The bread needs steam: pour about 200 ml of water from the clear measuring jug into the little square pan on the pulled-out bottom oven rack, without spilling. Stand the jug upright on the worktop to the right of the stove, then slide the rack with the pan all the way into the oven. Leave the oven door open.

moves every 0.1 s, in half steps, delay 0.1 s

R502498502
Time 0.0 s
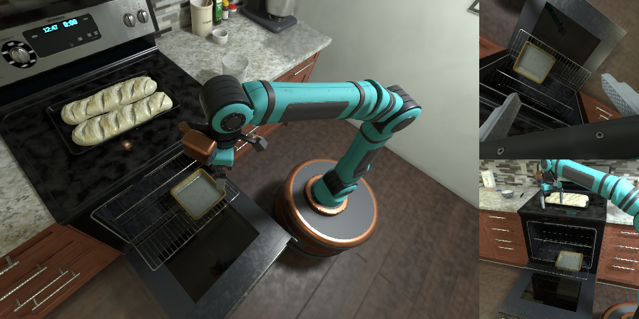C557 R503633328500600500501500400110

R504498506500502500500
R503498514500504502500
R506500530502508504500
R508502548504512506500
R510504569506518508500
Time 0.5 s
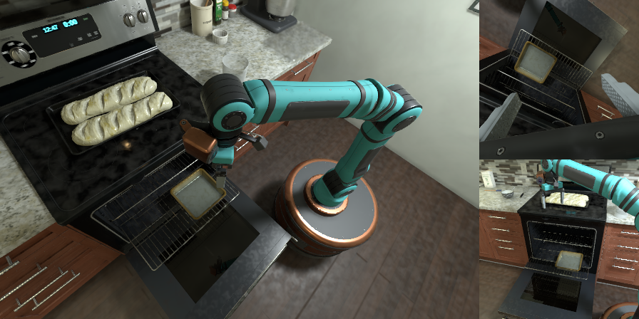C557 R504633331499600501498501400110

R514504585507522510500
R517506603507528512500
R518510617509532514500
R518510625509534516500
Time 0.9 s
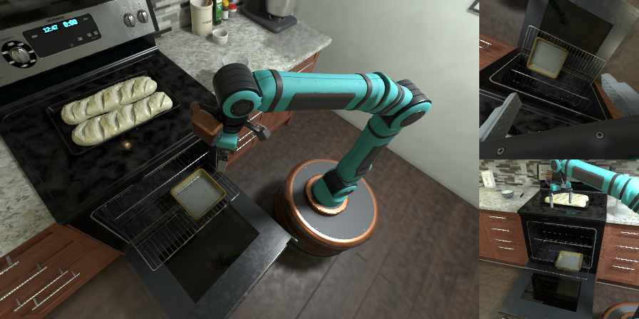C557 R506635347493600505483504402110

R519510629511536517500
R519510631511536517500
R519512631511536517500
R519510631511536517500
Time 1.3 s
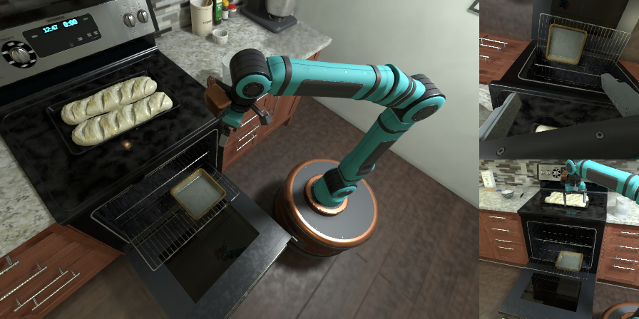C557 R509637371485598514460507409110

R519510631513536517500
R519510629513536515500
R521510629513536515500
R521510631511536517500
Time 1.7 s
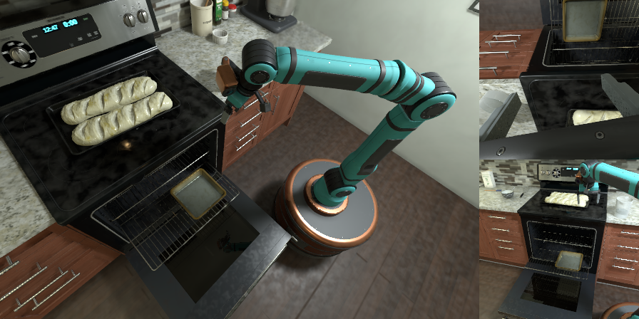C557 R512640395480595525440508421110

R521510631511536517500
R521510629511536517500
R521508629513536515500
R522508623513534515500
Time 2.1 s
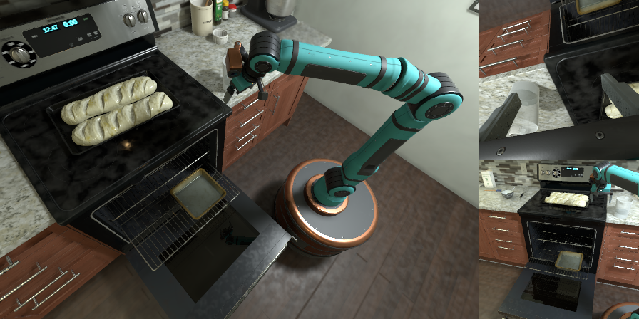C557 R516642419478591535422505437110

R520508613511530515500
R517506595509526512500
R514504579507522510500
R511502559506518506500
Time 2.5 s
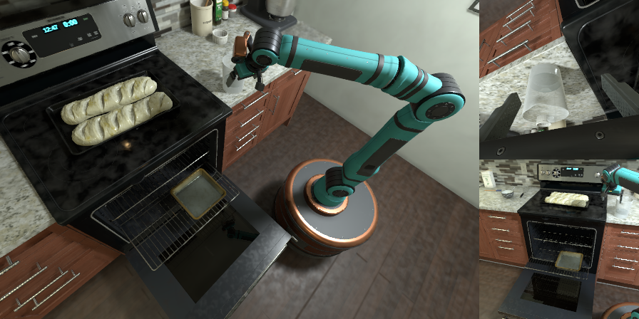C557 R519644439478587544412501453110

R508502540506512504500
R505500522
R504498508502502502500
hold
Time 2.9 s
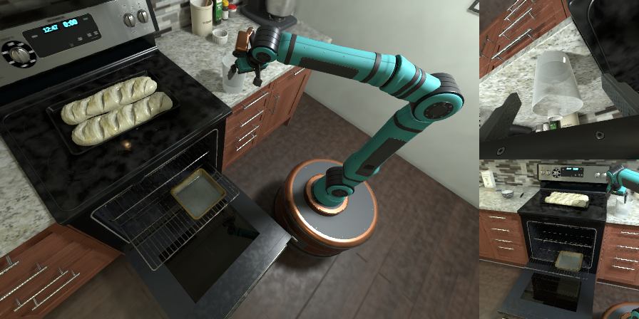C557 R520645446479585548409500459110

hold
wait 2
R502496498
R504494498
hold
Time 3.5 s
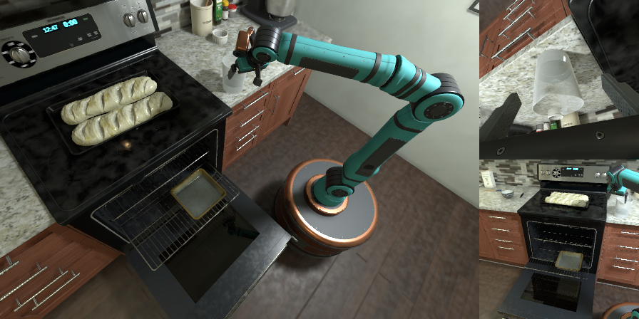C557 R520645446478585548409500459110

hold
hold
R498498508498500500460
R495498522496500498460
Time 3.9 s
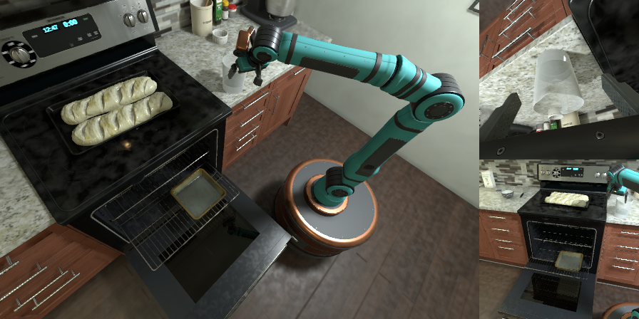C557 R520644446478585548409500459107

R488500545492498496460
R483500565488498493479
R476500587484498491500
R471500601480498491500
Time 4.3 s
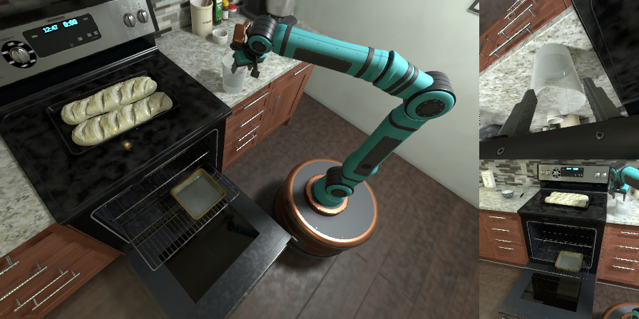C557 R517644457481589542409500458064

R468502609478496491500
R466502610478496491500
R466502608480496491500
R465504602481496489500
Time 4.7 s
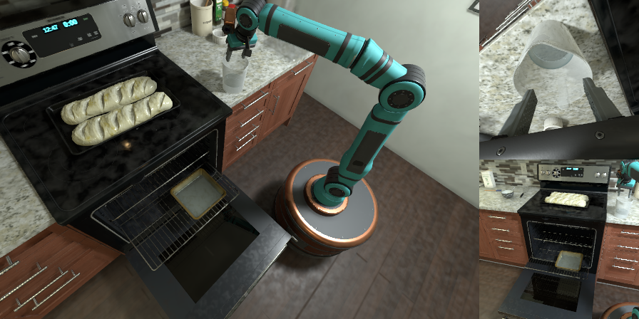C557 R510645477486595528410500456064

R465510592482496491500
R468518580484498493500
R475528561488498495500
R482538543492498496500
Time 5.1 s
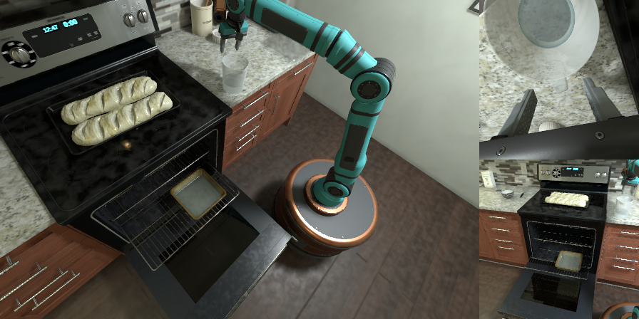C557 R504649493491598517411499455064

R491548522
R495554510
R500552504
R500546502
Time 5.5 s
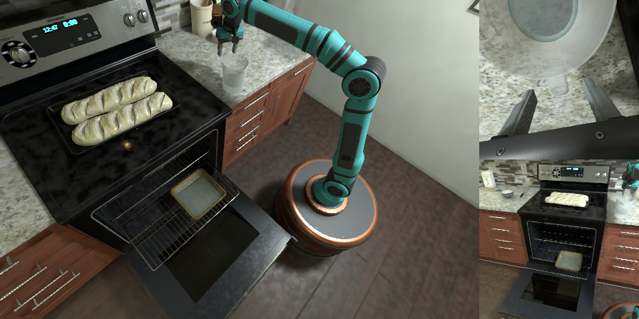C557 R502659497492598515411500454064

R502534502
R502520500
R502508498
hold
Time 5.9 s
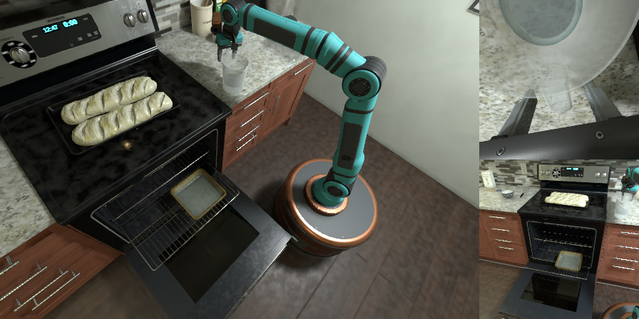C557 R502664497492598516411500454064

hold
hold
hold
R502496498500500500460
R502496498500500500460
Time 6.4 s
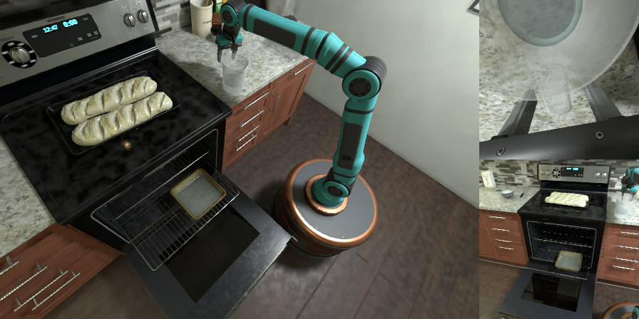C557 R502664497492598516411500454051

R502496498500500500460
R502498498500500500470
hold
hold
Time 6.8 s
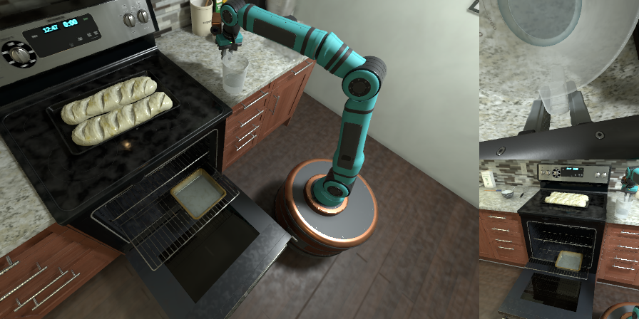C557 R502664497492598515411500454022

hold
hold
R502490498
R502482498
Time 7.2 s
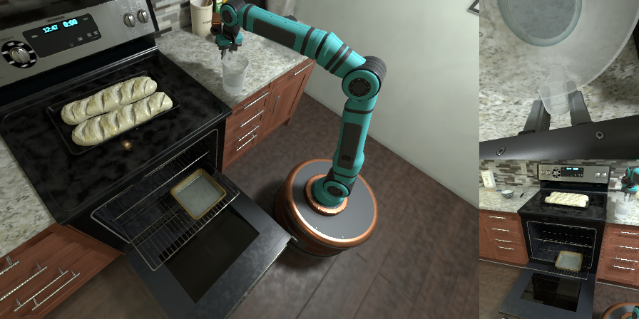C557 R502664497492598516411500454022

R502466498
R504450496
R502440496
R502442498
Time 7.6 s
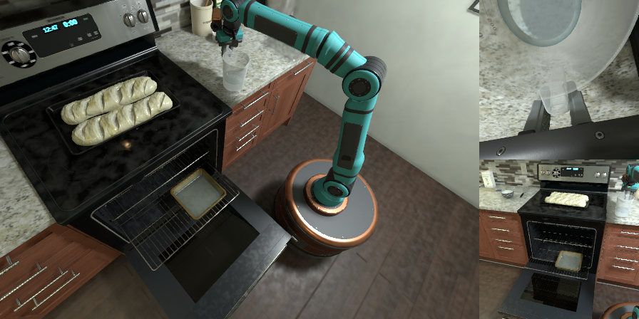C557 R502657497492598516411500454022

R502454498
R502468498
hold
R502490496
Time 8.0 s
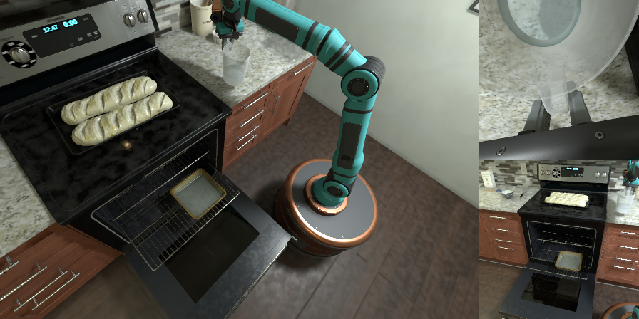C557 R502651497491598516411500454022

R504494496496500498500
hold
hold
R500494492
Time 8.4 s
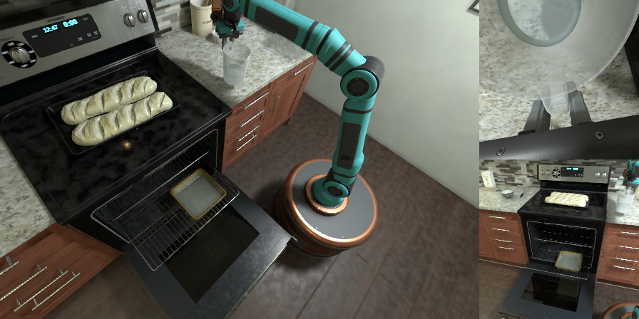C557 R502651497492598515411500454022

R499494484498496500500
R495494472498492500500
R492494462498488500500
R489494447496486498500
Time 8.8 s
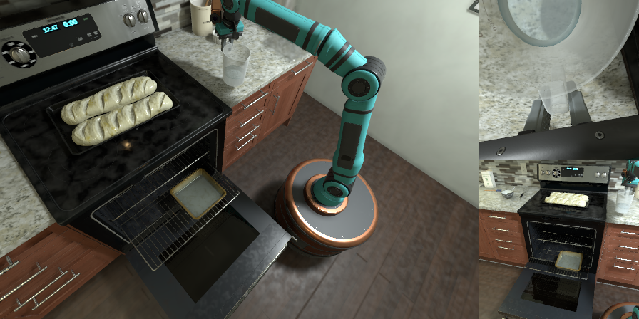C557 R501651493491598515413500450022

R485494433496482498500
R482494419496478498500
R481494407498474500500
R477494393498470500500
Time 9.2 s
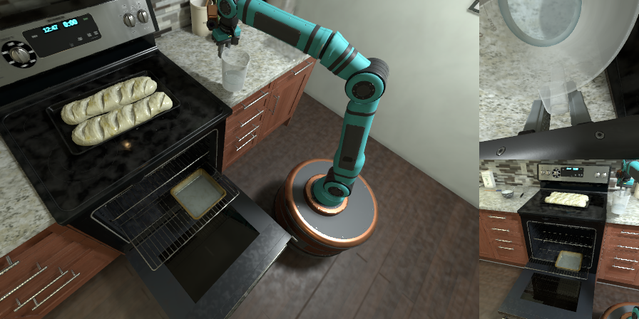C557 R497651480490599514421500439022

R476496383498466500500
R474496375496464500500
R475494373496464500500
R477496371496464498500
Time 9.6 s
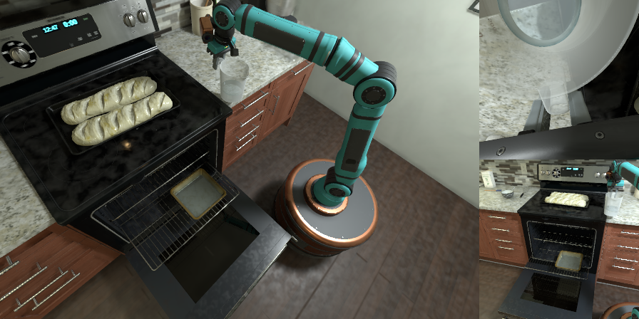C557 R492651458486598511436500423022

R479494369498464498500
R481494367498462498500
R481494365496462500500
R483496365496464500500
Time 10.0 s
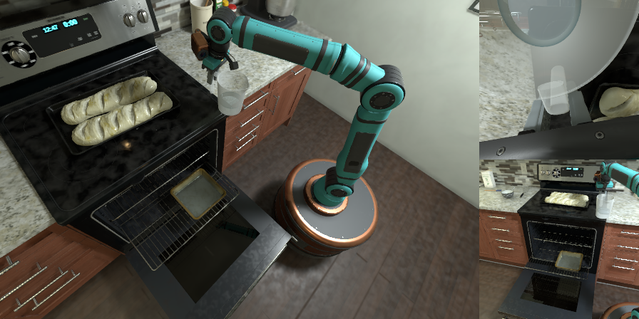C557 R488651434484598508456500410022

R485496365496464498500
R487496365498464498500
R487496365498464498500
R489498367498464500500
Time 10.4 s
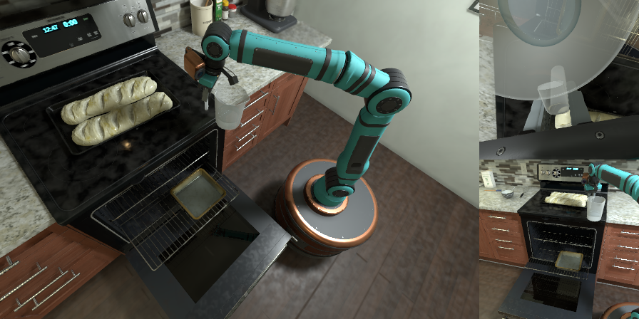C557 R485652409482598504478500402022

R491500371498464500500
R490508379496466500500
R488516387496468502500
R485526399496470504500
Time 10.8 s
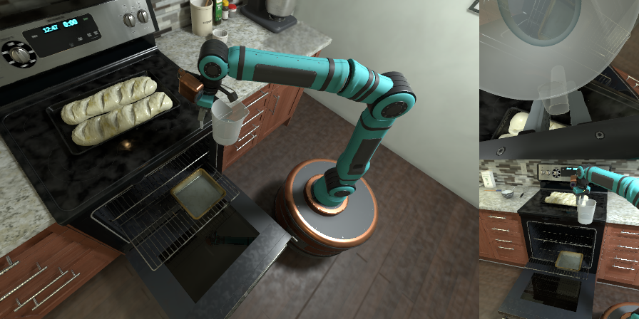C557 R482654386480598499500499400022

R485532407496472506500
R484540419494474508500
R482548429493476510500
R481558439493478512500
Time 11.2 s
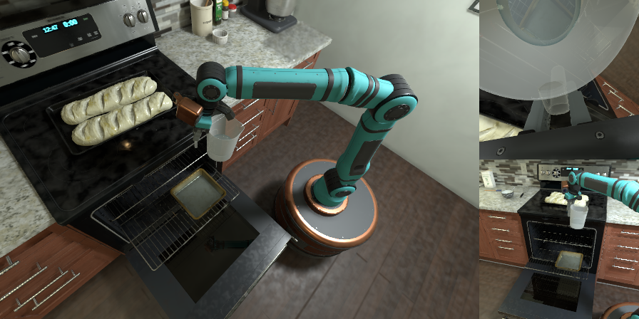C557 R478662370475596492517496402022

R479564447493480512500
R478568453491480512500
R478570457491480512500
R480572459491482514500
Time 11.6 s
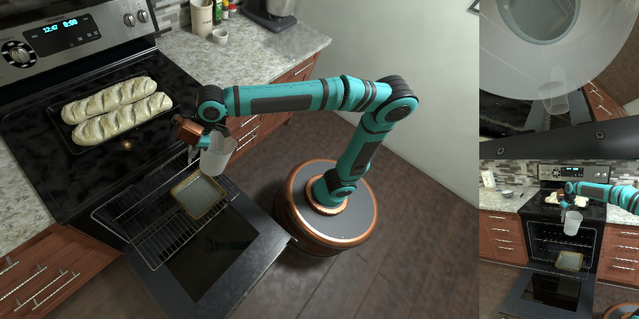C557 R474675361467593484530494405022

R480572459491482514500
R480572461491482514500
R480572461493480514500
R482572461493482514500
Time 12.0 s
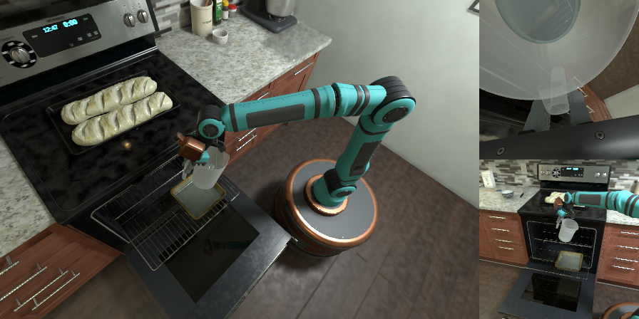C557 R470689353460588474542493410022

R482572461491482514500
R484574463491482514500
R482574465493482514500
R484572465493482514500
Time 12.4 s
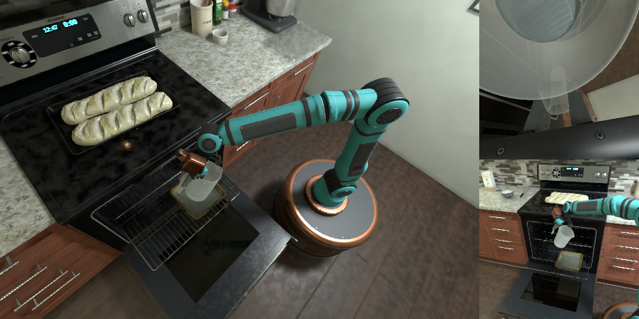C557 R466703345454582465554494416022

R484574465493480514500
R486574465491480514500
R486574467491482514500
R487570471493484512500
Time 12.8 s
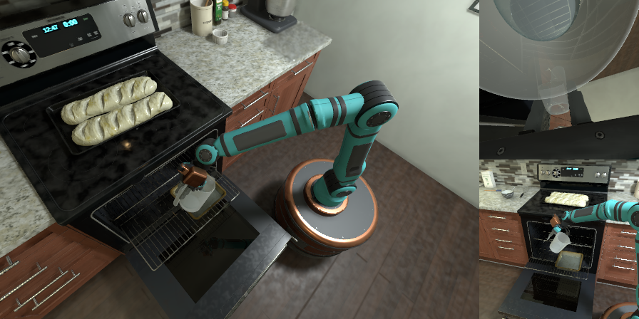C557 R463717338451574455564495423022

R487562475495486512500
R489554479495486510500
R491546482496488508500
R493538486496490506500
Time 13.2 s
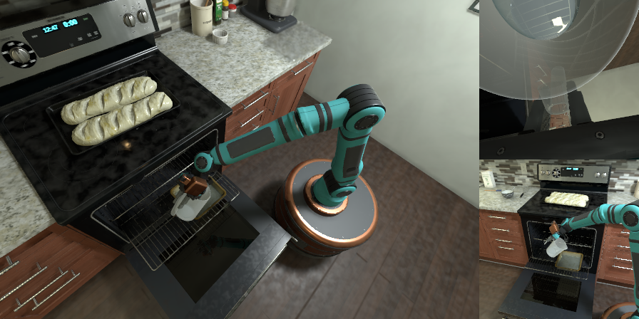C557 R460728333450569448571498430022

R497528490498492506500
R498518494498496504500
R500510496498498502500
R500504498
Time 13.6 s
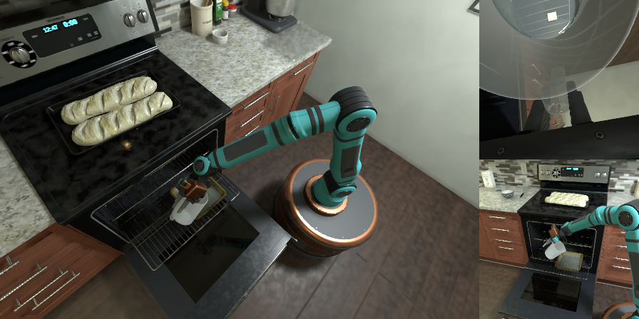C557 R459733331450566444573499432022

R502500500502498500500
R502496502
hold
R502494502502500500500
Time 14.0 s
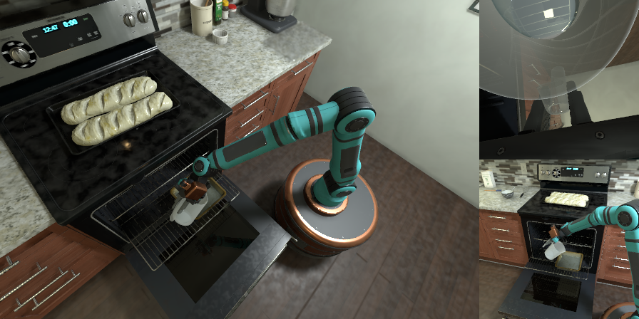C557 R459734331450567444574499433022

R502496502
hold
hold
hold
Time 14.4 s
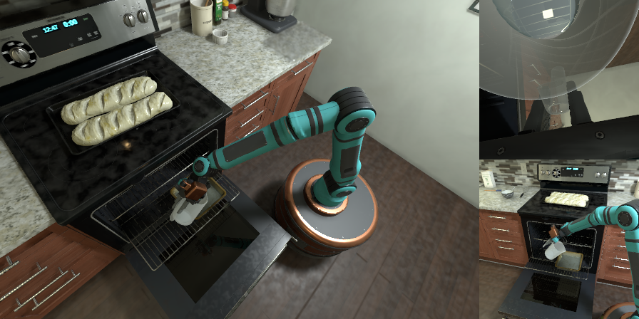C557 R459734331450567445574500433022

hold
hold
R502494504
hold
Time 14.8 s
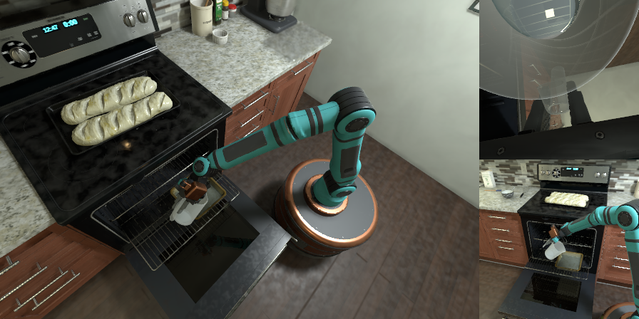C557 R459734331450567445574500433022

hold
hold
R502498502500500502500
R502502506498500504500
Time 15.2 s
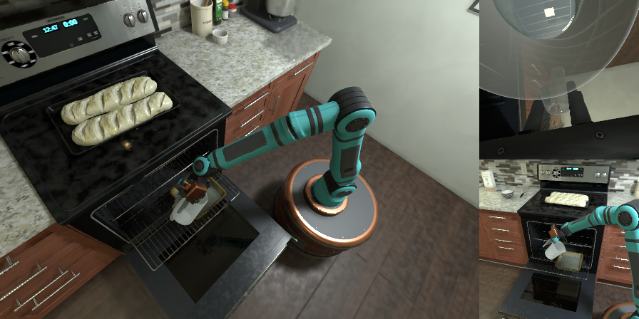C557 R459734331450567445574500433022

R501508510494500506500
R499512516492500506500
R497518522489500509500
R497522526487500511500
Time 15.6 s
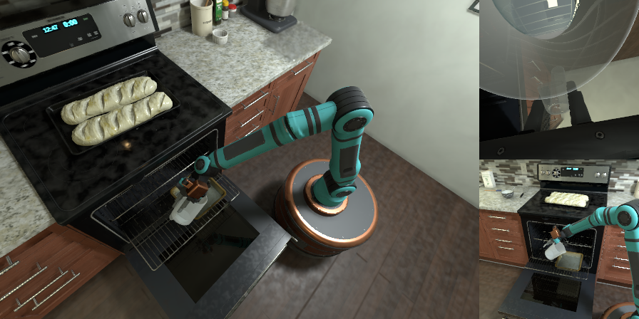C557 R459736334447561441574500433022

R497526528483500513500
R498526530483500513500
R501522528485500515500
R505518524487500513500
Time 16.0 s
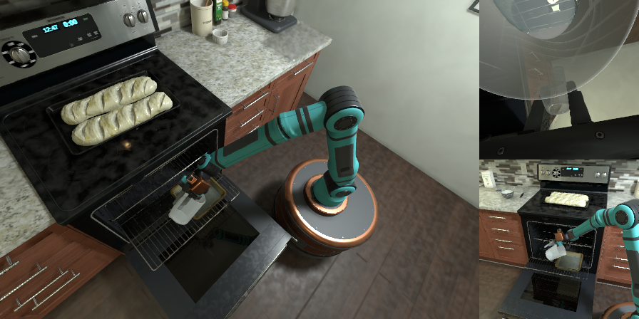C557 R458742339442549435574500433022

R507512520487500511500
R509508516487500511500
R511504515487500511500
R511504515488500509500
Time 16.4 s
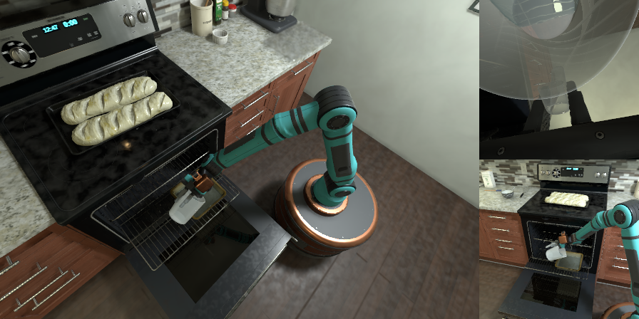C557 R459744342438538432574500433022

R511502513489500509500
R509500511491500510500
R510498509492500508500
R510498509492500506500
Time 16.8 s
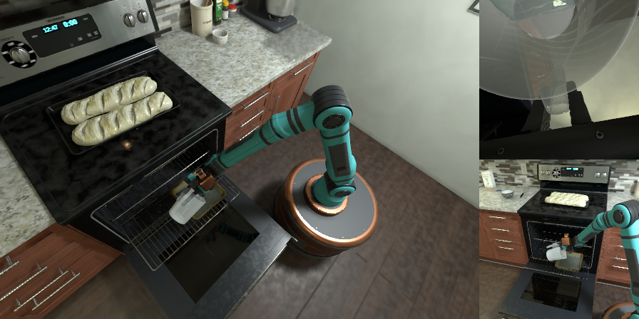C557 R461745344436530429574500433022

R508498508494500506500
R508498506494500506500
R508498506
R508498506494500504500
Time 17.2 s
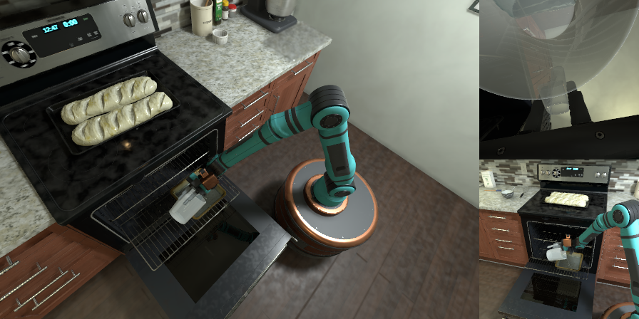C557 R462745345435525428574500433022

R508496506496500506500
R506498506494500506500
R506498504496500506500
R506498504494500504500
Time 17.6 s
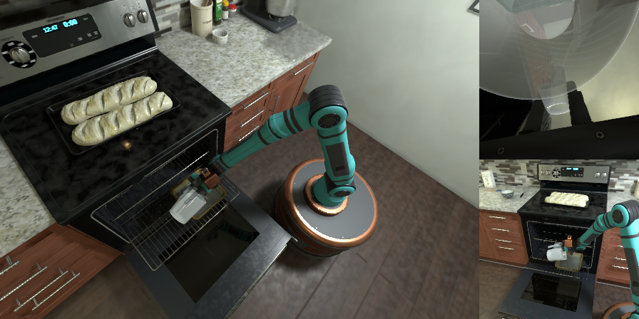C557 R463746346434521428574500433022

R508498504496500504500
R508498506494500504500
R508498506494500506500
R506498506494500506500
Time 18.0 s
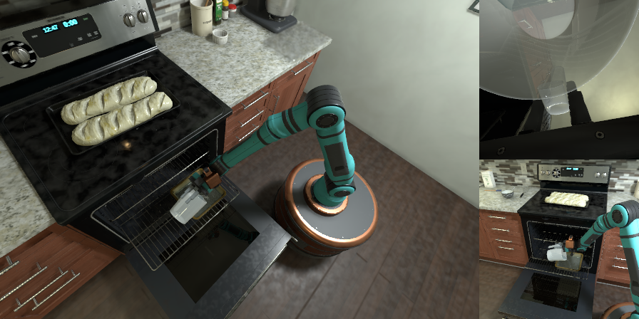C557 R464746347434517427574500433022

R508498506496500506500
R508498506496500506500
R508498506496500504500
R506500506494500504500
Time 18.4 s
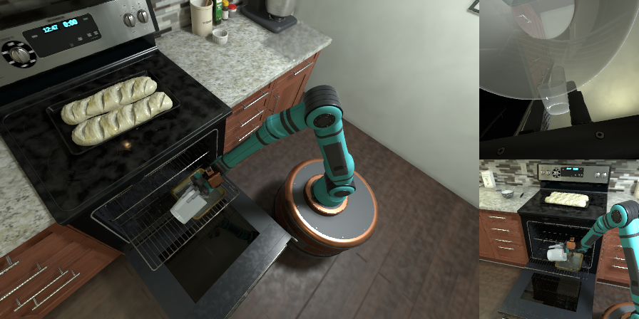C557 R465746348433512427574500433022

R506500506494500506500
R506500506
R506500504496500504500
R506496504
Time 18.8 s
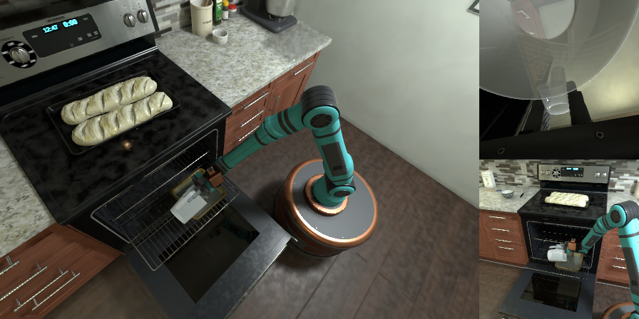C557 R466747349433509426574500433022

R504498502498500502500
R504496502498500502500
hold
hold
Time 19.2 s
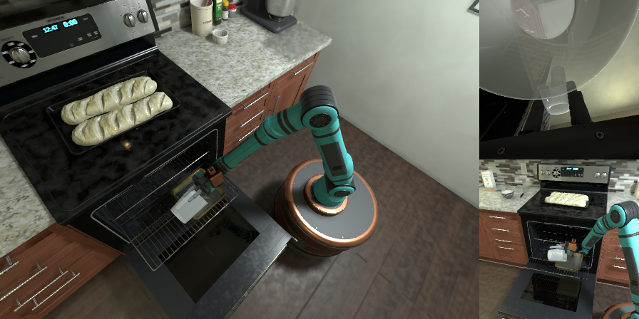C557 R466747350433507426574500433022

R502496500500500502500
hold
hold
hold
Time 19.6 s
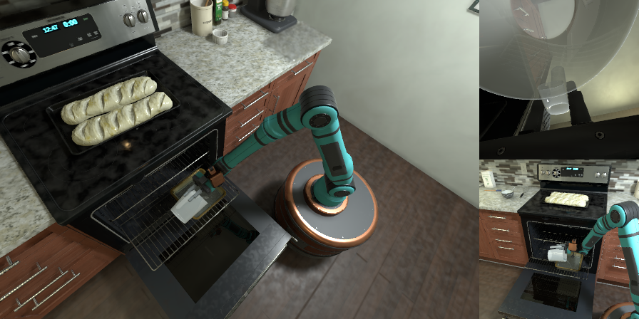C557 R466747350433507426574500433022

hold
hold
R500496498500500500500
R498494496502500498500
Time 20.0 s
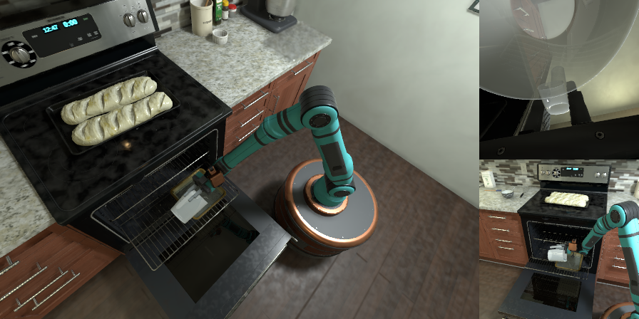C557 R466747350433507426574500433022

R496492494504500496500
R494488492508500494500
R491488488511500491500
R489486483513500489500
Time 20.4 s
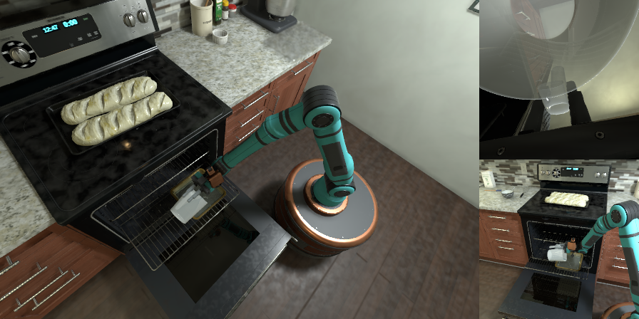C557 R465746348433513427574500433022

R487486479515500485500
R485484477519500483500
R483480473521500483500
R483478473521500481500
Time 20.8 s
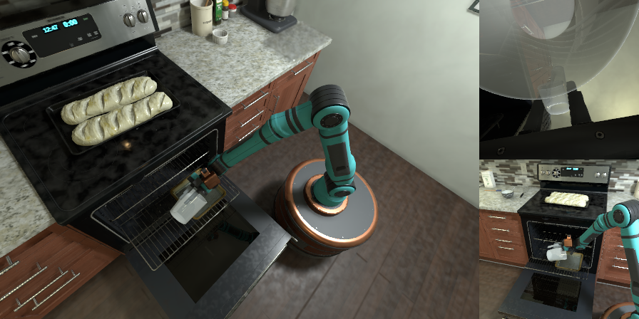C557 R462744344436529429574500433022

R487474471521500481500
R489470471523500479500
R491466472525500479500
R493462472525500479500
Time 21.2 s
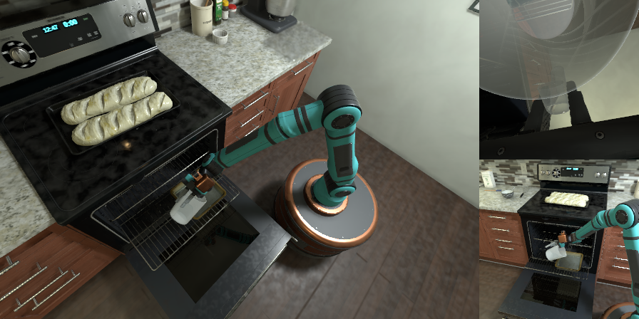C557 R460740339441547434574499433022

R497456472523502479500
R499450476521502479500
R503442484521504479500
R506438492519506481500
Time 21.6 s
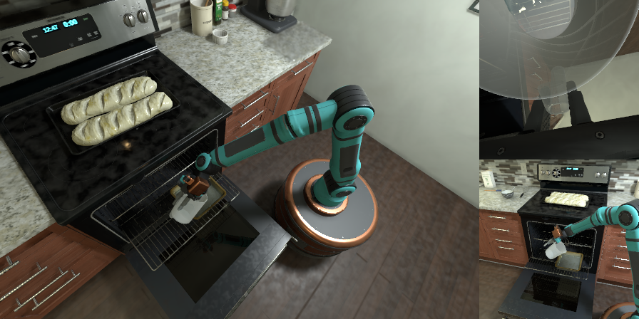C557 R459732334448564443573499432022

R510432503517510483500
R513430511515512483500
R515424523513516483500
R517420529511518483500
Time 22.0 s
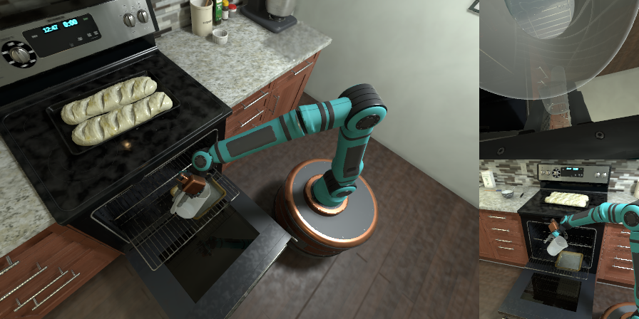C557 R461719336453575454568498427022

R518418537509520482500
R520416541509520484500
R522416543509520484500
R524414543509520484500
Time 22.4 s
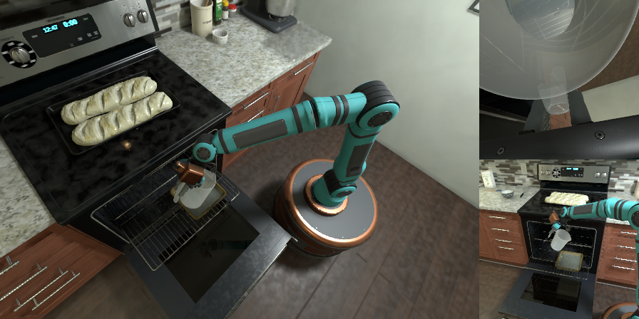C557 R464704343456582464558496419022

R524416545507522484500
R526416545507522484500
R526418547507522484500
R526418547509520482500
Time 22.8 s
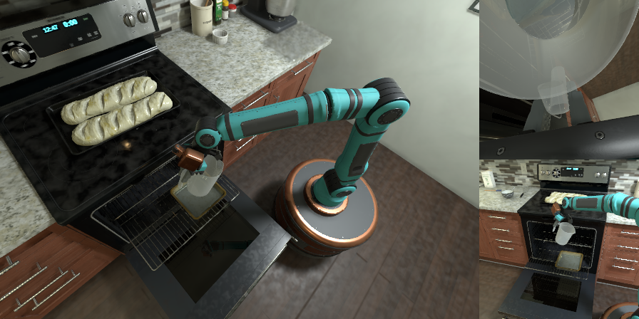C557 R469689351460588474545494411022

R526418547509520482500
R526418547509520482500
R528418547507520484500
R530418548507520484500
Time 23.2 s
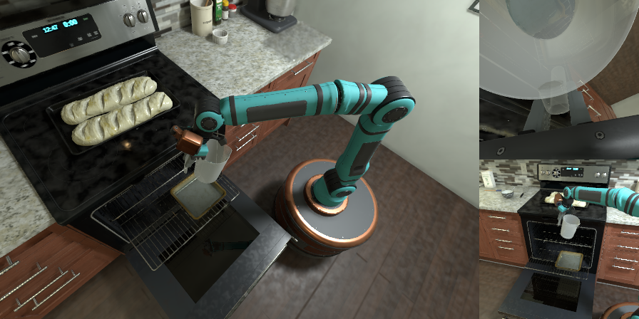C557 R473675360467593484533495406022

R529418550507520484500
R529420552509522484500
R529426558507522484500
R529434566507524486500
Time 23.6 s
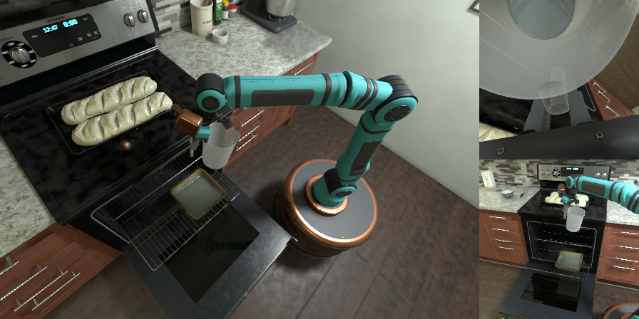C557 R478660369474596493519497402022

R526446577505526486500
R521454589505528488500
R519466599503530490500
R516476609502530494500
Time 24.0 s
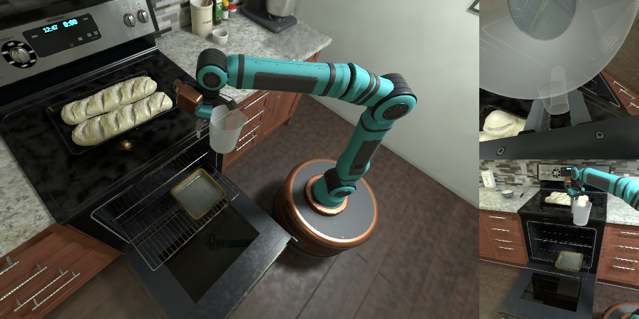C557 R482652385480598499501499400022

R516486619500532496500
R515494629500534498500
R517498633500536498500
R517500635500536498500
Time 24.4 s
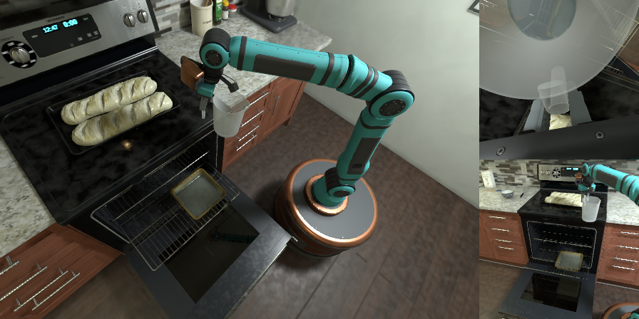C557 R485650408482598503479499402022

R519500633500536498500
R519502633500536498500
R521502631500536498500
R523500631500536498500
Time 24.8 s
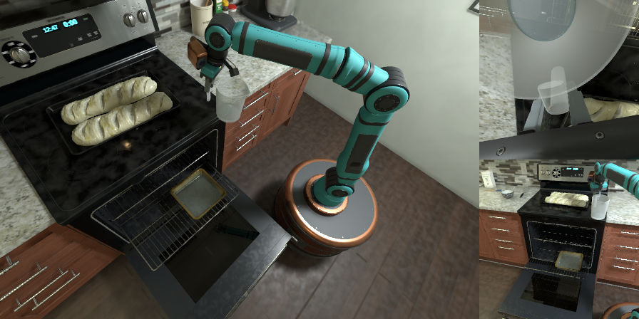C557 R488651433483598507457499410022

R525500631500538498500
R527500630500538498500
R527502628500536498500
R530502626500536498500
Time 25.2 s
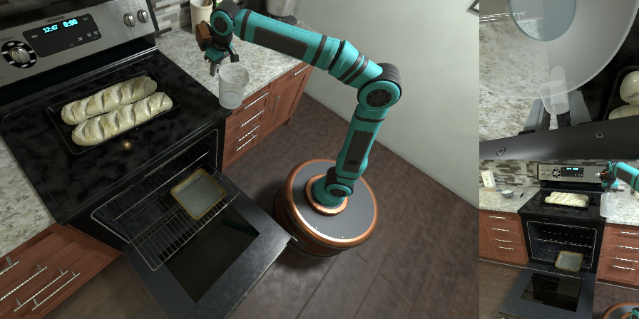C557 R492651457486598510437499423022

R532500626500536498500
R532500622500536498500
R530504612500532498500
R527508600500530500500
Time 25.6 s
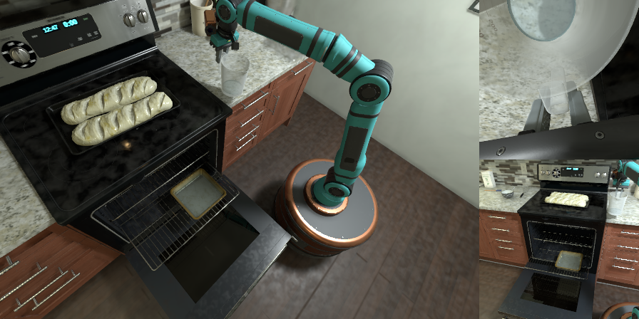C557 R498652480489598513421499439022

R524514583500526500500
R520520569500522500500
R517526551500516498500
R514528537500512498500
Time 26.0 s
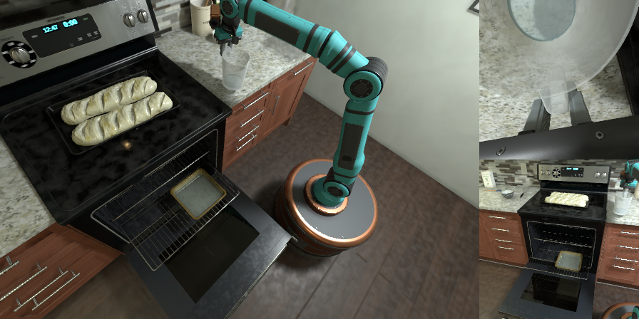C557 R501656494491598515413499451022

R509528520
R505528510
R504526502
R504520498498500500500
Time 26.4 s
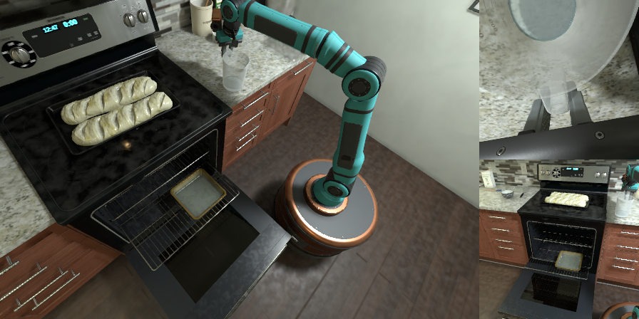C557 R502662498492598516411500454022

R502514496
R502508496
R502504498
hold
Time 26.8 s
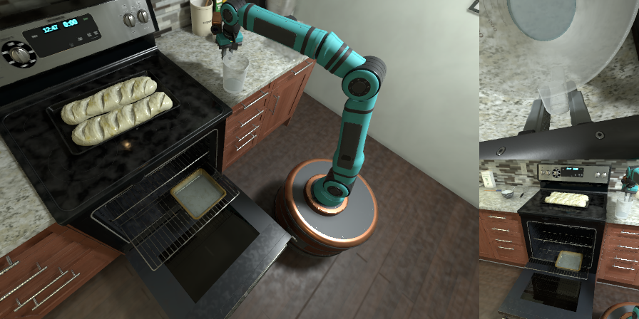C557 R502664497492599514411500454022

hold
R500500498
hold
hold
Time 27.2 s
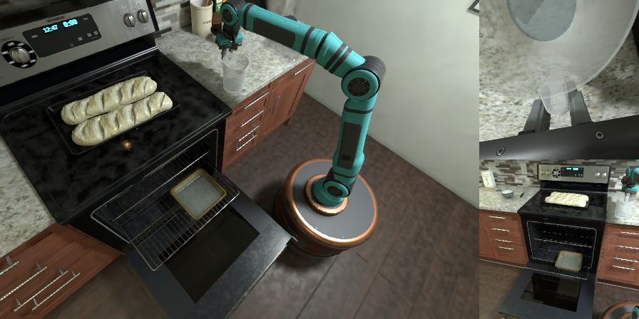C557 R502664497493599514411500454022

R502494498500500500500
hold
hold
hold
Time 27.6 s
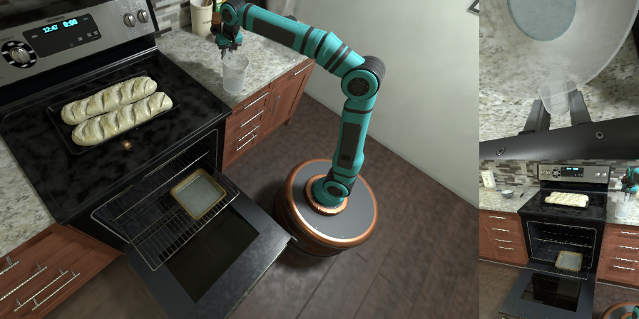C557 R502664497492599514411500454022

hold
hold
R502498498500500500540
hold
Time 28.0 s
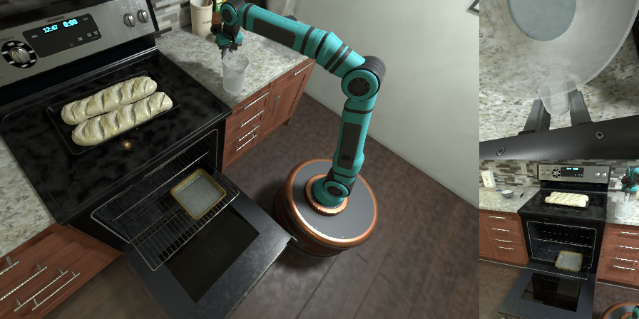C557 R502664497492599515411500454023

hold
hold
hold
hold
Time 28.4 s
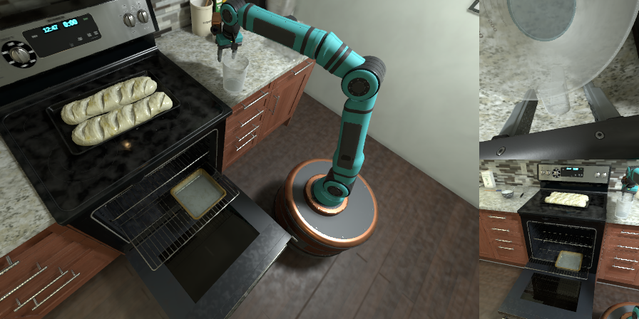C557 R502664497492599514411500454062

hold
hold
hold
hold
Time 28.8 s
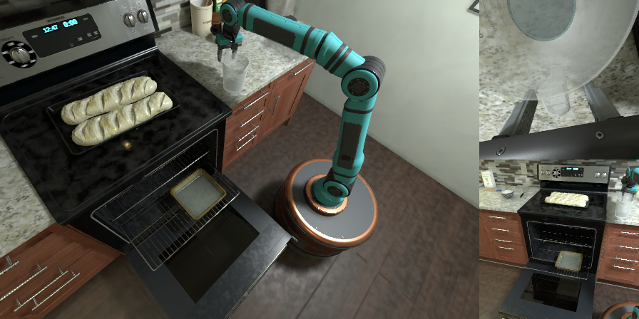C557 R502664497492599514411500454062

R502496496502500502500
hold
hold
hold
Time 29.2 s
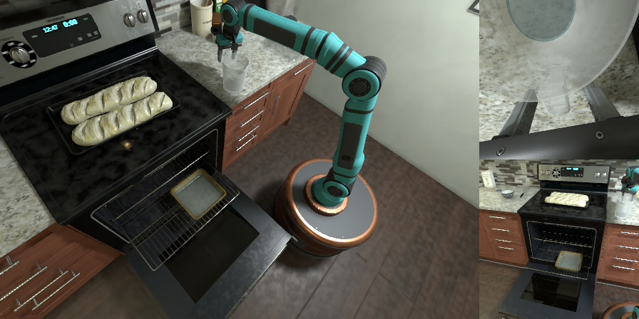C557 R502664497492599515411500454062

hold
R502494496
R502490496
R504478494
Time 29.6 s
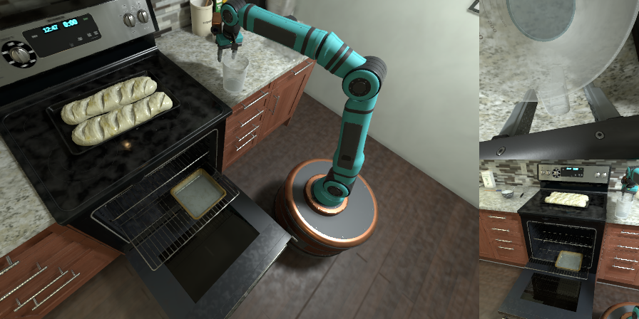C557 R502664497492599515411500454062

R504466494
R507454490
R507444488
R509436484
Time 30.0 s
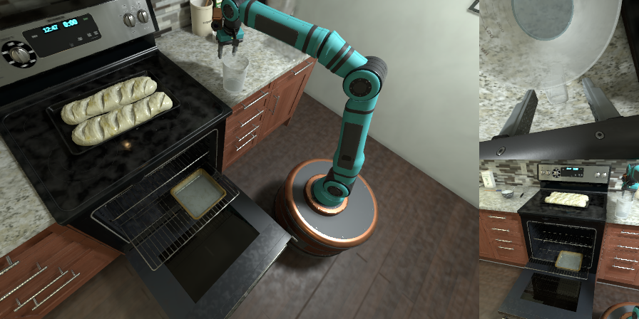C557 R503656496492598515411500454062

R509434476
R510438462502500500500
R513448447502498500500
R514460429502496502500
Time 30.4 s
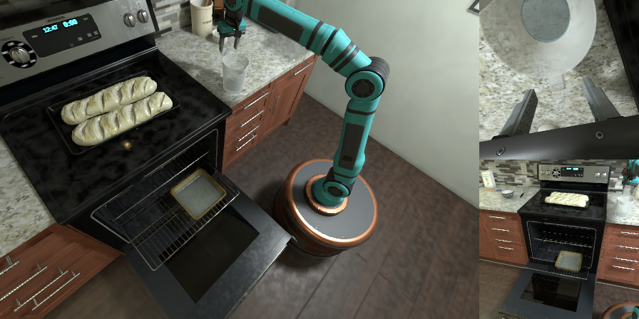C557 R504646490492598516411500454062

R515472413504496502500
R517482397504494502500
R518492383504494502500
R520498377504492504500
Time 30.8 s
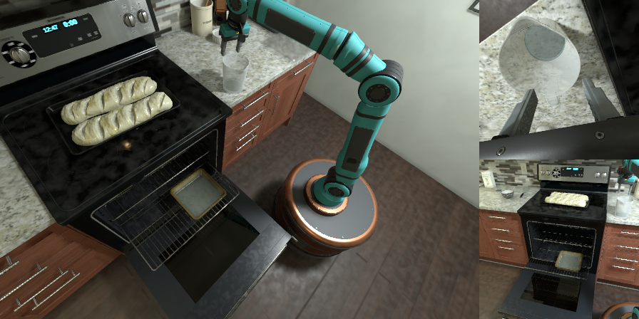C557 R507642472490598518413500450062

R519500373504494504500
R521500371504494504500
R519500371504494504500
R521500373504492504500
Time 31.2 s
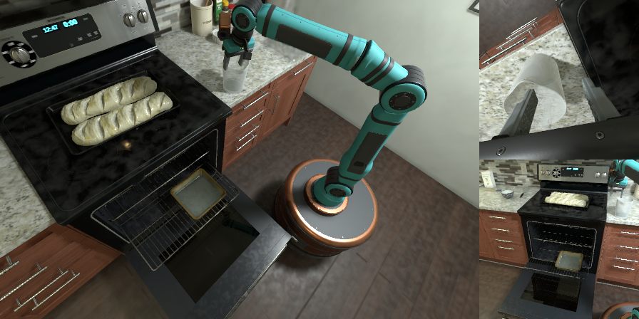C557 R510643449486597521415500447062

R521500373504492502500
R519500373504492502500
R519500371504494502500
R519500373504494504500
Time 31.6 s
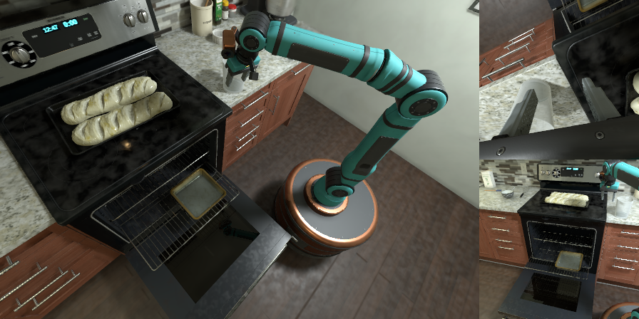C557 R513643425484596523418500443062

R520504375504492504500
R518512379504492504500
R514524385504492504500
R511540394504492504500
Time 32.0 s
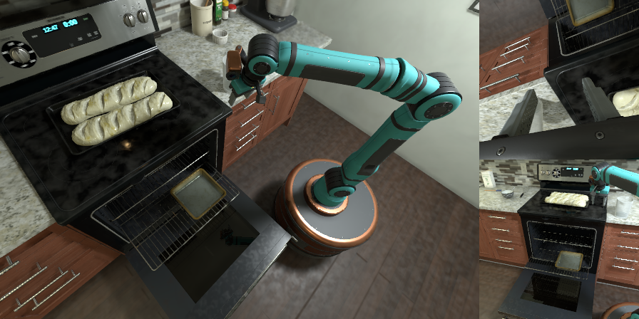C557 R516646403480594526421500439062

R507554402504490506500
R507572412504488506500
R504584420506488506500
R502596428506488506500
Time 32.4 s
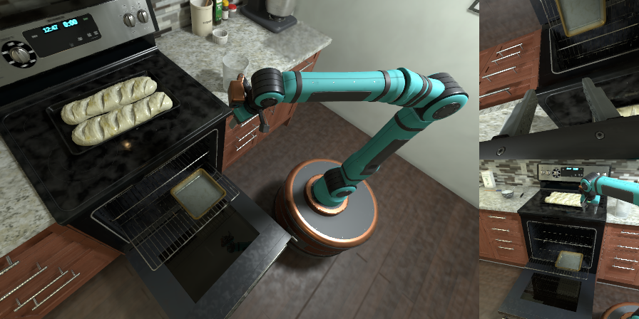C557 R517658386475593528425500434062

R499602432506488508500
R499606432506488508500
R499606432508488508500
R498606432508488508500
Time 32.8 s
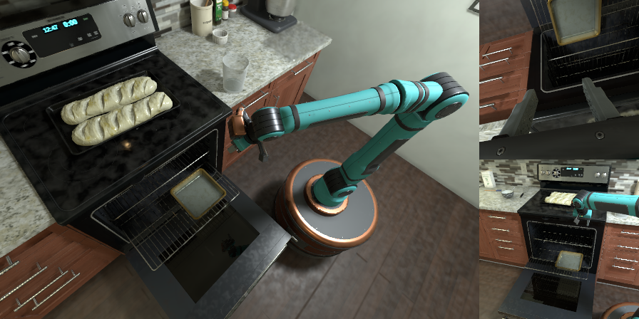C557 R517678373468590531430500429062

R497606434506488508500
R495606436506490508500
R493608438508492508500
R489610439508494508500
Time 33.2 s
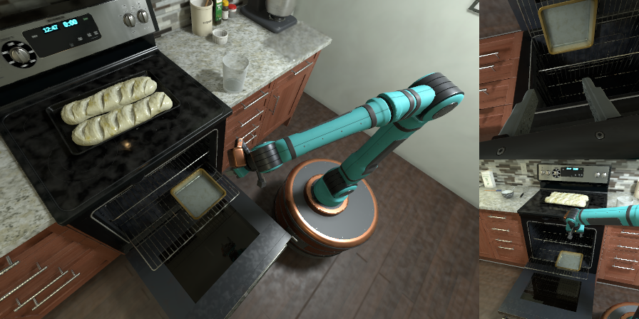C557 R515698361462586533435500424062

R489610441507494510460
R487610443507496510460
R487610445507498510460
R483610445507500510472
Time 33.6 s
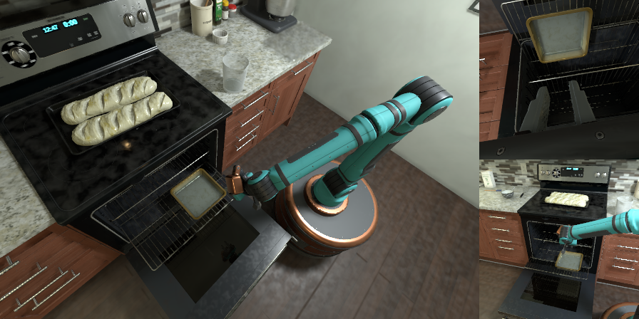C557 R513719350456582537437500423009

R483610445507500510500
R483610445507500510500
R485610445507498510500
R485610445507498510500
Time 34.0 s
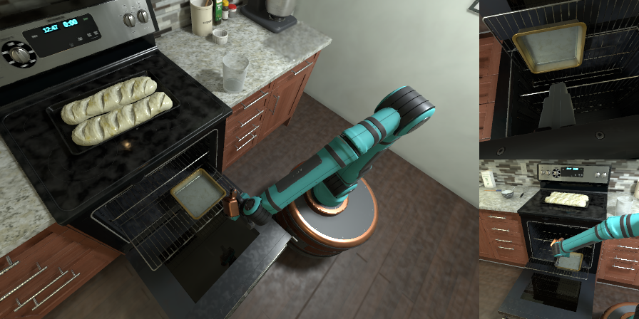C557 R509740339450576541436500423000

R483610445507500512500
R483612447507500512500
R483612447507500510500
R482608451507500510500
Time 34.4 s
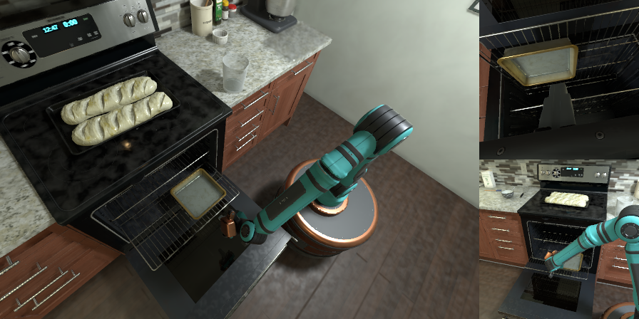C557 R506761329445570545436500423000

R480606457509500512500
R476604467509500512500
R471600476509498512500
R469596488509498512500
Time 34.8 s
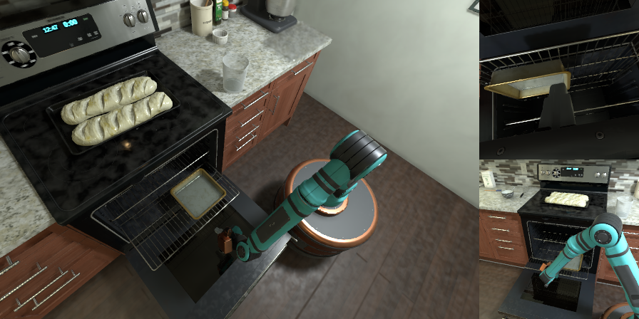C557 R501781322440563549436500423000

R466594498509500512500
R466586506509500512500
R467574510509500512500
R473560511507498510500
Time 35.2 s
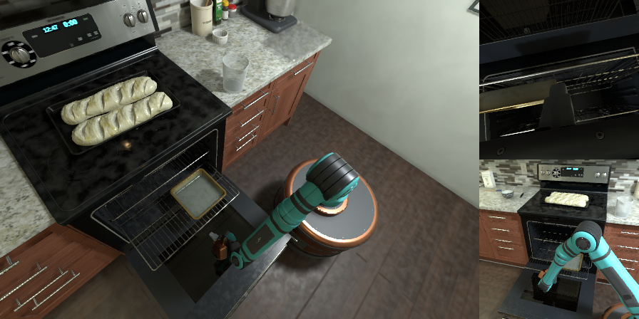C557 R495798322436555553436500423000

R480546509506500508500
R486532507504500506500
R490520505
R496510502502498502500
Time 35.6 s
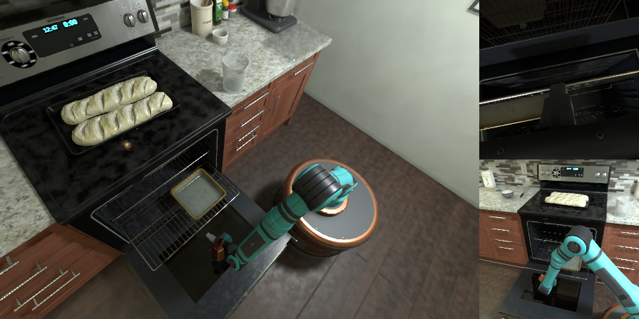C557 R491805324433551555436500423000

hold
hold
hold
R500496502
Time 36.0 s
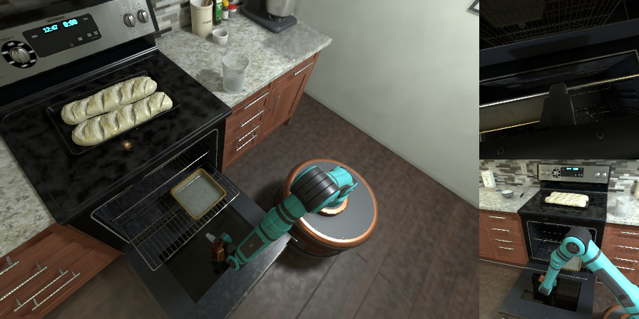C557 R491806324433550555437500422000

hold
R500496504
R500496504
hold
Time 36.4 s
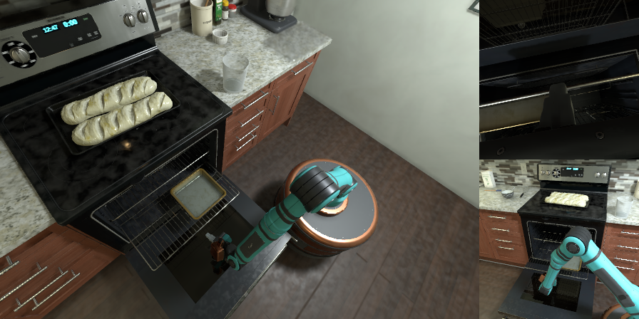C557 R491806324433550555437500422000

R500498502
hold
hold
hold
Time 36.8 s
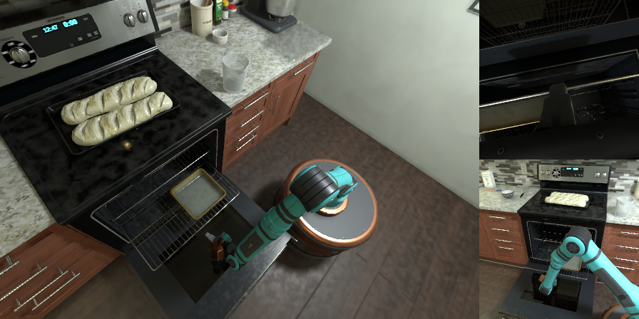C557 R491806324433550555437500422000

R498496506
R493496514
R485498525
R478498533
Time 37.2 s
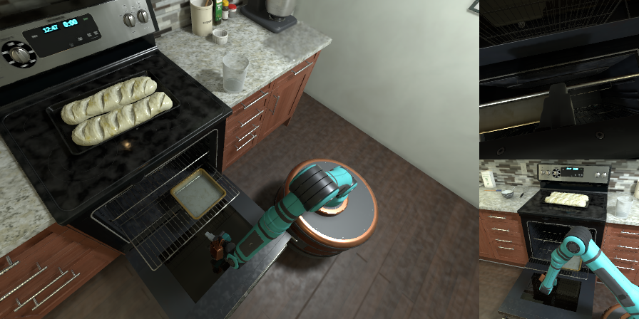C557 R489806326433550555437500422000

R472498539
R470498543
R466498542
R462498546
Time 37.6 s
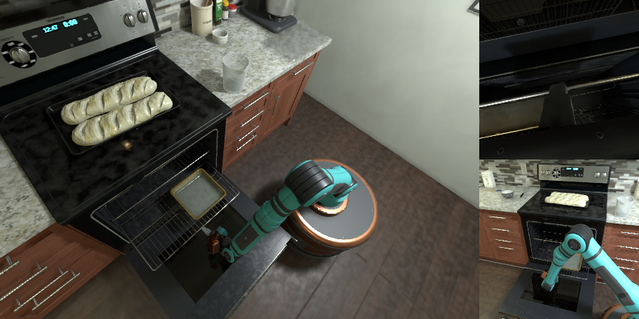C557 R484806334433550555437500422000

R451496550
R443498559
R435498565
R432498569
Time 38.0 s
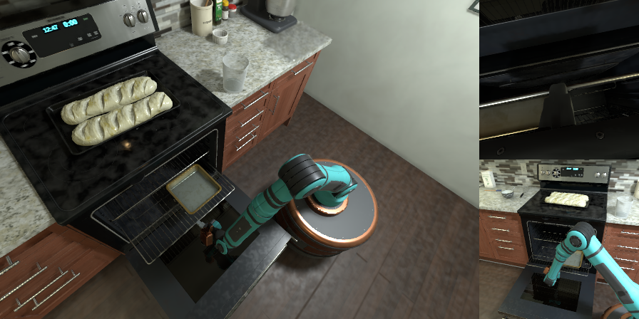C557 R474806343433550554437500422000

R430498571
R430498571
R430498571
R430498571
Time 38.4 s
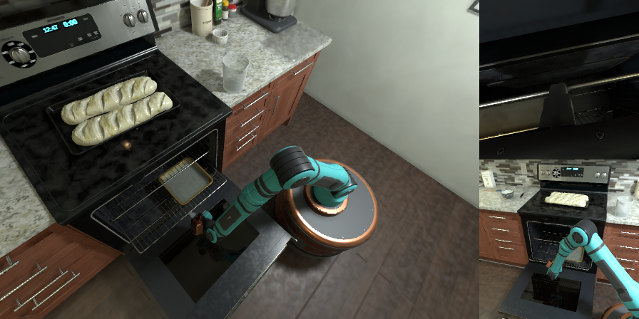C557 R461806355433550554437500422000

R430498571
R430498571
R430498571
R432498569
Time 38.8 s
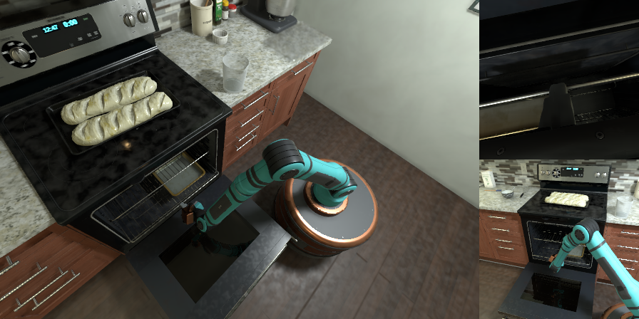C557 R449806368433550554437500422000

R441498561
R449498551
R462498540
R472498531
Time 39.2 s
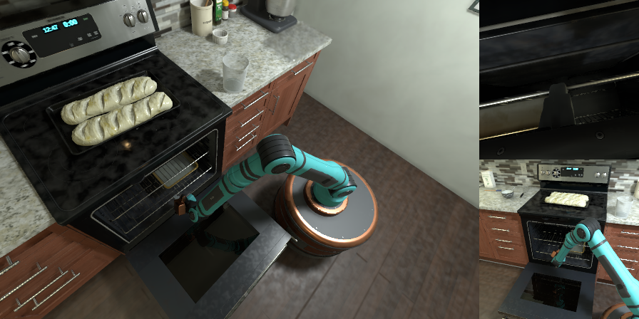C557 R439806377433550554437500422000

R481498523
R485498517
R489498513
R493498510
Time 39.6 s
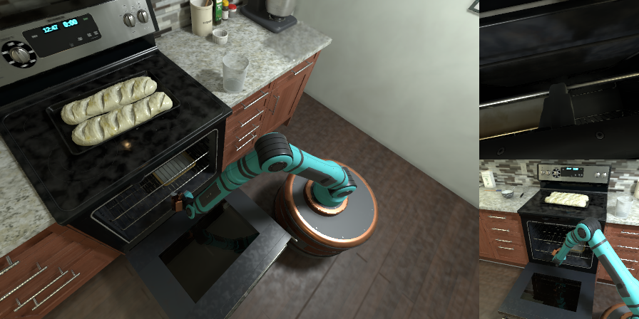C557 R436806380433550554437500422000

hold
R496498506
hold
hold
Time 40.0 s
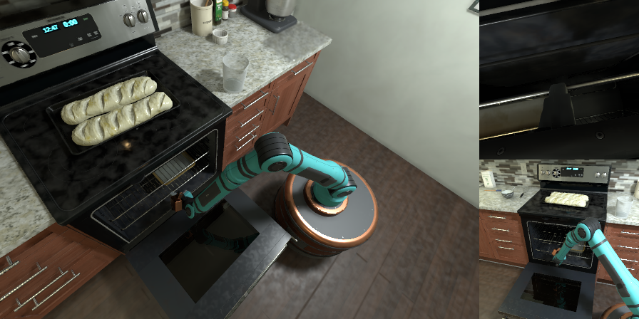C557 R436806380433551554437500422000

R502496500
R508494494
R521490481
R536486468500500502540
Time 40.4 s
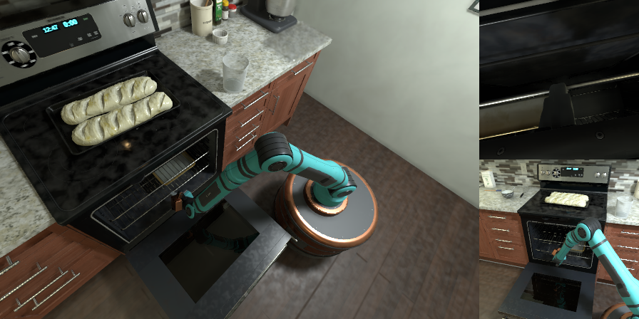C557 R437806380433550555437500423000

R549478452500500502540
R557470445500500500540
R565460437500500500540
R569450435500502500540
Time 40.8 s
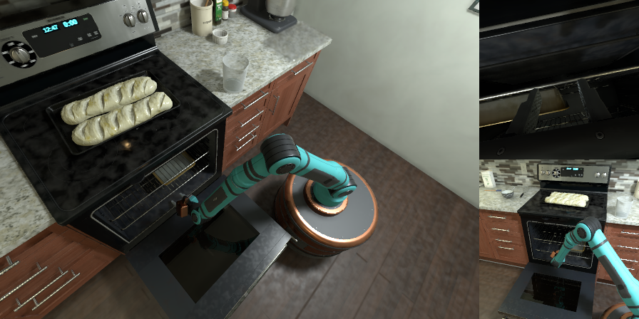C557 R447801370432550554437500422071

R572442434500502500539
R569436435
R565434437
R561438441
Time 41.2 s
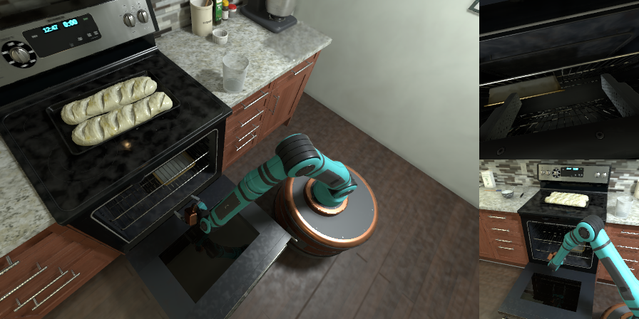C557 R460790357433549555437500423110

R553446451
R542456462
R529470473
R519478483
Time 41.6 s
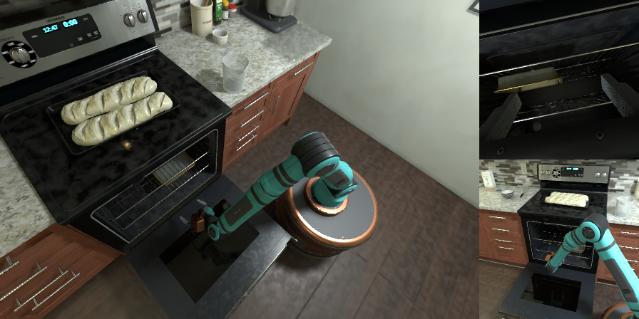C557 R468782349433550555437500423110

R511488491
hold
hold
hold
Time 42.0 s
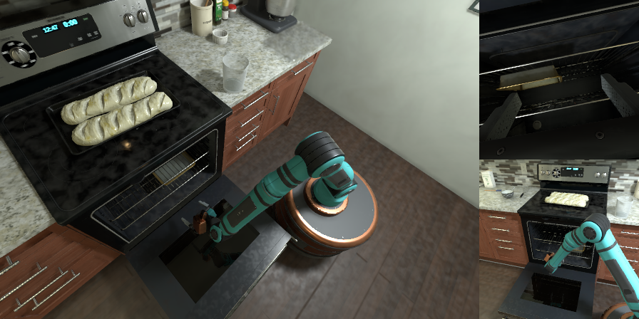C557 R470781348433550555436500423110

hold
hold
hold
hold
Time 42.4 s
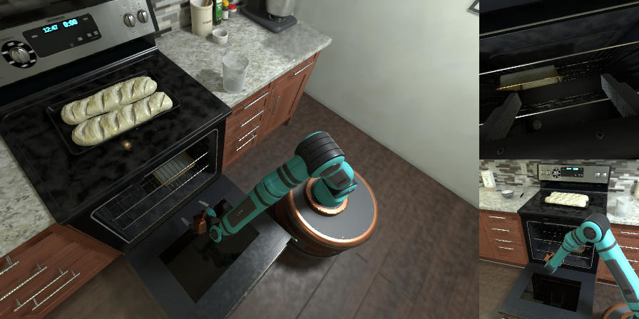C557 R470781348433550555436500423110

hold
hold
hold
hold
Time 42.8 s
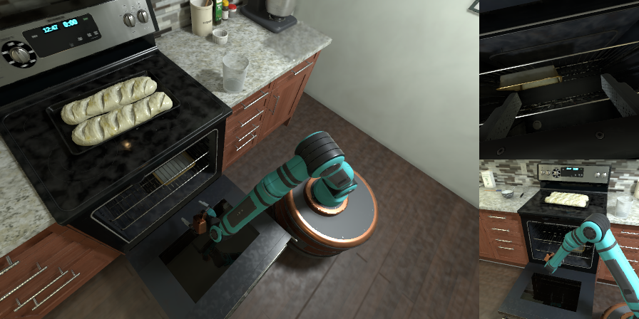C557 R469781348433550555436500423110

hold
hold
hold
hold
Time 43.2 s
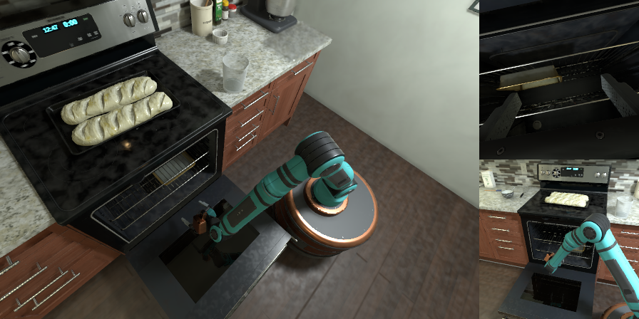C557 R469781348433550555436500423110

done
